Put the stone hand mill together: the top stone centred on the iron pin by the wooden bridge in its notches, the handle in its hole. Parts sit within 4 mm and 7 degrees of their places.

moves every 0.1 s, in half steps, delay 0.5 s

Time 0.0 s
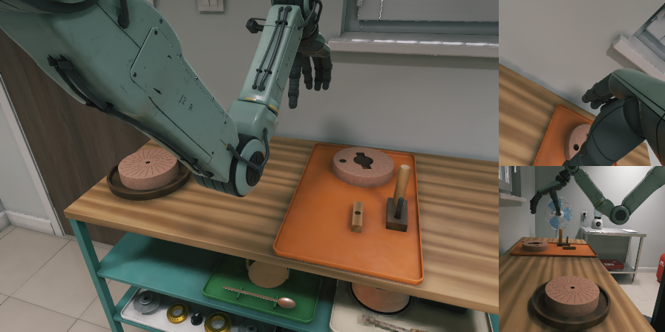C531 R530580468500600500546500589115t519487648i527625649m505626650r484626645e488576380

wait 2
Ri501500500m501500500r500488501
Ri502500500m502500500r500451492
Ri503500500m502500500r502430465
Rm502500500r503442438
Rr503474446
hold
Rr500500492
Ri500499500
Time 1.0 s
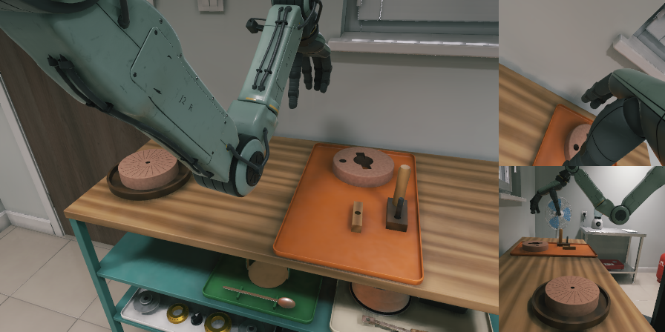C531 R530580468500600500546500589115t519487648i529625649m507626650r483574635e488576380

R509504489500502500500t500504501i500494501m500496500r500500499
R524512473500506500500t500507501i500491501m500493500
R539518457500514500500t500509501i500489500m500490500
R549524444500526500500t500510500i500490500m500490500
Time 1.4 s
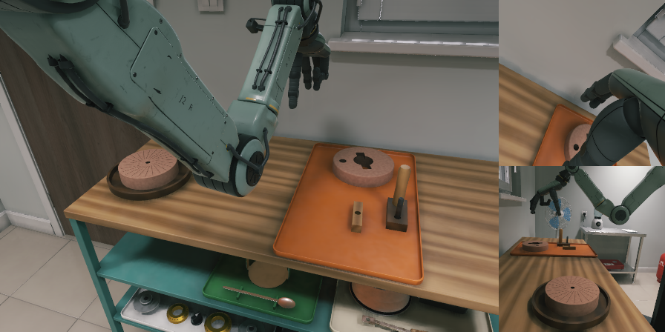C531 R530580468500600500546500589115t519487647i530625649m508626650r486548581e488576380

R555526439500534500500t500510500i500490500m500489500
R557528438500538500500t500511500i500490500m500489500
R557528440500538500500t500511500i500489500m500489500
R557526440499538499500t500511500i500489500m500489500
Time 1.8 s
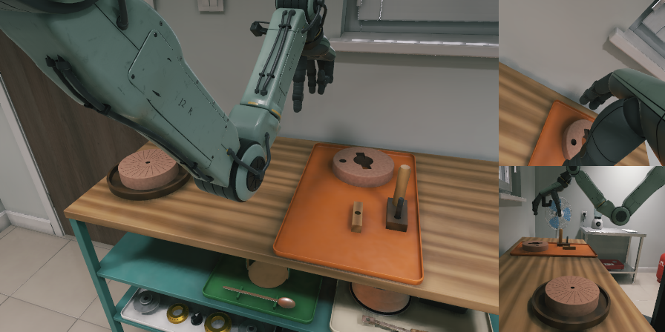C531 R536583460500600500553500585100t520496649i530613650m508617650r486548580e489578376

R555526439499538499500t500511500i500489500m500490500
R555526439499536499500t500510500i500490500m500489500
R555526439499536499500t500510500i500495500m500489500
R554526440499538499500t500509500i500495500m500495500
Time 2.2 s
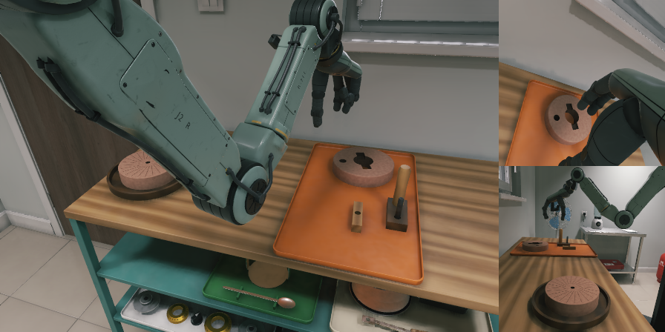C531 R547588448499600501573500569076t520508649i530601650m508604650r486548580e489583368

R554528440499538499500t500502500i500496500m500495500
R555528439499538499500t500503500
R554526443500534500500t500503499i500498499
R551522446500528500500t501515497i500493498m500494498r500500497
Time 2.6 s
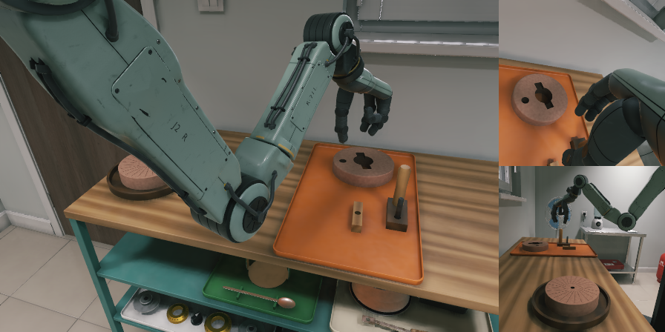C531 R560594434500600501589500545050t520521649i530589650m508590650r486548580e489585362

R540518455497520500500t500502500i501500500m500499500r501500500
R527514470t500504499i500498500m500497499r500500499
R515506484499502499500t499494501i500503501m500502501r500500501
R505502493r500500501
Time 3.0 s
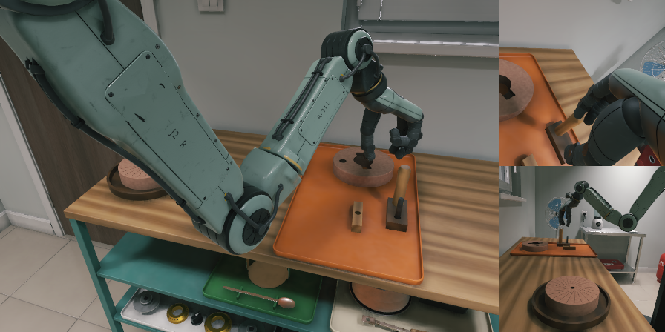C531 R572600421500600501598500518040t520526649i530585650m508586650r486548580e491586358

R501500499
hold
hold
R499512501t500503500i500497500m500496500
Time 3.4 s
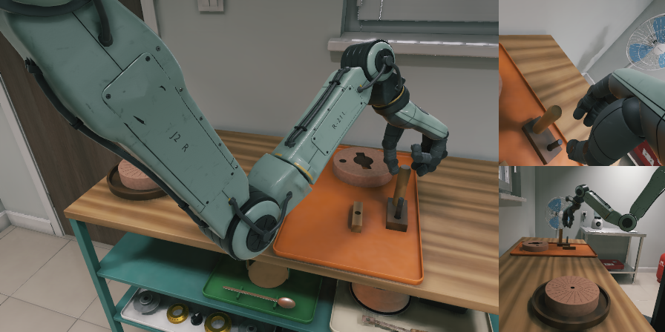C531 R579603413499600500600501509034t520530648i530583650m508583649r487548579e492586356

R499530501t500504500i500495500m500495500
R500552500m500495500
R500568500501500499500t500503500i500495500m500495500
R499570499t500503500i500495500m500495500
R499562499i500495500m500495500
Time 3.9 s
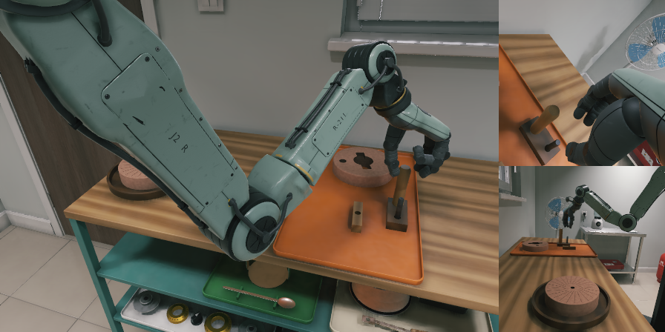C531 R579604413500600500600500509036t519528648i530584650m508584650r487548580e492587355

R500548500t500503500i500495500m500495500
R500534500t500503500i500495500m500495500
R500520500t500503500i500495500m500495500
Rt500504500i500495500m500495500
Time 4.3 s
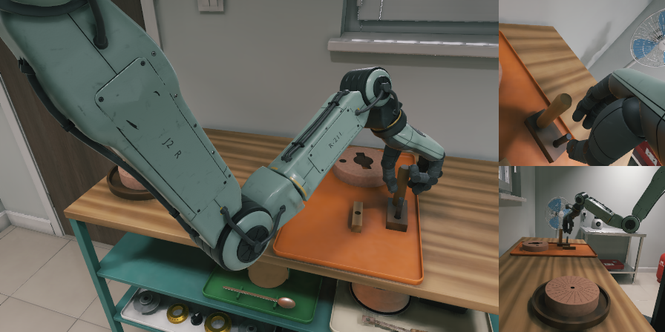C531 R579620413500600500600500509024t519533648i530576650m508576650r487548580e488589352

Ri500495500m500495500
R499500499t500504500i500495500m500495500
Rt500504501i500494500m500495500
Rt500504501
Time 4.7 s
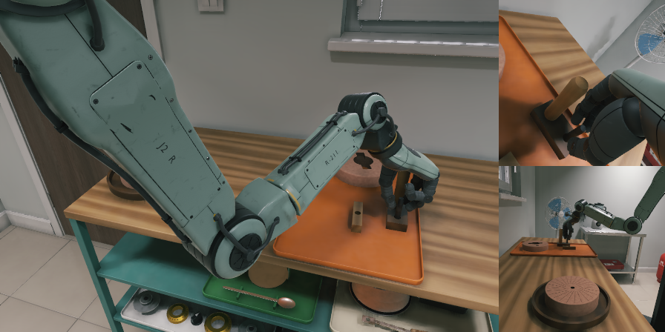C531 R579626413500600500600500509015t520536648i531571650m508570650r487548580e487590350

Rt500501500i500498500m500499500
R500496500t500504498i499498499m500498499r500500499
R500488500t501508497i499496498m500497498r500500496
R500476500
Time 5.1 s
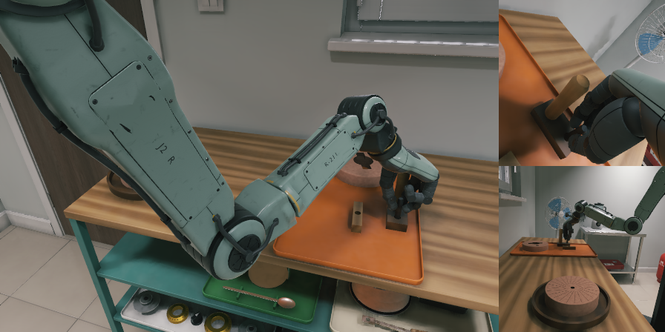C531 R579626413500600500600500509005t520540649i531565650m508564650r487548580e486590350

R500464500t500508498i499495498m500496498r500500496
R490454492r500500497
R473450479r500500497
R446452479499496501500t501507498r500500497
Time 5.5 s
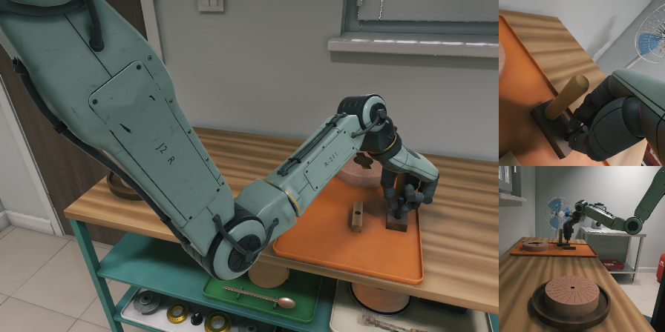C531 R579625413500600500600500509001t520542648i531563650m508562650r487549577e487590350

R418458493499492501500r500501497
R404470514500488500500
R399484529499486501500r500501497
R400494539499484501500
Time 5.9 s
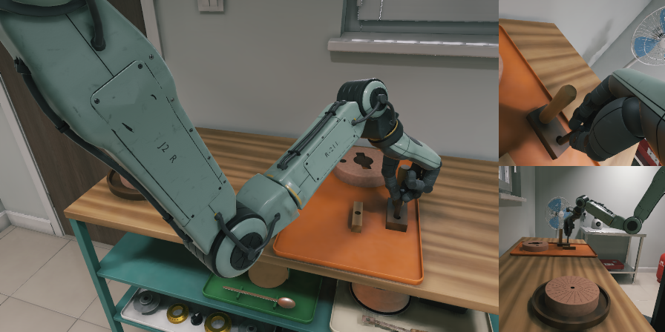C531 R576616411501600501600499509000t519543648i531563650m508561649r487549574e486590350

R400500545499484501500
R400500545500484503500r499501498
R400500545500484503500
R401502546500482503500
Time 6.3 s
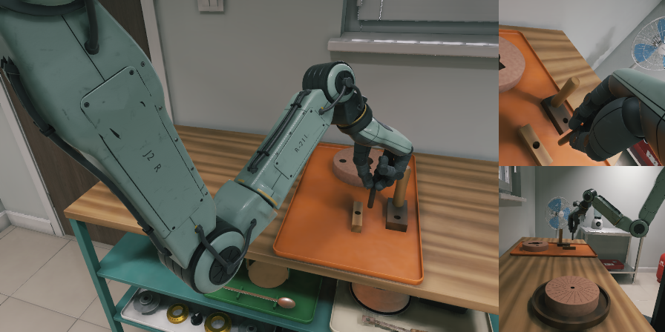C531 R556609413501600500598499517000t519543648i531563650m508561649r487550570e477593346

R401502546500482503500
R401502546501484501500
R401502546501484501500
R401502546500484503500
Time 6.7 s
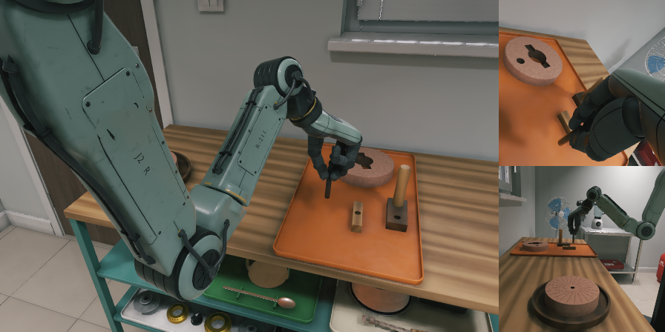C531 R531608424501600500595499531000t519543648i531563650m508561649r486551567e469594345

R401500546500484503500
R400500548500482503500
R401502546500482503500
R403502545501484501500
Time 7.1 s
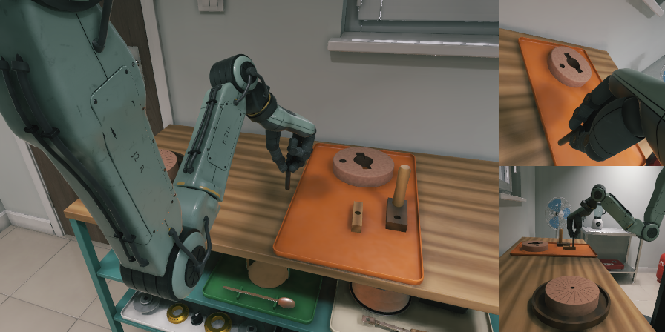C531 R510609434501600500591499542000t519543648i531563650m508561649r486551567e465595345

R401500546501484501500t502507498m500499500r500501500
R401500546501484501500
R401502546499484501500
R401500546500482503500
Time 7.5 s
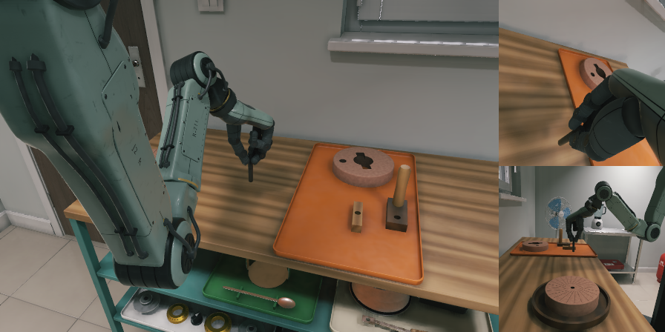C531 R490609443501600500585500552000t519543648i531563650m508561649r486551567e461594349

R401500546501482501500
R402500543501484501500
R402500543501484501500
R403500545501484501500
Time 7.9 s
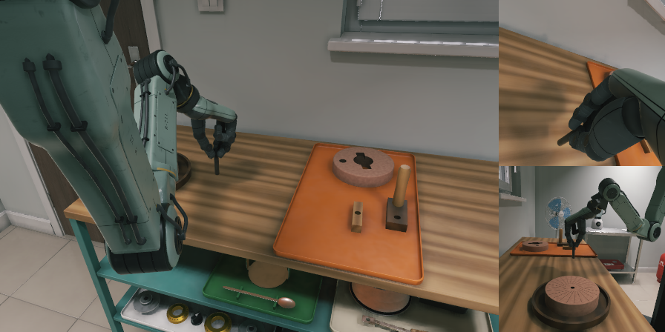C531 R469609454501600500578499562000t520543648i531563650m508561650r486552567e455592356

R403500545500486503500
R412500540500490503500
R425500536501492501500
R442500528
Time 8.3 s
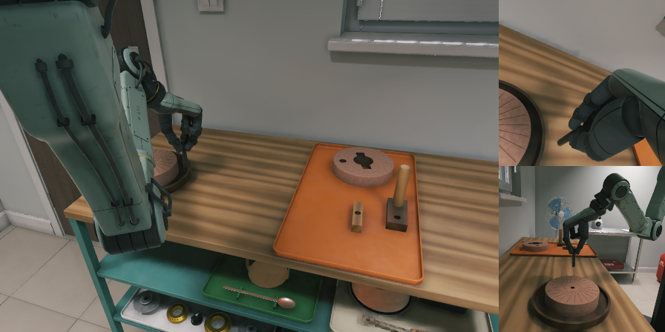C531 R444610465501600500569499573000t520543648i531563650m508561650r486552567e448589364

R459498518
R478498509
hold
hold
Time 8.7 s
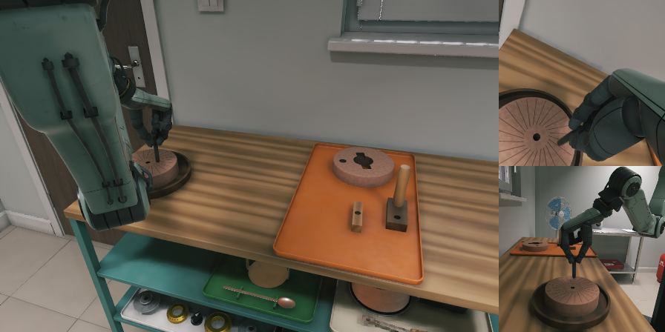C531 R427610473501600500564500577000t520543648i531563650m508561650r486552567e440584372

R500500500
hold
R504504502501500504500
R511510501501500510500
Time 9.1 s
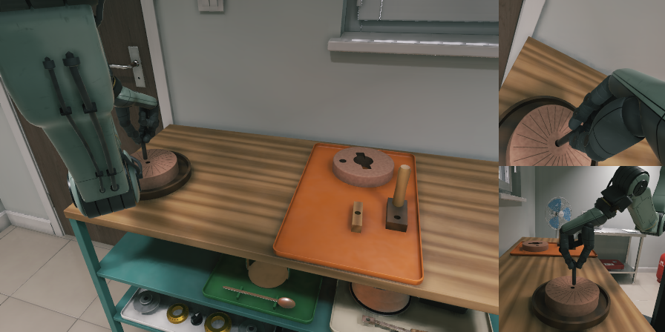C531 R421610476500600500563500577000t520543648i531563650m508561650r486552567e437581375

R510514499501500510500
R504514499
R503514500
R500510500
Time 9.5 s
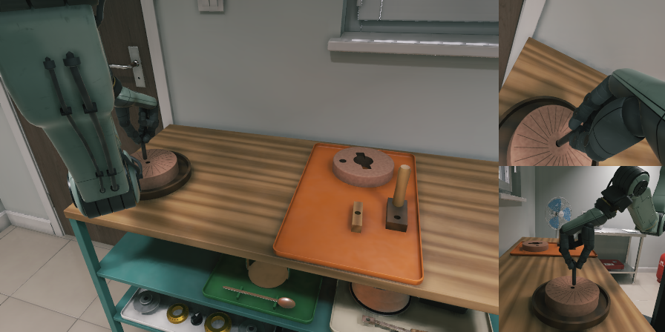C531 R421611476498600500563501577000t520543648i531563650m508561650r486552567e438582375

R500510500
R501512499
R501518499
R499528499
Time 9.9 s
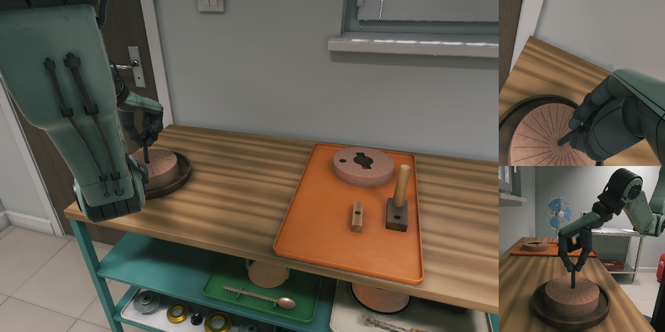C531 R422613476495600501563503577000t520543648i531563650m508561650r486552567e440583373

R499532499
R499530499t500506499m500498499
R499524499
R499518499
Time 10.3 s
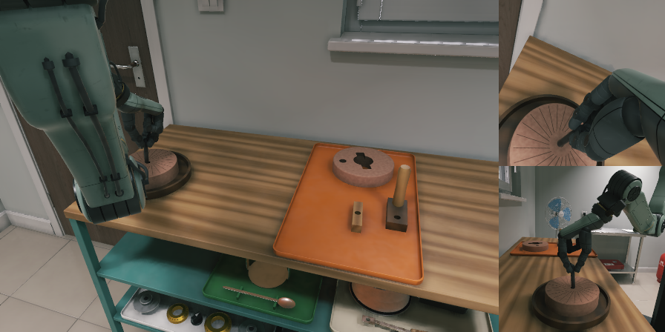C531 R423614476494600501563502577000t520543648i531563650m508561649r486552567e440583373

R499514499
hold
hold
hold
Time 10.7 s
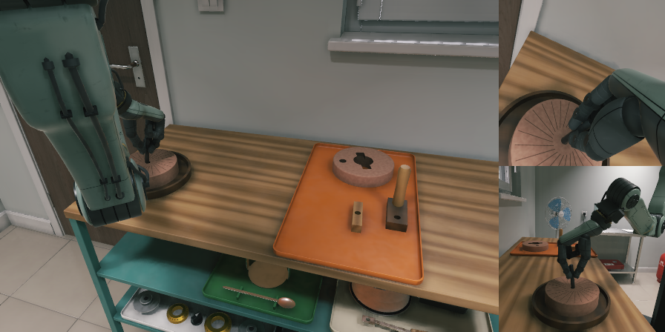C531 R423619476494600501563503577000t521543648i531563650m508560649r486552567e440584372

hold
hold
R500498500
R500492500
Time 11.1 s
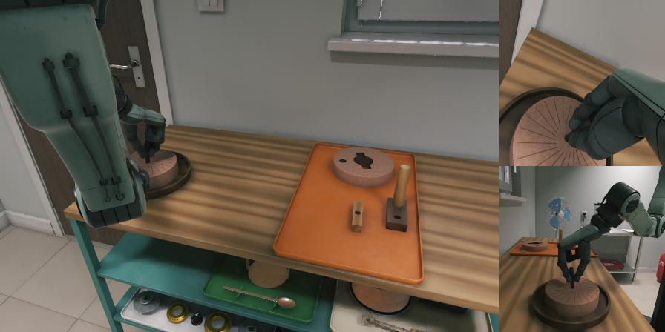C531 R422621476495600501563503577000t521543649i531563650m508560649r486552567e440584371

R500480500
R500470500
R500478500
hold
hold
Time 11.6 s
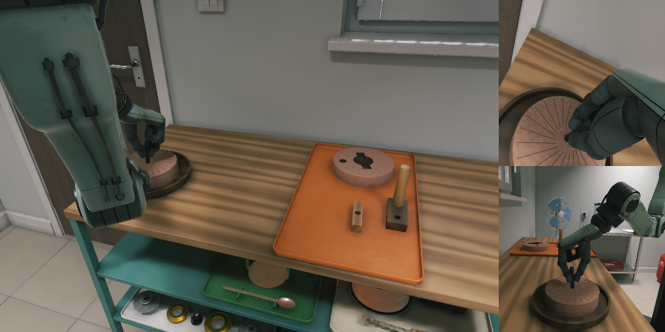C531 R422621476495600501563503577000t521543649i531563650m508560649r486552567e440584372

R496494498503500494500
R492490497508500490500
R493500495507500493500
R497510497
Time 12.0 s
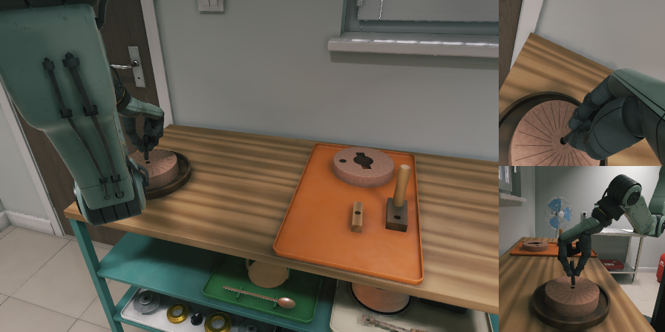C531 R422616476495600501563503577000t521543649i531563650m508560649r486552567e440583372

R501512499
R503510500
R503508500
R500508500
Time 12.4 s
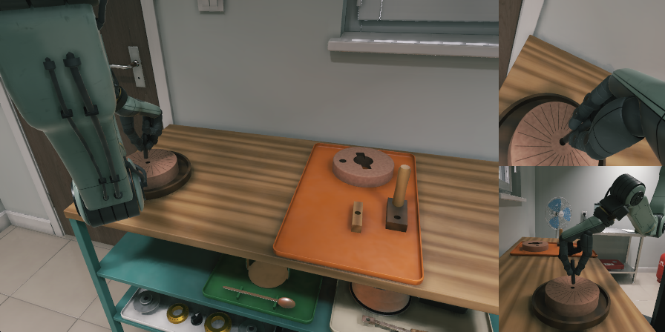C531 R421615476499600504563497577000t521543649i531563650m508560649r486552567e439584371

R500512500
R500518500
R500520500
R500528497
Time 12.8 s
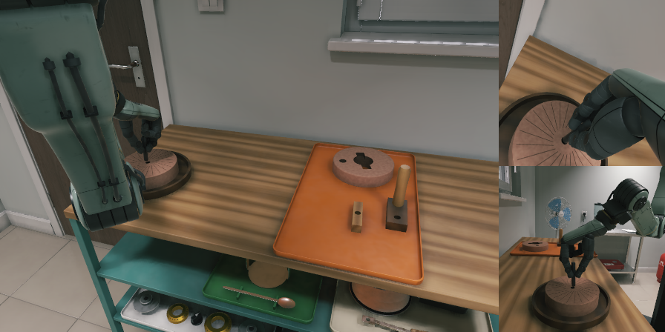C531 R422618476499600505563497577000t521543649i531563650m508560649r486552567e439584370

R500528500
R499520501
hold
hold
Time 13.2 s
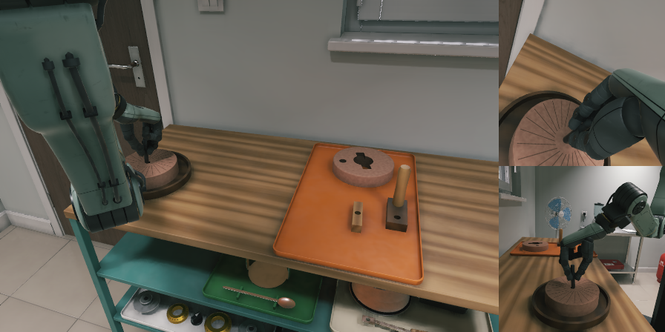C531 R422620476499600505563496577000t521543649i531563650m508560648r486552567e439585370

hold
hold
hold
R499498499504500496500
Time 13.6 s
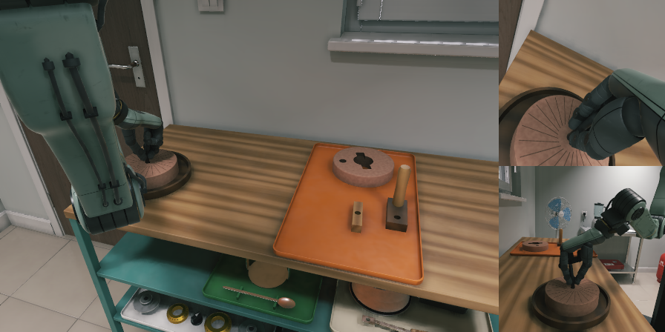C531 R422624476499600505563497577000t520543649i531564650m508560649r486552567e440585369

R497498497508500490500
R496498496509500489500
R495500494508500490500
R497500497
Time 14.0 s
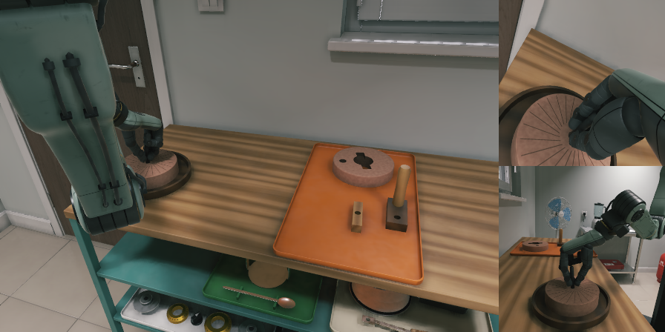C531 R422624476499600505563497577000t520543649i531564650m508560649r486552567e440585369

R500500500501500499500
hold
hold
R499502499501500499500
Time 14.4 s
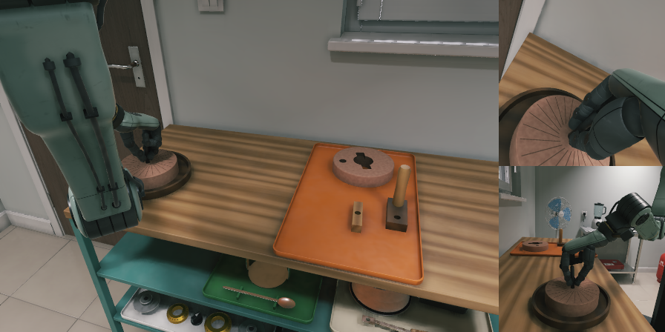C531 R421624475506599510563488577000t520543649i531564650m508560649r486552567e439586366

R499506499
R500508500
R500508500
R500506500
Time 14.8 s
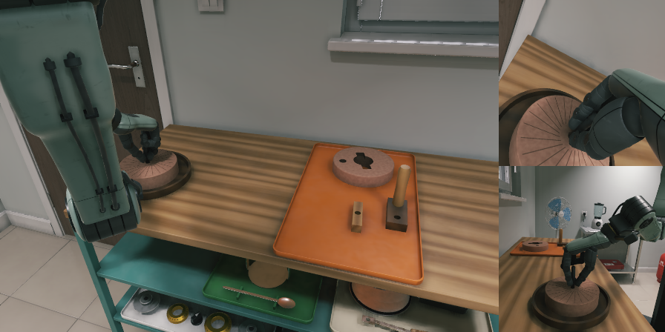C531 R421624475507599512563486577000t520543649i531564650m508560649r486552567e439586366

R500506500
hold
hold
R500504500t500503499i499497499
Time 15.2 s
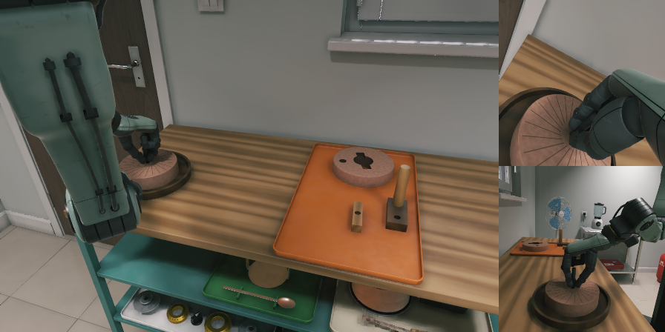C531 R421626475508599512562485577000t520543649i531564650m508560649r486552567e439586366

R500500500t501500500i500499500m500499500
R500498500t500499500i500501500m500501500
R500496500t500499500
R500488500t500499500i499501499m500502500
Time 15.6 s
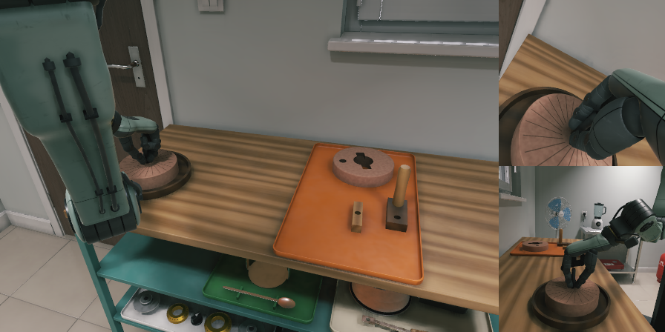C531 R421626475508599512562485577000t520544649i531564650m508560649r486552567e439586366

R500480500t500498500m500503500
R501470501497500503500t500495500i500504499m500507500r500500501
R503466503491500505500t500492500i500511499m500516501r500498505
R503478503t500493500i500512499m500519501r501497508
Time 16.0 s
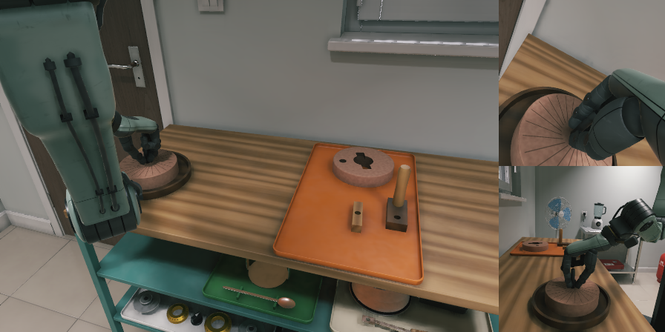C531 R421625475508599512562486577002t520542649i532566651m508560648r486552567e439586366

R503494500497500503500i499508500m500513501r501497508
Rt499500500i499501501m500503501r500499506
Rm500497501r500500504
Rt500502500i500498500r500500503
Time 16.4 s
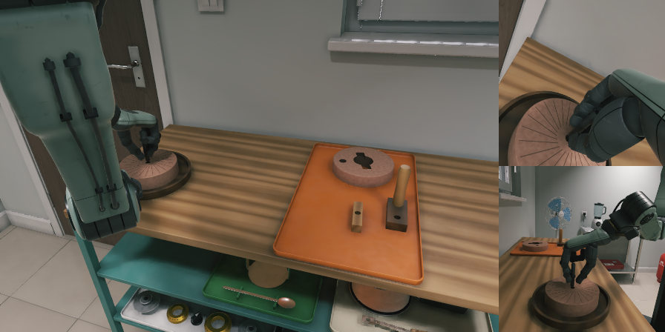C531 R421619475506599510563489577013t520538649i531571650m508568648r486551569e438585368

Rt500501500
hold
R500498500t500498500i500502500m500502500
R500492500t500494500i500505500m500506500
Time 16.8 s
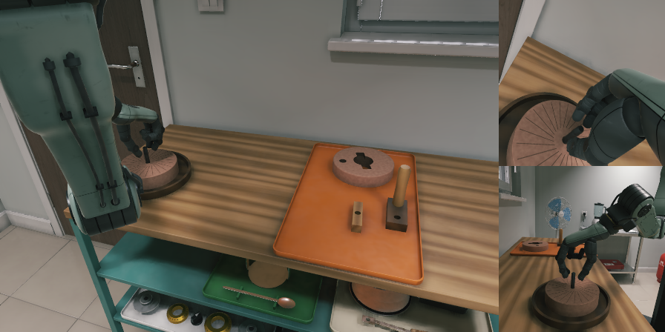C531 R421619475505600508563491577025t519534649i530578650m508579650r486548578e438585369

R500484500t500491500i500508500m500509500
R500474500t500490500i500510500m500510500
R503468500t500489500i500511500m500511500
R524472500t500489500i500511500m500511500
R552478498499504499500t500489500i500511500m500511500
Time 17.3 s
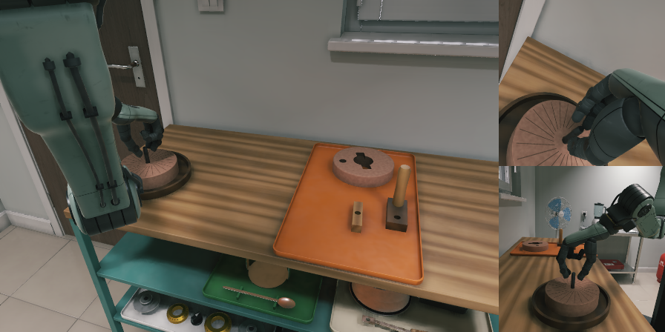C531 R421618475505600508563491577027t519533649i531579650m508579650r487548580e438585369

R578492497500510497500t500489500i500511500m500510500
R594502499501514499500t500489500i500511500m500510500
R599508499501518499500t500491500i500508500m500508500
R599510499500520497500
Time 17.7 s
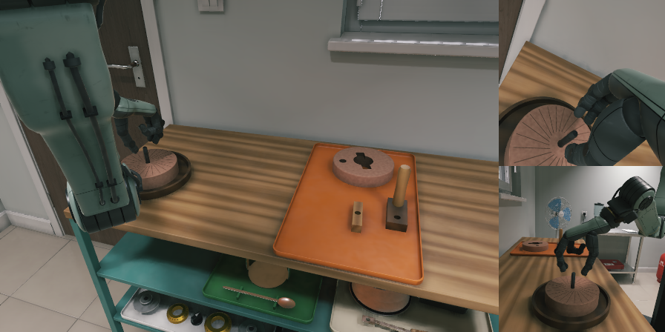C531 R422612475505600509563490577050t519522649i531591650m508591650r487548580e439585370

R599508499502522496500
R599508499502522496500
R598508498500520497500
R598508498500520497500
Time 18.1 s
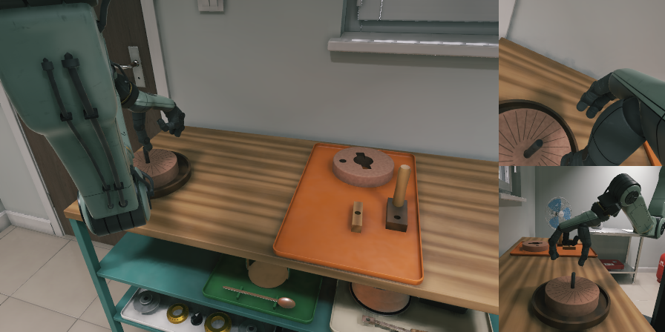C531 R440611475506599508569490572078t519508649i531605650m508604650r487548580e445587368

R599508499500522494500
R599508499500522494500
R599508499502522496500
R599508499502522496500
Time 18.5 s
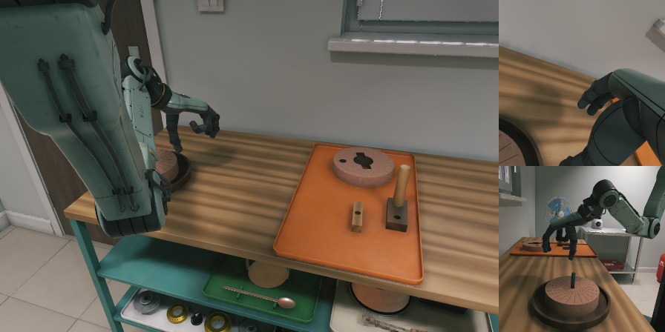C531 R463613475509599508579488559084t519504649i531607650m508607650r487548580e452587368

R599508499502522496500
R601508498500522497500
R598508498500520497500
R599506499502520496500
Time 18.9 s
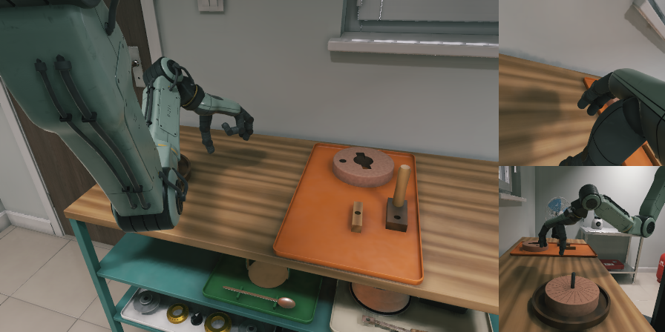C531 R488615474513599506589486544084t519504649i531607650m508607650r487548580e458586371

R599508499502522496500
R598508500502522496500
R599508499502520496500
R599506499502520496500
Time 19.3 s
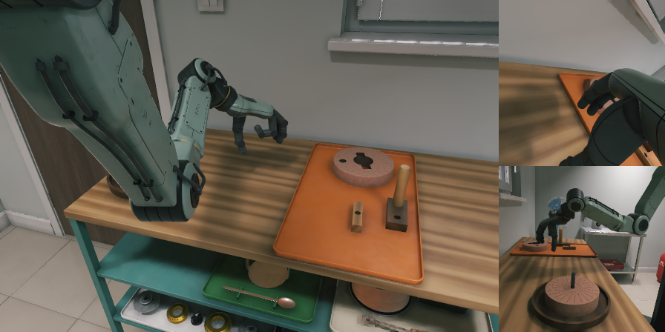C531 R508617473515599504594485530084t519504649i531607650m508608650r487548580e465584375

R598506500502520496500
R594506499502518496500
R582508498501512499500
R565512500501508499500
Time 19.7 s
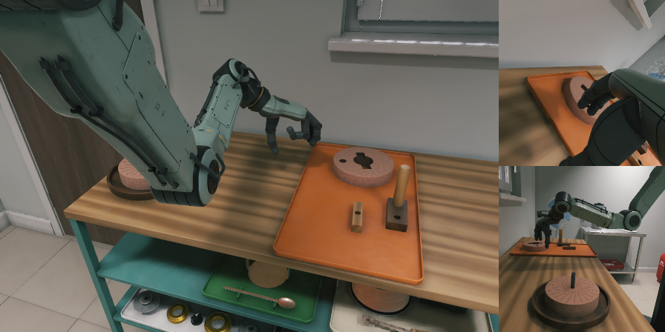C531 R533619473518598501598482512084t519504649i531607650m508608650r487548580e473579381

R544516501
R523516501
R507510502
hold
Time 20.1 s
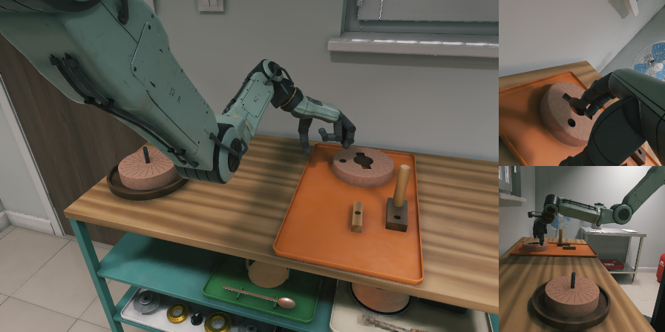C531 R552621472519598500598481500084t519504649i531607650m508608650r487548580e482572388

hold
hold
R499516499t500502500i500498500m500498500
R499532499t500505500i500495500m500495500
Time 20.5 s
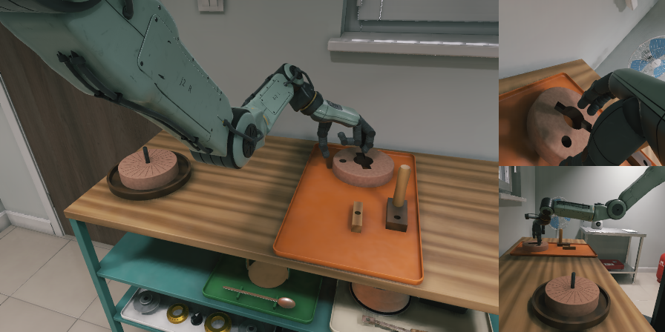C531 R561624472520598499598480497084t519504649i531607650m508608650r487548580e486569390

R497540500
R499540501t500505500i500495500m500495500
R500534500t500504500i500495500m500495500
R499524499t500504500i500495500m500495500
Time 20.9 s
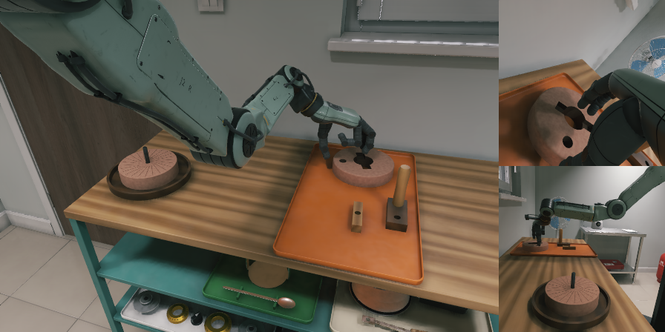C531 R561627472520598500598480497082t519505649i531606650m508607650r487548580e486569390

Rt500504500i500495500m500495500
R500502500t500504500i500495500m500495500
Rt500504500i500495500m500499500
Rt500504500i500495500
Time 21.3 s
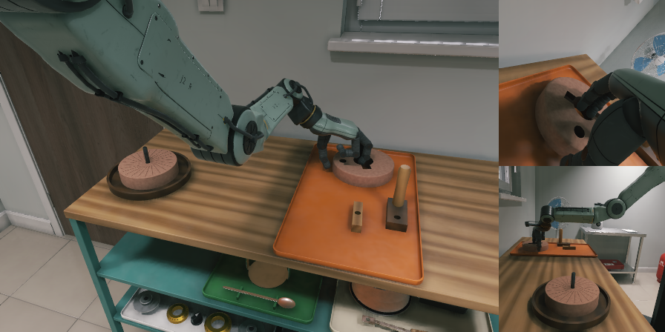C531 R560634472520598499598480498071t519511649i531600650m508601650r487548580e486568391

Rt500504500i500501500
Rt500504500i500501500
Rt500504500
Rt501513498i499491499m500492498r500500499
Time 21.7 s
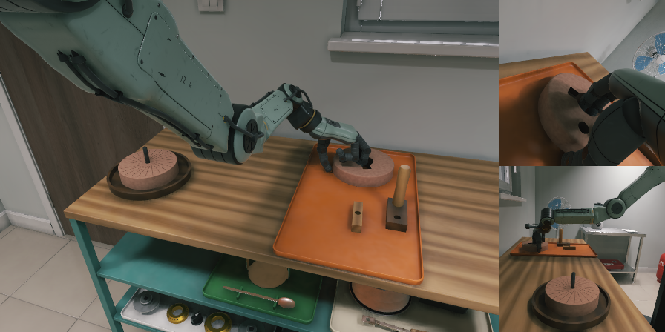C531 R560635472520598500598480498061t519515649i531594650m508597650r487548580e486568391

Rt502528494i499483497m500484496r500500496
Rt504540489i498477496m499479494
Rr500500496
R500496500t504541488i499477495m499479494r500500497
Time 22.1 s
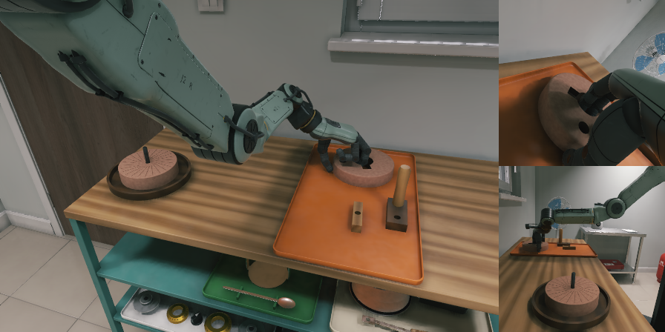C531 R560636472520598500598480498057t519519649i530595650m508596650r487548579e486568391

R500494500r500500497
R500490500r500501497
R500484500
R500474500r500501497
R496464501
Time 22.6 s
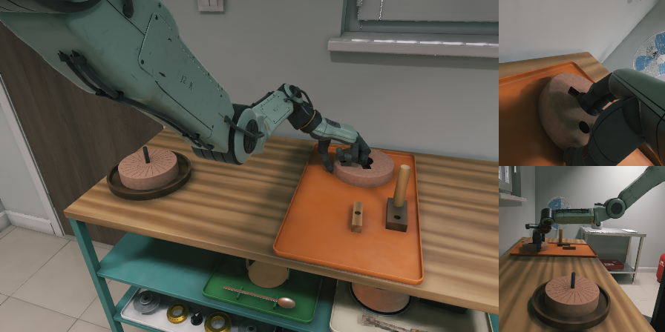C531 R560636472519598500598481498053t519521648i530592650m508594649r487548574e486568391

R479456500r500501497
R456450499500498494500
R429446497502492493500
R410454496502488493500r500502499
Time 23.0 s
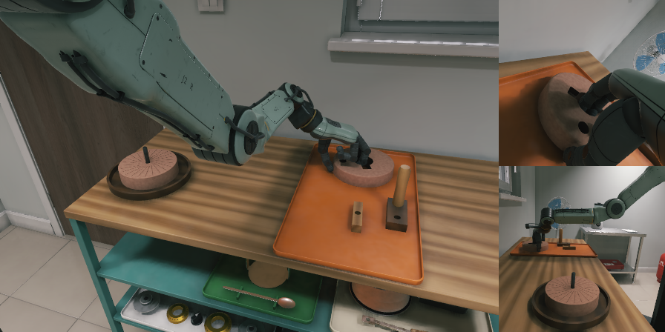C531 R560635472519598499598481498053t519520649i531592650m509594650r487549571e486569390

R401466492500486492500
R403472491500482492500
R404472493502482493500
R404472493502482493500
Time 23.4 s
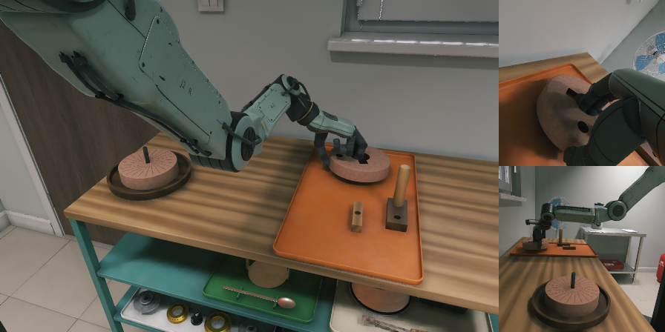C531 R554629472517598500598483499053t519521649i530592650m509595650r487550568e481574386

R404472493500480492500
R403472494503480492500
R403472494503482492500
R404472493502482493500
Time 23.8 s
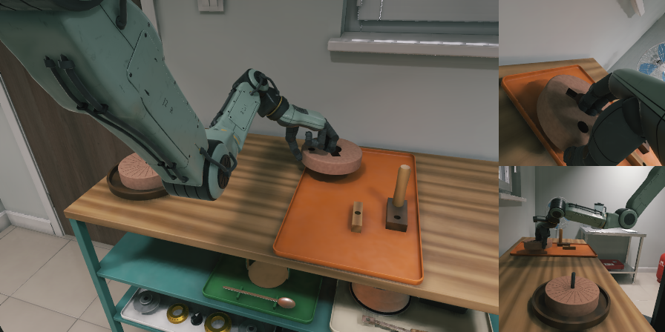C531 R530623471518598503598482512053t519521649i530592650m509595650r487552567e471582377

R404472493502480493500
R403474494503480492500
R403474494505480493500
R403472491505480493500
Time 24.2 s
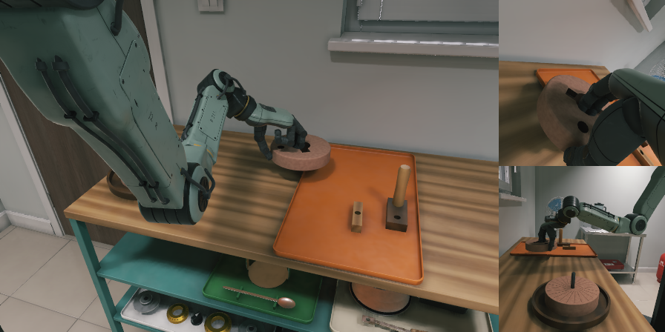C531 R511621470519598506595480525053t519521649i530592650m509595650r487552567e462587369

R403472491505480493500
R404474493503482494500
R404472493503482494500
R404472493505480493500t505541488i499478496m497478493
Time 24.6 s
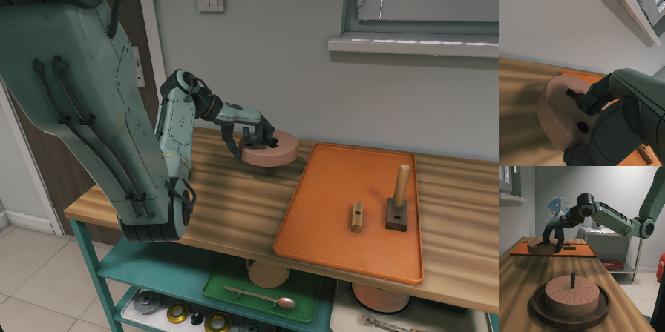C531 R490617469519598509590479539053t519521649i530592650m509595650r487552567e456590363

R404472493505480493500
R404474493506480495500
R403474491506480495500
R403472491504480496500
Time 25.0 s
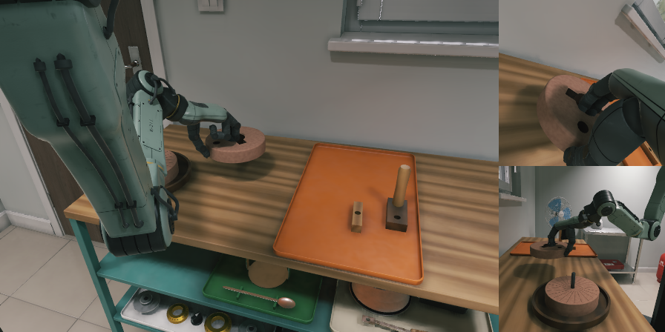C531 R465614467518597512582478553053t519521649i530592650m509595650r487552567e451590360

R404472493504482496500
R406474491506482495500
R406476491506486495500
R410480493504490496500
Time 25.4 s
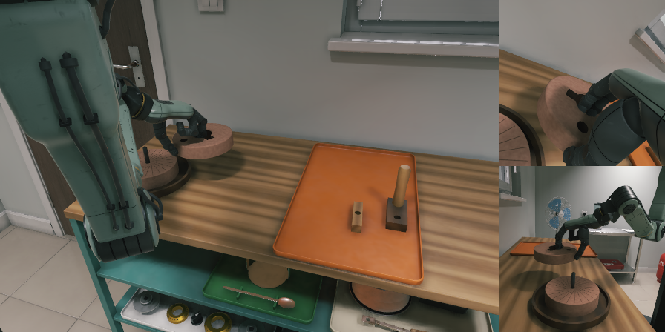C531 R446611466518597516574476563054t520520649i530592650m508594651r487552567e445590358

R435504494504494496500
R463530495
R487534495
R499520496
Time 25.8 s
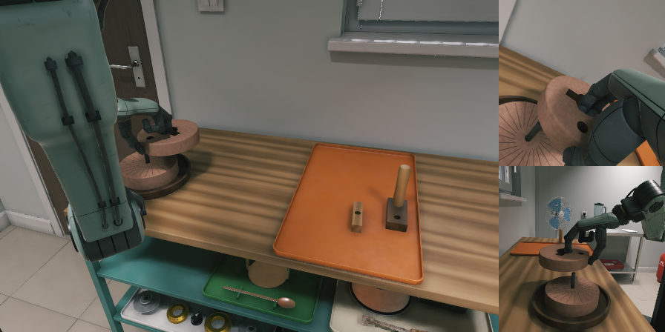C531 R425608465517597519564475573054t520520649i530592650m508594651r487552567e438589359

R502504496
hold
hold
hold
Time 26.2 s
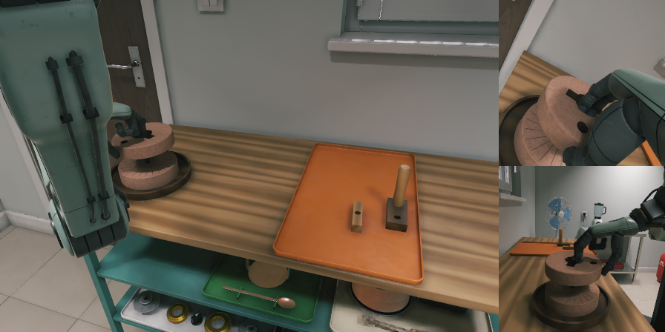C531 R412613465517597519561475575054t520520649i530592651m508594651r487552567e435588360

hold
hold
R502486496
R502484496
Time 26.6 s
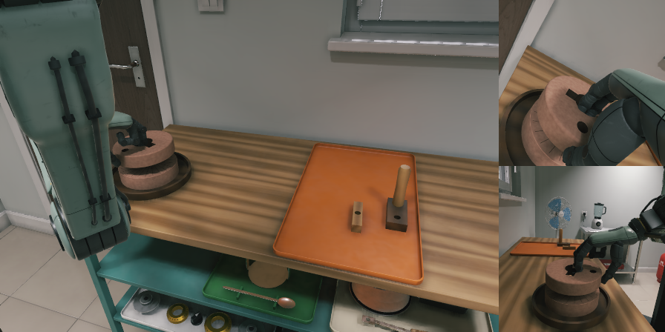C531 R412616465516597519561475575054t520520649i530592651m508594651r487552567e435588359

R502484496
hold
R500488497507498496500
R500488497509498495500
R502490496
R502498496508500503500
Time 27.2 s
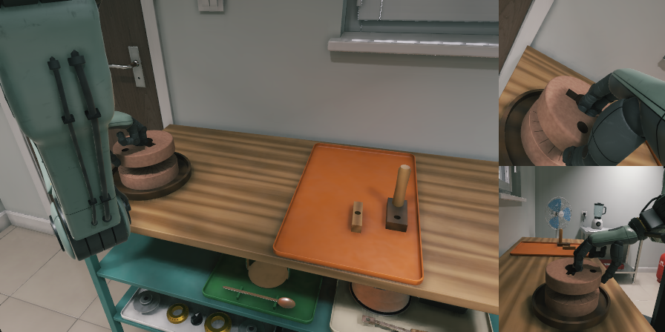C531 R412616465516597519561475575054t520520649i530592651m508594651r487552567e435588359

R504506496508500506500
R504512496
R500512497
R499510496507500496500
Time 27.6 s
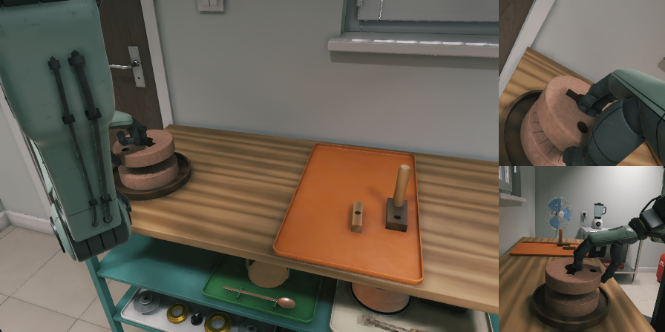C531 R413616465516597520561474575054t520520649i530592651m508594651r487552567e436589358

R499504496
R500498497
R500494497
R500492497
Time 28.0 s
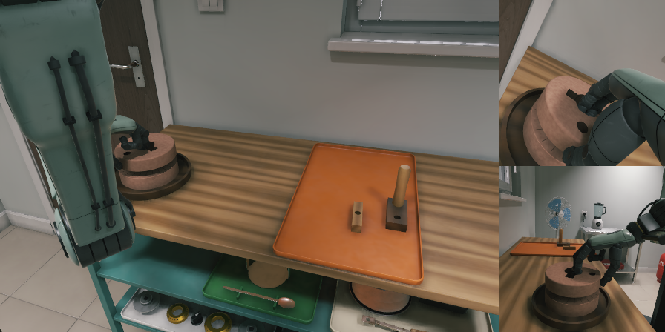C531 R413621465512597521562476575054t520520649i530592651m508594651r487552567e438590357

R502494496
hold
hold
R500502497500500500500t501526495i499487498m500487497
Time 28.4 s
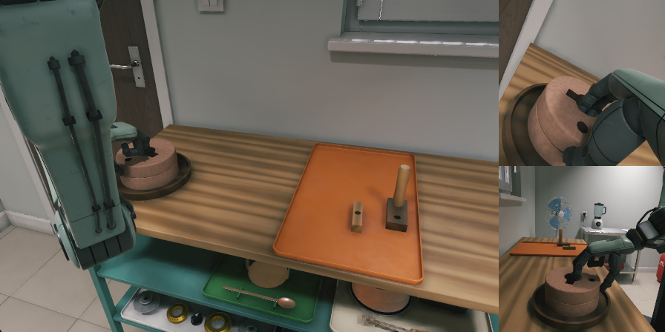C531 R413624465512597522562475575054t520520649i530592651m508594651r487552567e438590356

R499502496t500504500i500498500m500498500
R499500493t500499500i500501500m500501500
R499500496
R499498496t500499500i501500500m499500500
R499496496i501500500m499500500
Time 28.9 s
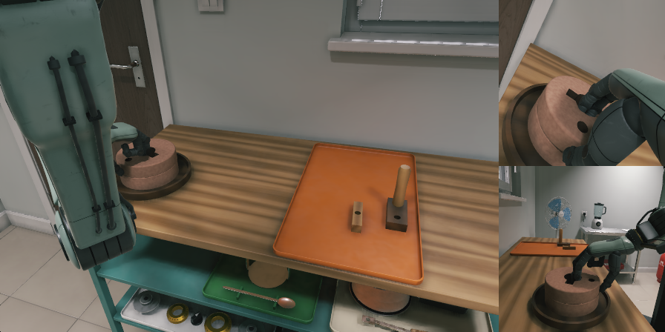C531 R413624465512597522562476575054t520520649i530592651m508594651r487552567e438590356

R500490497t500496500i500503500m499503500
R500482497t500495499i500505499m500505498r500498505
R500472497t500497500m500504498r500499506
R503466497i501501499m500502498r500499506
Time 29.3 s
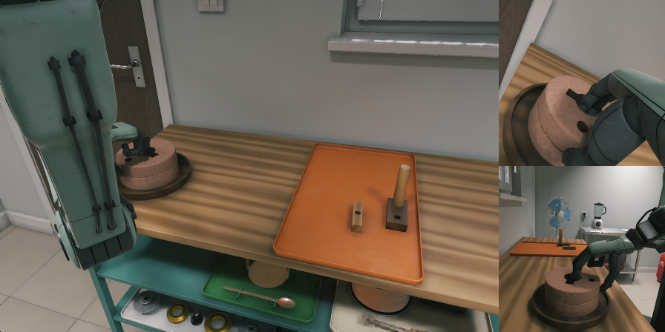C531 R413624465512597522562476575058t520518649i530594651m509596651r487552567e438590356

R524468491t500501500i501498500m500498500r500499506
R550476484500504500500m500497500r500498505
R575490478499510501500t499501500m500496501r500498505
R592500473497516503500
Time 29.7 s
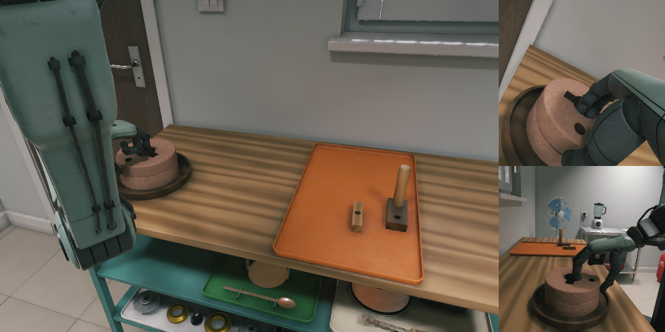C531 R413619464512597522562475575067t520514648i530599650m508601650r487551571e438590356

R596504472497520503500
R596506472498524504500
R596506469498526504500
R596504469497526503500
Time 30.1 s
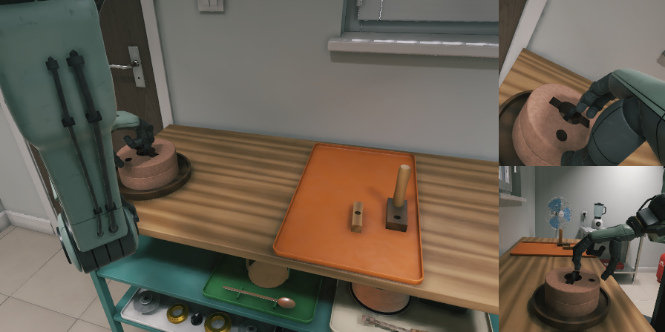C531 R420614462512597522563475573065t520515648i531598650m508599650r487549578e442592353

R598504471496526504500
R598506471496526504500
R596506472497526503500
R596506472497526503500
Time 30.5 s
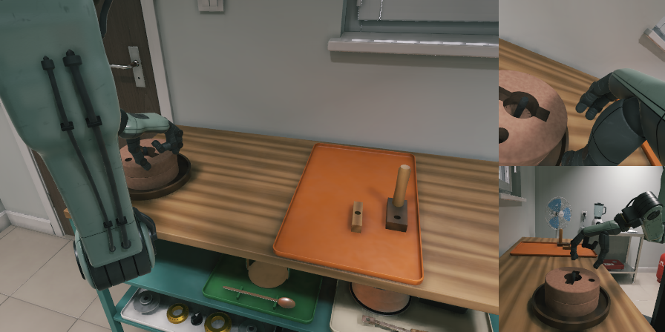C531 R444615454511598518577480561063t519515649i531597650m508597650r487548580e450594347

R598504471497526503500
R596504472497526503500
R598504471497526503500
R598504471497526503500
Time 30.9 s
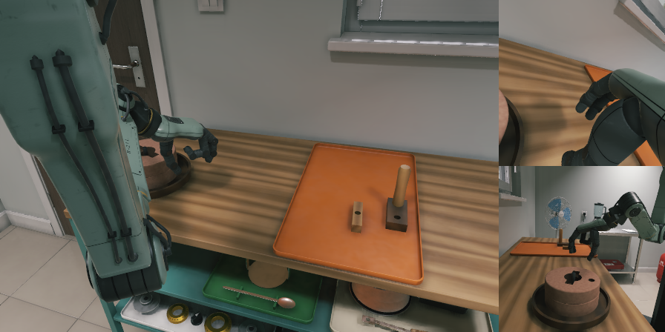C531 R463616448511598514587484547063t519515649i531597650m508597650r487548580e454595343

R598504471496526504500
R596506472496526504500
R598504474497526503500
R599504472497524503500
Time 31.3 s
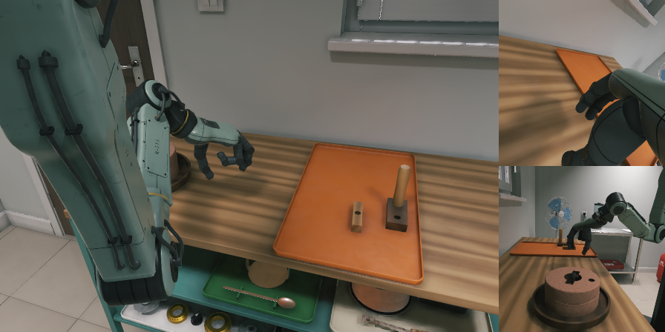C531 R485618441509599510595488529063t519515649i531597650m508597650r487548580e458595342

R598506471497524503500
R598504471497526503500
R599504472497526503500
R599504472497526503500
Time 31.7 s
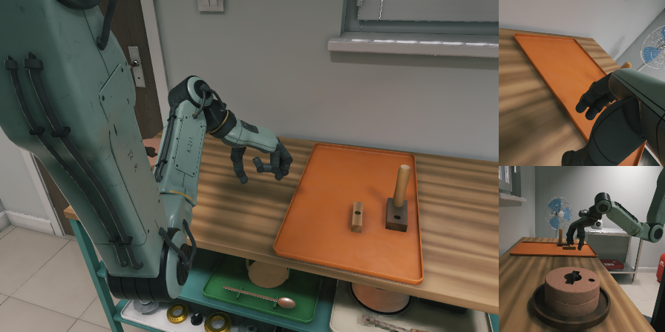C531 R507619434506600506599493510063t519515649i531597650m508597650r487548580e462595345

R598504471497524503500
R595504473497520503500
R582506477499514501500
R566510481499508499500
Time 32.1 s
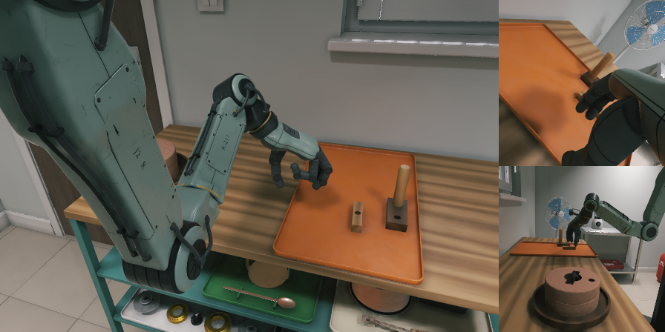C531 R531620426503600503599498489063t519515649i531597650m508597650r487548580e468594349

R545514487499504499500
R524516494
R510510499
hold
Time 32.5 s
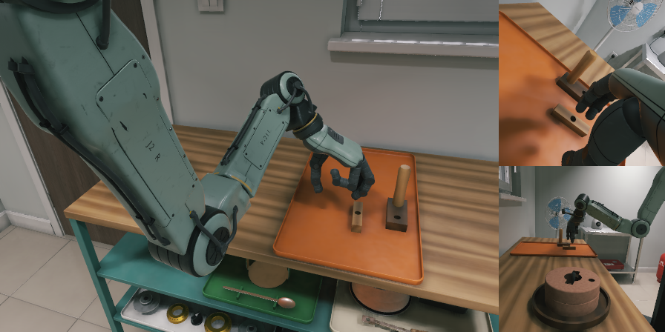C531 R550621421500600501597500475063t519515649i531597650m508597650r487548580e477591354

R500500500
hold
hold
hold
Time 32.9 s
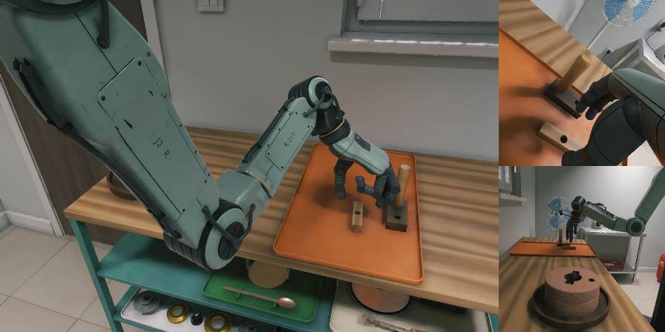C531 R558624418499600500596501472063t519515649i531597650m508597650r487548580e480590355

R499502501
hold
R499502501
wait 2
R500516500t500501500i500498500m500498500
R499532499t500504500i500495500m500495500
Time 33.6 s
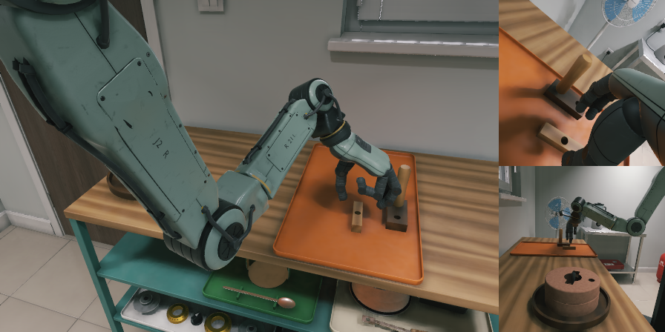C531 R558625418500600500596500472063t519515649i531597650m508597650r487548580e480590355

R497540500i500495500m500495500
R499542501t500504500i500495500m500494500
R500536500t500504500i500495500m500494500
R499522499t500504500i500495500m500494500
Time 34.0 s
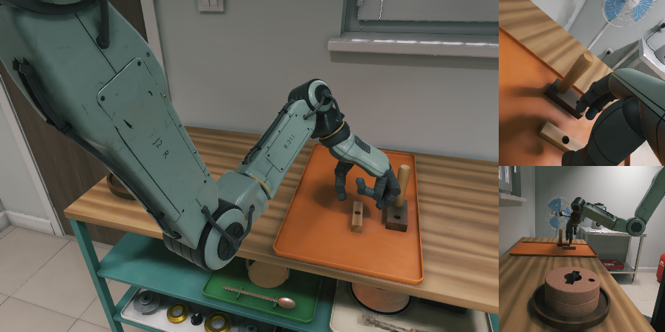C531 R558626418500600500596500472063t519515649i531597650m508597650r487548580e479590355

R499510499t500504500i500495500m500494500
Rt500504500i500495500m500494500
Rt500504500i500495500m500494500
Rt500504500i500495500m500494500
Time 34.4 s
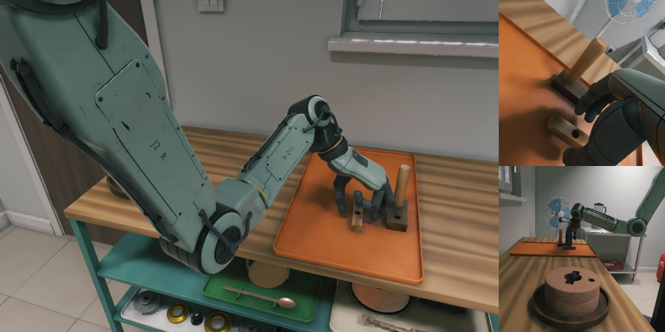C531 R558636418500600500596500472049t519521649i531590650m508588650r487548580e478591353

Rt500505500i500495500m500494500
Rt500505500i500495500m500494500
Rt500505500i500495500m500494500
Rt500505500i500494500m500494500
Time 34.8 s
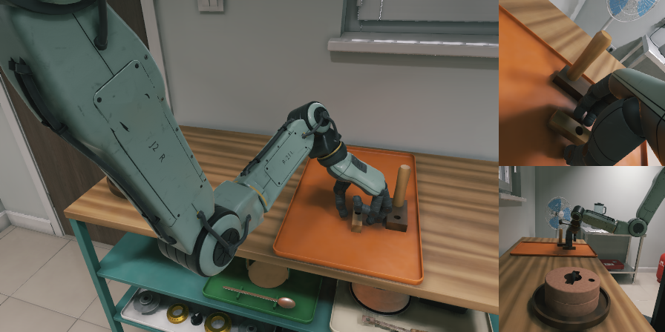C531 R558636418500600500596500472037t520525649i531583650m508581650r487548580e478591353

Rt500505500i500494500m500494500
Rt500505500i500494500m500494500
Rt499500500i500494500m500499499
Rt500503500i500499500m500497499
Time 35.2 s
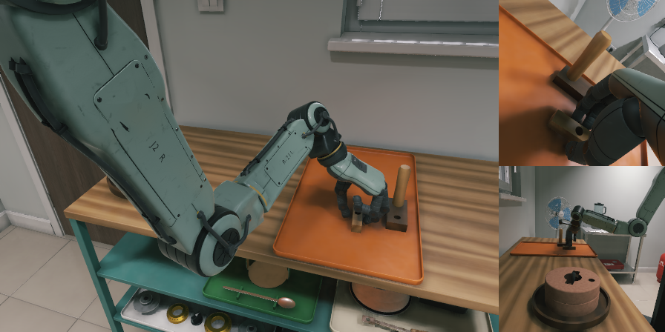C531 R558636418500600500596500472026t520530649i531578650m508574650r487548580e478591353

R501500501t500508498i499498499m500496498r500500499
R500492500t501513497i499497498m500494498r500500496
R496484501t501515496i499495498m499493497
R477474510t501513497r500500496
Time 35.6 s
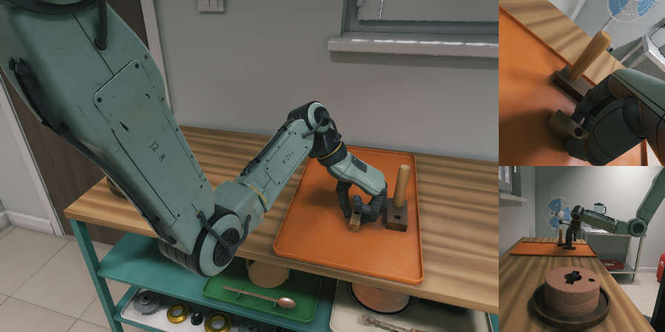C531 R558636418500600500596500472019t520533649i531571651m508570651r487548580e478591353

R452466522500496500500r500500497
R425470530500488500500i499494498r500500497
R408478538500482500500r500501497
R402482541500478500500r500501497
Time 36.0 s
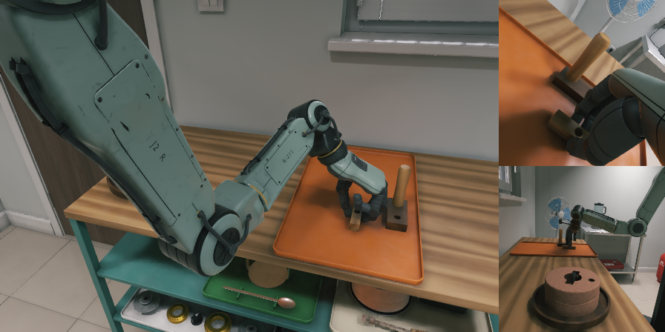C531 R557635418500600500596500472017t520534649i531571650m508570651r487548576e478591353

R402482541499474501500
R400482542500472503500m500493497r500501497
R403482542500474503500
R403480542500474503500
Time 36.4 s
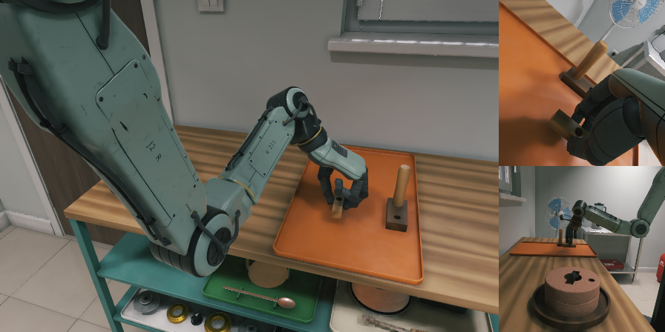C531 R542628425501600501598499480017t520534649i531571650m508569651r487549573e473592352

R400480542500472503500r500501498
R400482542501472501500
R402480543501474501500
R403480542500474503500
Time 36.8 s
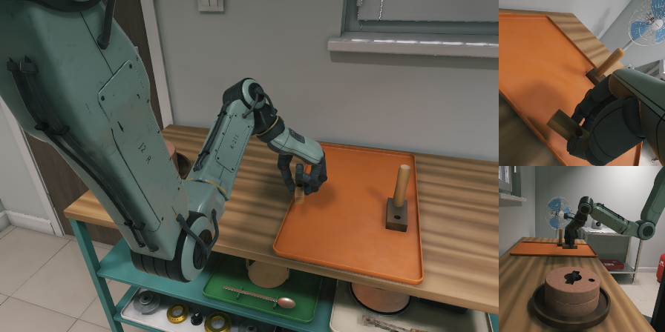C531 R520624434501600500600499500017t520534649i531571650m508569651r487550569e466593351

R402482543499472501500
R400482542499472501500
R402480541500474503500
R402480543501472501500
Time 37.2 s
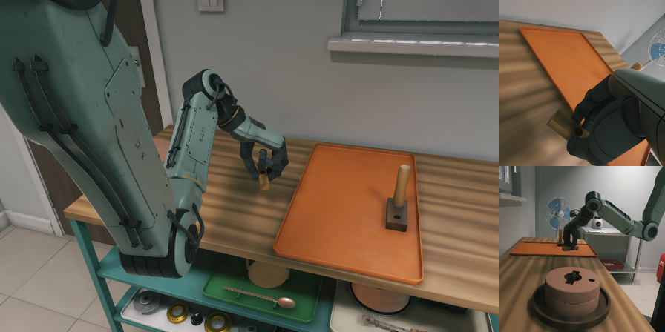C531 R498619444501600501598499520017t520534649i531571650m508569651r487551567e461593353

R403480542501472501500
R403480542500474503500
R400482542500474503500
R402480541501474501500
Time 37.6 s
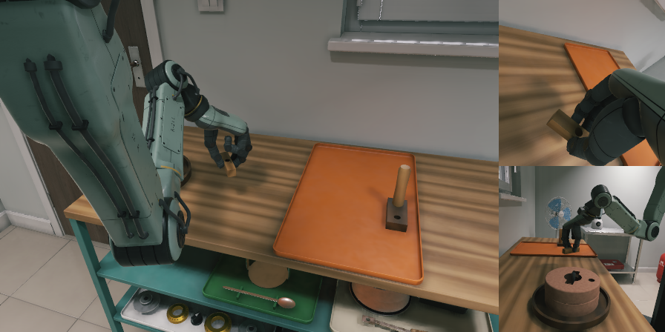C531 R476615453501600500592499540017t520534649i531571650m508569651r487551567e456592358

R403480542501474501500
R403480542501474501500
R406482539501476501500
R416494536500482503500
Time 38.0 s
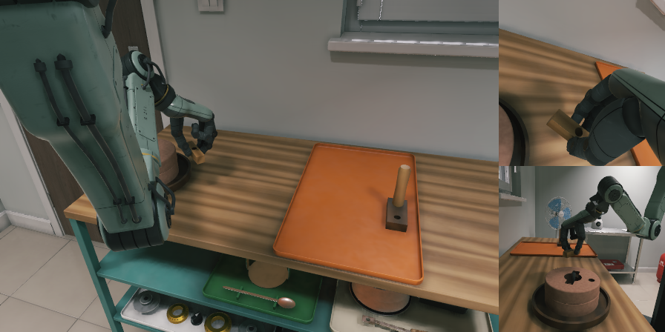C531 R454611462501600500582500558017t520534649i531571650m508569651r487551567e450589365

R429506529500490503500
R457518518501496501500
R481522509
R494516503
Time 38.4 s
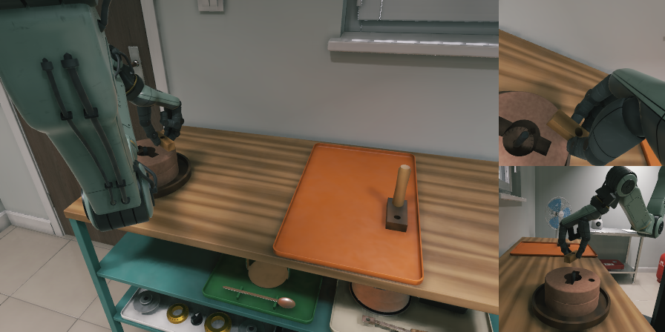C531 R433607472501600500569499572017t520534649i531571650m508569651r487551567e442584372

hold
hold
hold
R501504499499490496500
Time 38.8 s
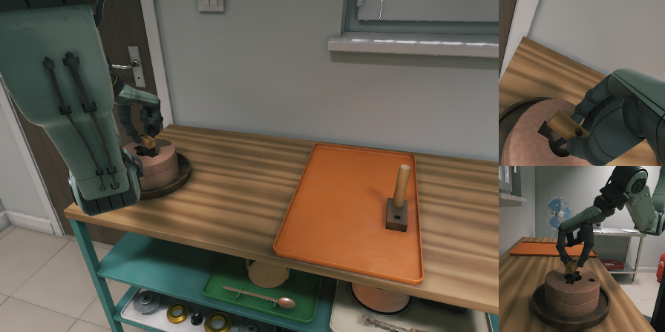C531 R422610476500600500565500576017t520534649i531571650m508569651r487551567e437581376

R501508499499482493500
R501510499500488494500
R500512500
R500514500
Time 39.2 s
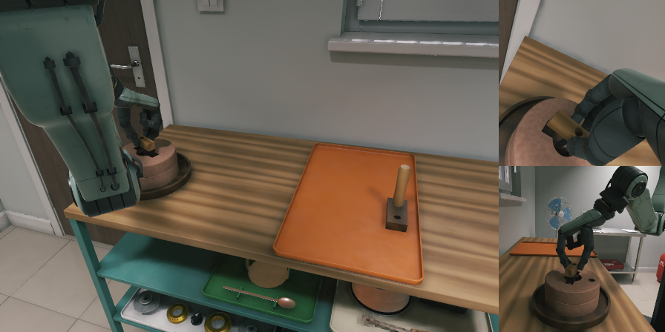C531 R422611476500600500565500576017t520534649i531571650m508569651r487551567e437581375

R503514500
R503510500
R500508500
R500508500
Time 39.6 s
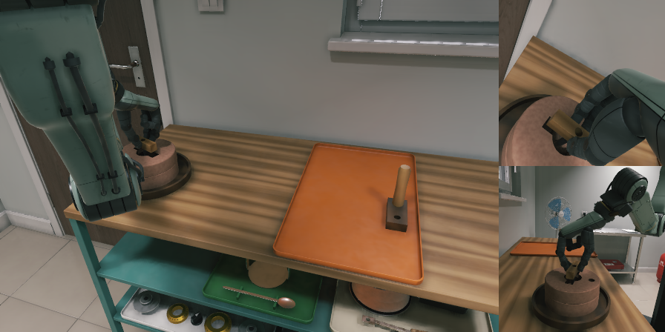C531 R422613476504600500559498581017t520534649i531571650m508569651r487551567e438582374

R500508500
R500510500
R501510499
hold
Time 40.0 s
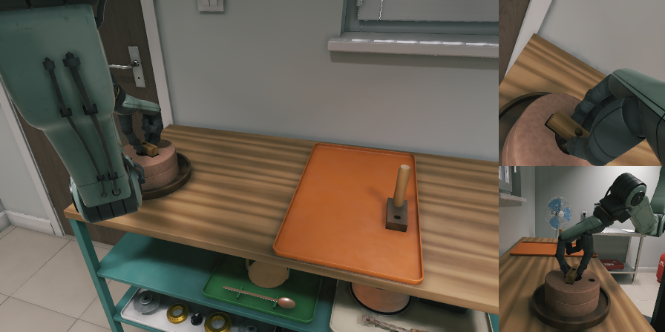C531 R422616476504600500559498581017t520534649i531571650m508569651r487551567e438583373

R500500500
hold
hold
Rt500507498i500498499m500496498
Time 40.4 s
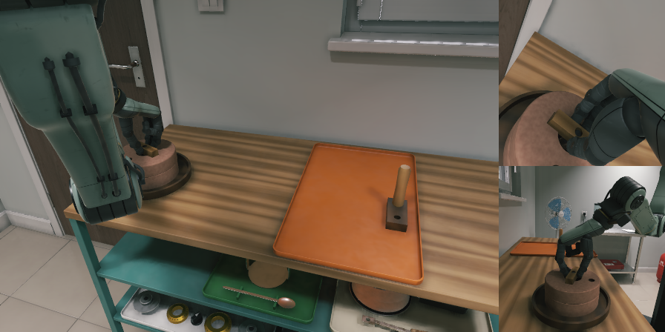C531 R422618476504600500559498581017t520534649i531571650m508569650r487551567e439583373

R500498500t500501500i500499500m500499500
R500496500t500499500i500501500m500501500
R500496500
R500496500t500499500i500501500m500501500
R500492500i500502500m500501500
R500484500t500496500i500505500m500506500r500500501
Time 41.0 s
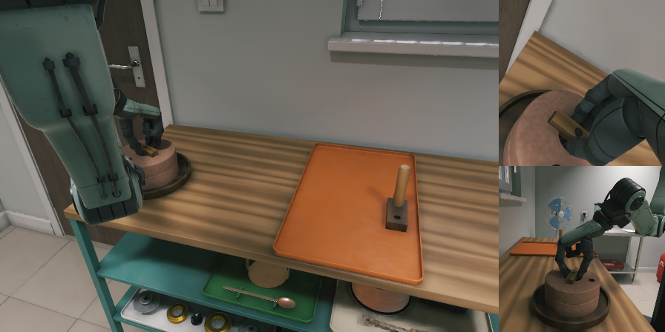C531 R422618476504600500559498581018t520533649i531571650m508570651r487551567e439583373

R504476499t500494499i500509500m500511499r500498506
R526470493t500491499i500511500m500514499r500497508
R550472484t500491500i500512500m500513500r500498508
R575482475t500493500i500509500m500509500r500500506
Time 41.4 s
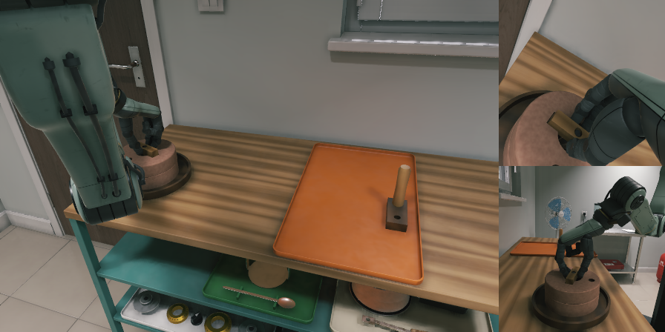C531 R422617476504600500559498581021t520532649i531573650m508571651r487551567e438583373

R592490470t500497500m500505500r500500504
R599496469499498501500t499500500
R599496469t500501500
R599494469r500500501
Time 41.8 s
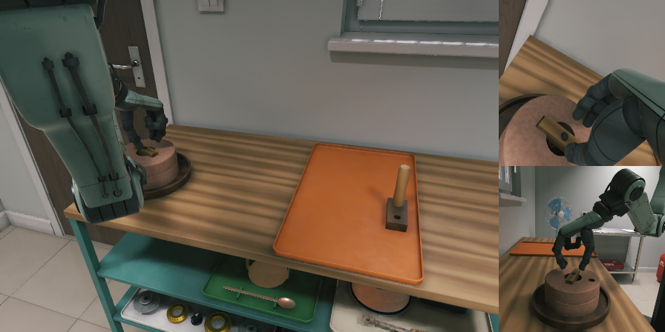C531 R428611475504600500559497581043t520523648i531585650m508586650r487548575e441584372

R599496469t500501500
R596496469500498500500
R598494471
R599496469
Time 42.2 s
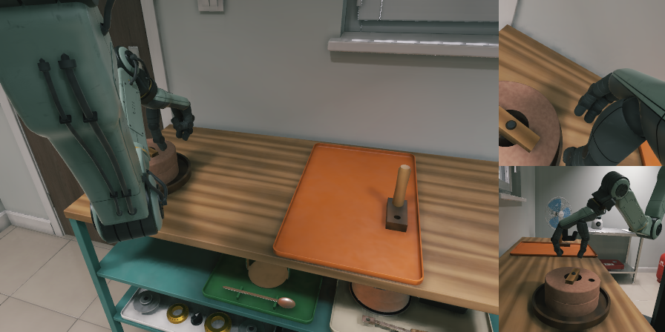C531 R449609468503600500558498582051t519521649i531590650m508591650r487548579e450589364

R599496469500498500500
R599496469
R596494469
R596494469
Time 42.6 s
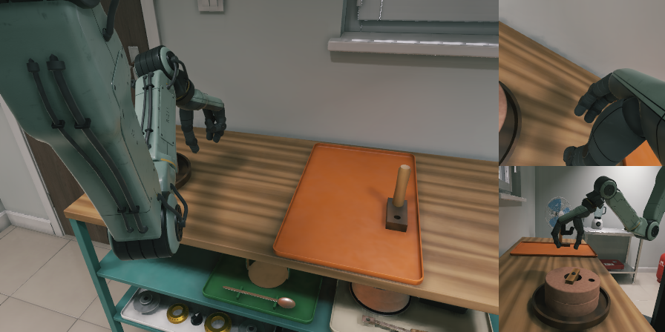C531 R474608460502600500557498582050t519521649i531590650m508591650r487548580e458592357

R599496469499498499500
R599496469
R598494471500500500500
R599494469500500500500
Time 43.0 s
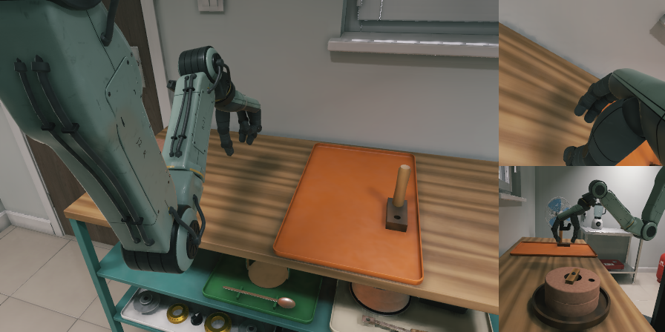C531 R493607454502600501556499583050t519521649i531590650m508591650r487548580e464593353

R598494468500498500500
R596494469
R598494471
R599496469500500500500
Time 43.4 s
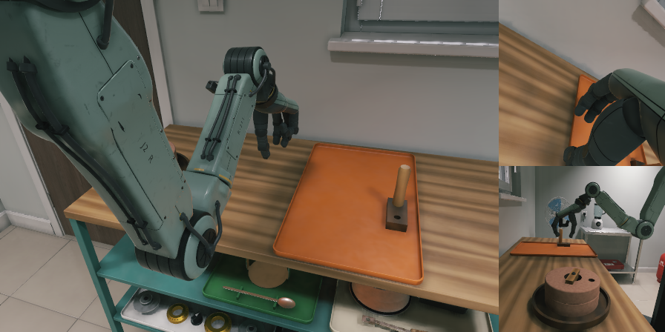C531 R516606447501600500555499584050t519521649i531590650m508591650r487548580e471593352

R599494469500498500500
R599494469
R598494468
R596494469500500500500
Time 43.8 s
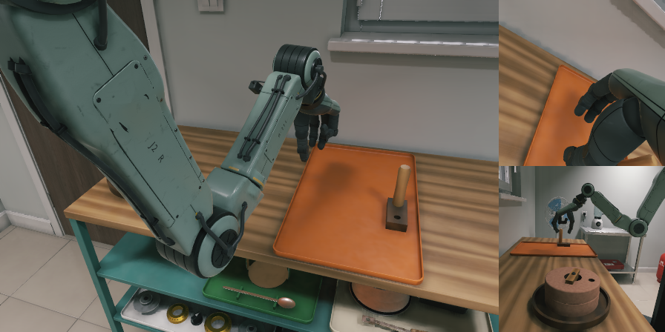C531 R538604440501600500554499584050t519521649i531590650m508591650r487548580e480591353

R595494471
R585496474
R569496478
R550496484
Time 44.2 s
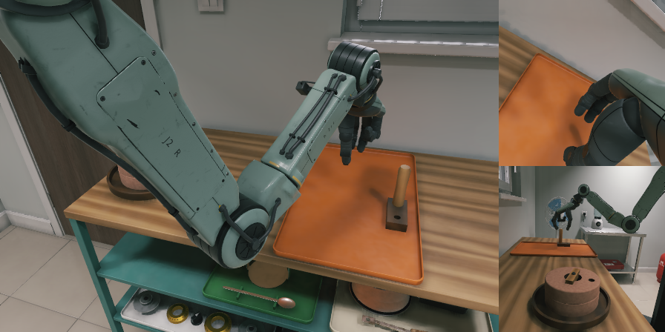C531 R560603432500600500553500585050t519521649i531590650m508591650r487548580e491587354

R532498490
R514498495
hold
hold
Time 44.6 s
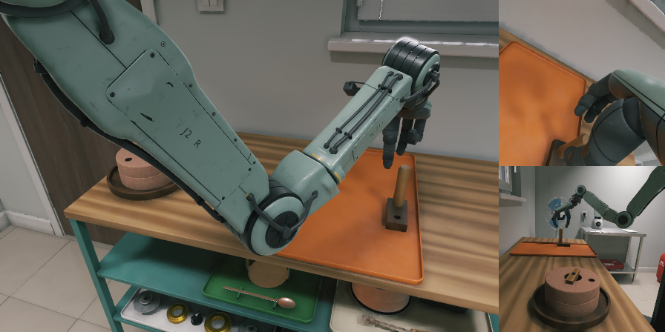C531 R580602426499600500552500585050t519521649i531590650m508591650r487548580e503582355

R500500500500498500500
R500500500
hold
R499504501t500502500i500498500m500498500
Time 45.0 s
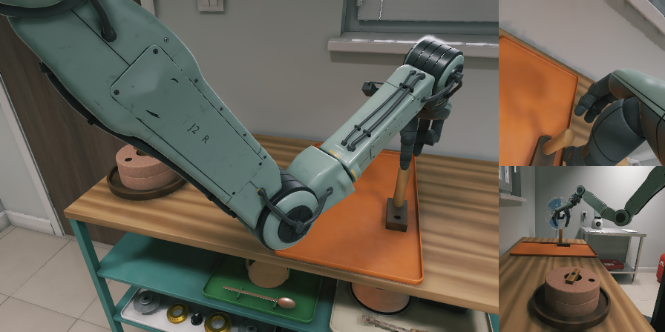C531 R583602425500600500553500585050t519521649i531590650m508591650r487548580e505581355

R499520501t500505500i500495500m500495500
R500540500m500495500
R500554500t500504500i500495500m500495500
R500556500t500504500i500495500m500495500
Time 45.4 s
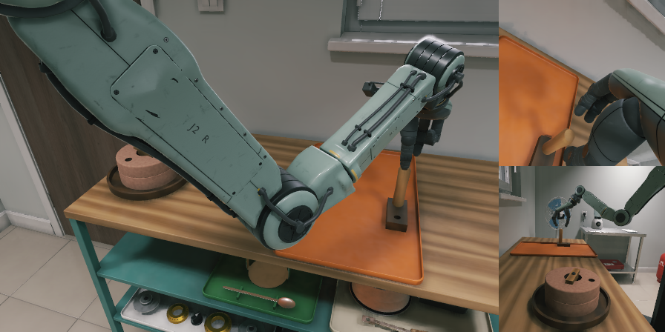C531 R583602425500600500552500586050t519521649i531590650m508591650r487548580e506581355

R500544500t500504500i500495500m500495500
R500530500t500504500i500495500m500494500
R500516500t500504500i500495500m500494500
R500504500t500504500i500495500m500494500
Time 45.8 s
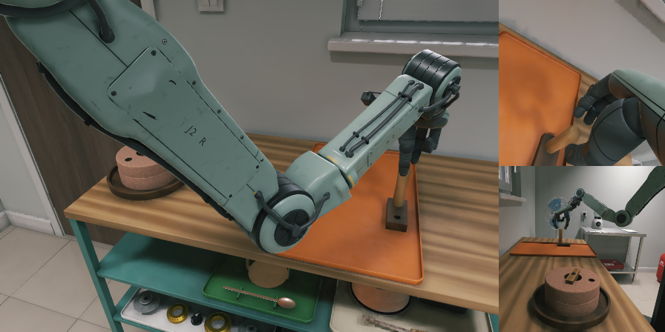C531 R583610425500600500552500586040t519526649i531585650m508585650r487548580e503582354

Rt500504500i500495500m500494500
Rt500505500i500495500m500494500
Rt500505500i500494500m500494500
R500498500t500501499i499499499m500499499
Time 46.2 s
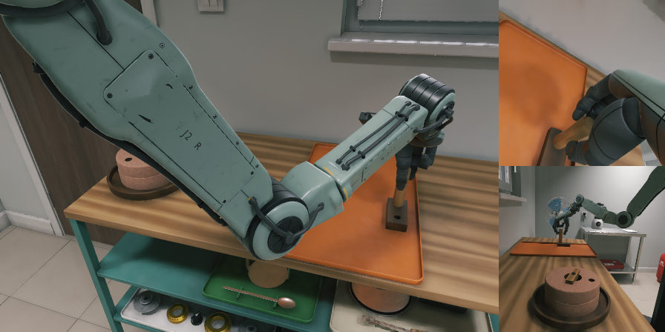C531 R583617425500600500552500586027t520531649i531578650m508577650r487548580e502583353

R500492500t500505498i499498498m500498498r500500499
R500484500t501510497i499497498m500497497r500500496
R500470500i499496499m500497499
R496460501r500500496
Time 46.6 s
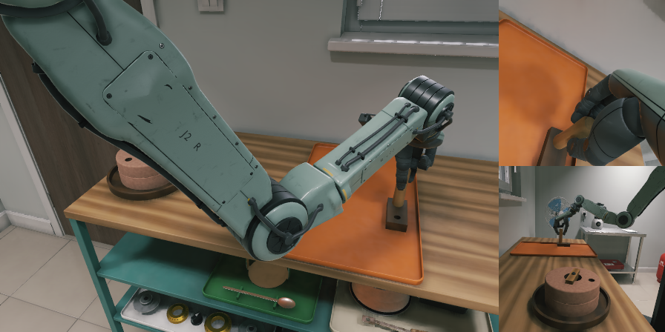C531 R583617425500600500552500586020t520534649i532573651m508572651r487548580e502583353

R473460506i499495499m499496499r500500497
R446466512r500500497
R420476519r500501497
R403484524r500501497
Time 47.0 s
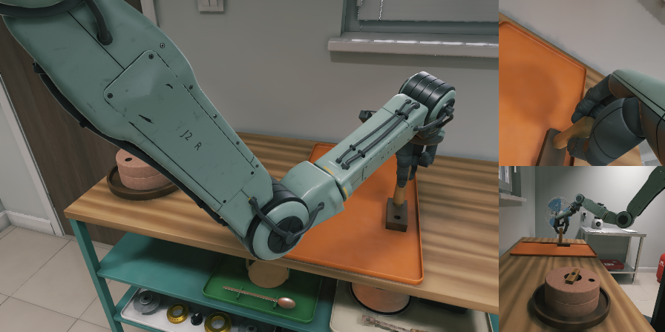C531 R583612425500600500552500586019t520535648i531574650m508572650r487548576e502583353

R394490523499498501500
R394490523r500501497
R397490523500498500500
R395492525
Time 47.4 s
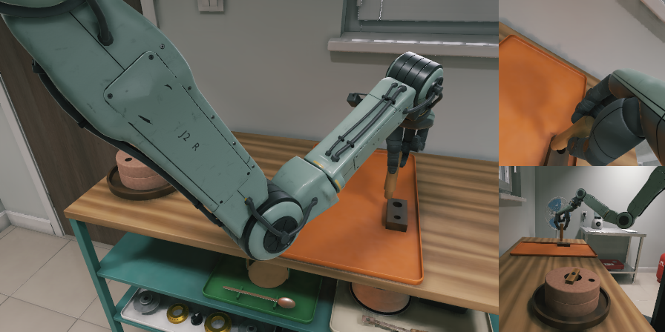C531 R572606428500600501552499585018t520535648i531574650m508571650r487549572e497585353

R395490525500498503500t500508499r500502498
R394490523
R395490525499496501500
R397490523
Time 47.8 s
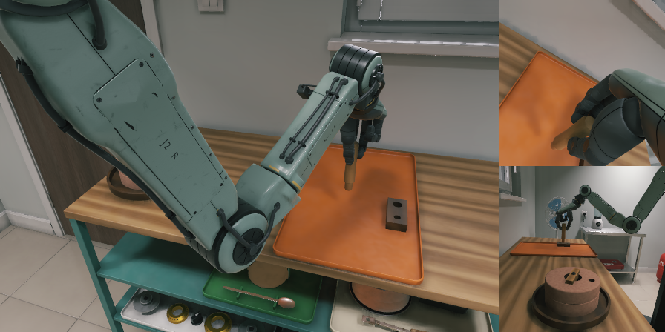C531 R549604433501600500551499586018t520535648i531574650m508571650r487550569e485590352

R397488523
R394490523501498501500
R395490525
R395488525500498503500
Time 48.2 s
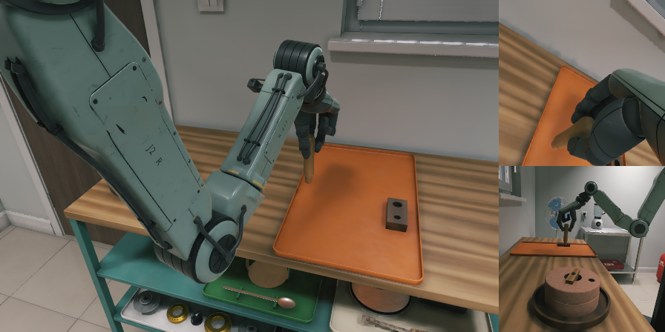C531 R525601439501600500550500587018t519535649i531573650m508571650r487552567e475592350

R395488525
R397488523499496501500
R397490523
R395490525501498501500
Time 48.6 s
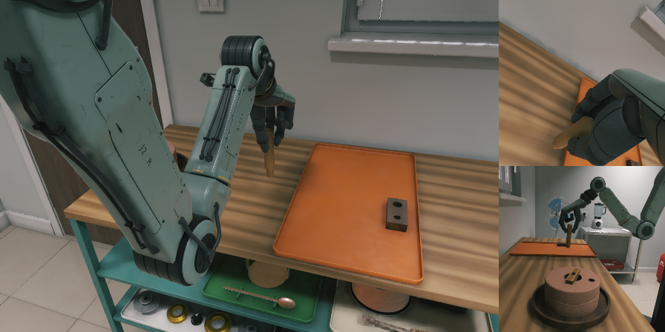C531 R498599445501600501549499587018t519535649i531573650m508571650r487552567e467593350

R397490523501498501500
R397488523
R395488525
R396490522499498501500
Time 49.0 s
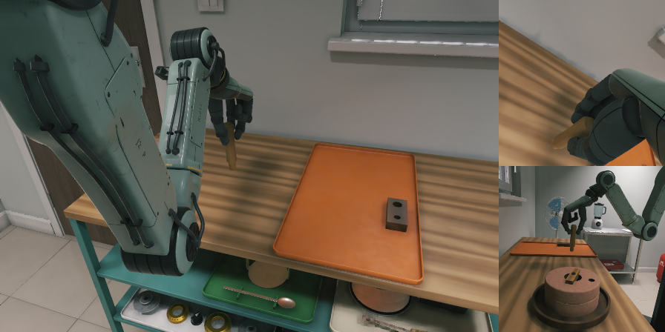C531 R478597450501600500547500588018t519535649i531573650m508571650r487552567e461593354

R394488523499496501500
R395488525
R398488525501498501500
R401490522
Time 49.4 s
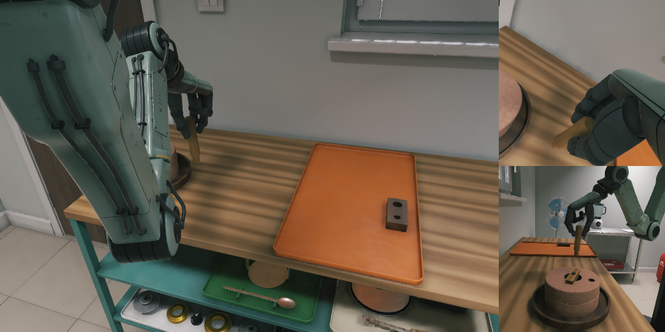C531 R454594455501600500547499588018t519535649i531573650m508571650r487552567e454591360

R410494520
R423498516
R448506512
R473512506
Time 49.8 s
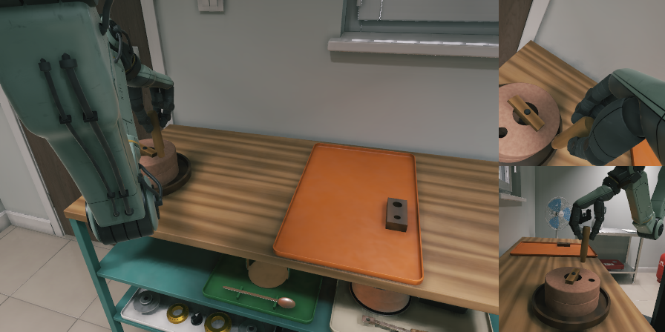C531 R431592461501600500545500589018t519535649i531573650m508571650r487552567e444587367

R489508502
hold
hold
R500510500498498504500
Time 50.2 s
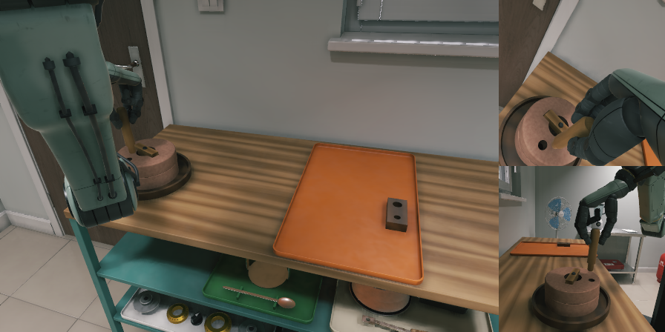C531 R413592465501600500545500589018t519535649i531573650m508571650r487552567e436583372

R501520501497498506500
R501518501497500503500
R501512501
R501508501
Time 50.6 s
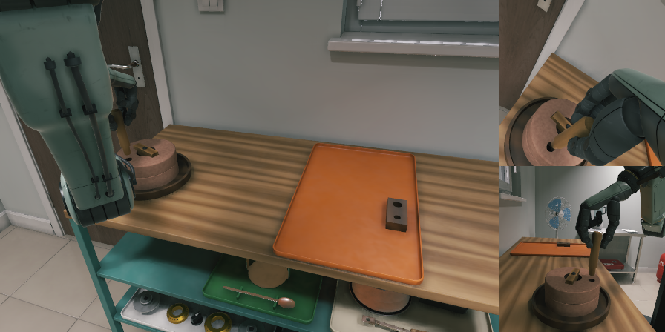C531 R412593465500600500545500589018t519535649i531573650m508571650r487552567e435583372

R500510500
R500512500
R501516499
R501520499t500509498m500498499
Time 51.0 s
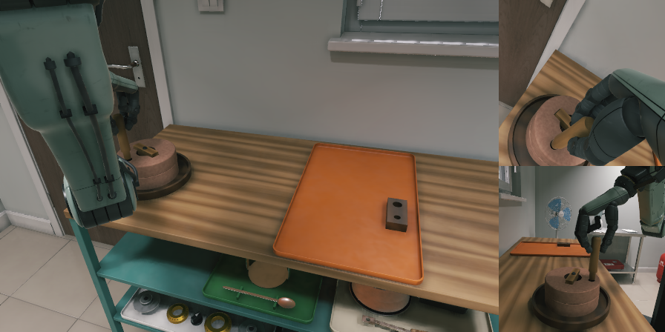C531 R412596465498600498544503590018t519535649i531573650m508571650r487552567e436583371

R500520500
R500516500
R500512500
R500506500
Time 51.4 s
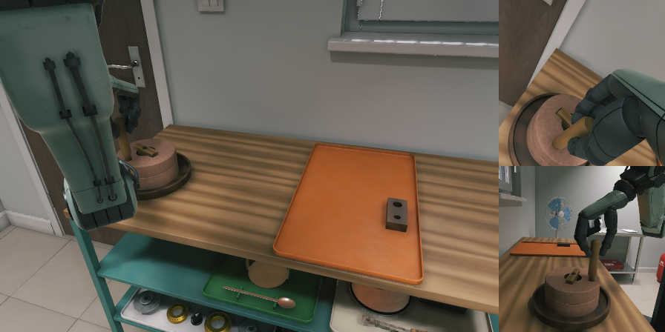C531 R412599465498600498544503590018t519535649i531573650m508571650r487552567e437584370

R500502500
hold
hold
R500500500t501504499i500498499m500498499
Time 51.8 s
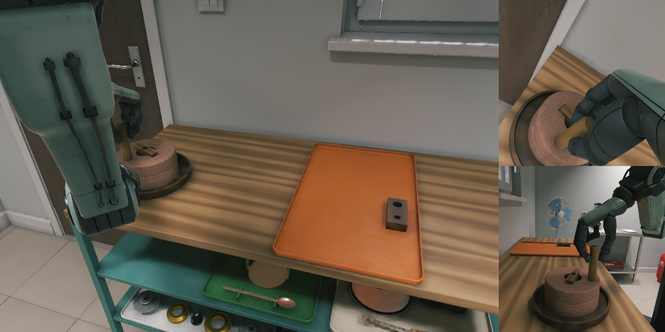C531 R412603465498600498544502590018t518535649i531574650m508572650r487552567e438585368

Rt500501500i500500501m500500501
R500498500t500499500i500501500m500501500
R500496500
R500490500t500499499i500501499m500501499
R500482500t500499500i500501500m500502500
R500466500t500495500i500505500m500505500r500500501
R501452499t501493500i500508500m500510500r500498505
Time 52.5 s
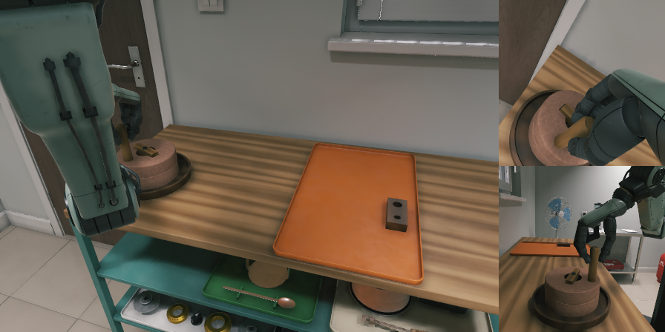C531 R412603465498600498545502590020t518534649i531575651m508573650r487552567e438585368

R505448487503500500500t501491500i500511500m500512500r500498506
R511450471504500502500t501490500i500511500m500512500r500499506
R518458446507500502500t500490500i500511500m500511500r500499507
R525468426508500503500t500489500i500511500m500511500r500499506
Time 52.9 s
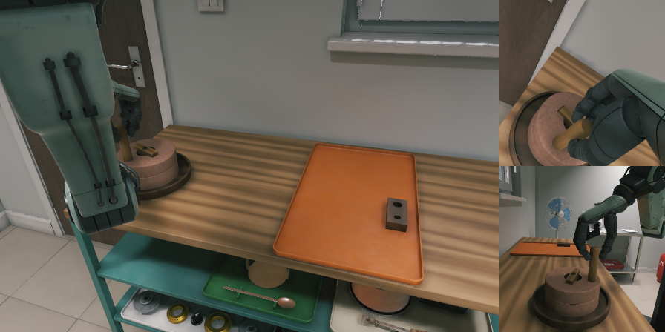C531 R412599465498600499544502590025t518532649i531577650m508575650r487552567e437584370

R523478428508500503500t500490500i500510500m500510500r500499504
R521486440507500502500t501494500
R515494457
R508496474500500500500r500500501
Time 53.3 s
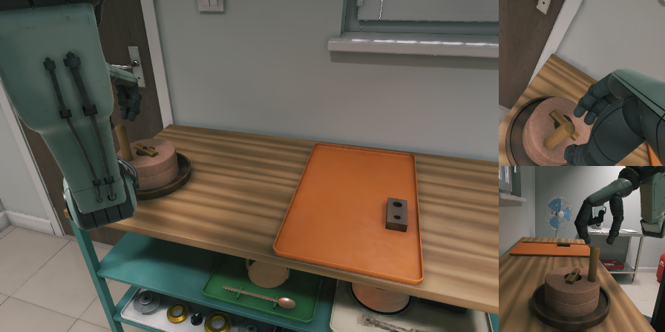C531 R415587456496600504544498590054t519519649i531592650m508592650r487549577e437585368

R505498487
hold
hold
hold
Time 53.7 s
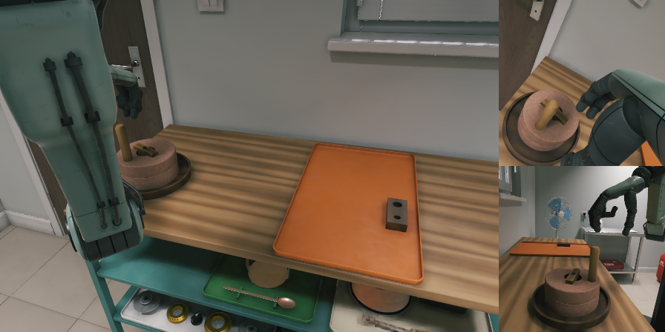C531 R419584445495599509544494589070t520511649i531600650m508600650r487549579e441590358

hold
hold
hold
hold
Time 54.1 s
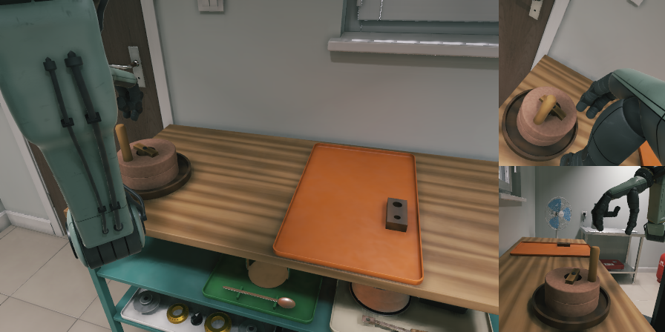C531 R420584444495599509545495589070t520511649i531600650m508600650r487549580e442590357

hold
hold
hold
hold
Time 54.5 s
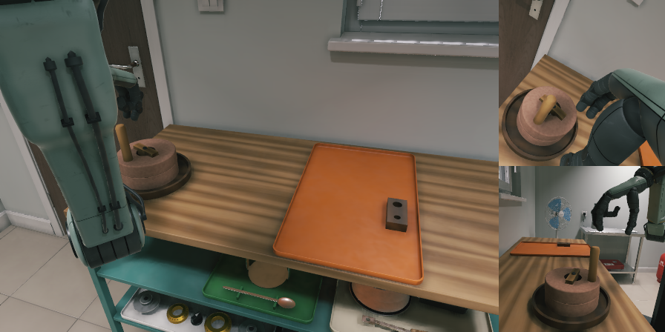C531 R420584444495600508545495589070t520511649i531600650m508600650r487549580e442590357

hold
hold
hold
hold
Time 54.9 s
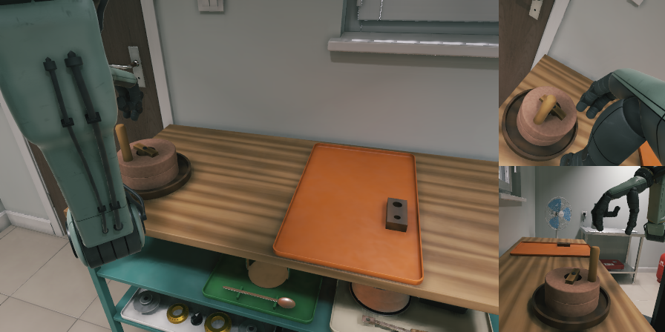C531 R420584444495600508545495589070t520511649i531600650m508600650r487549580e442590357

done
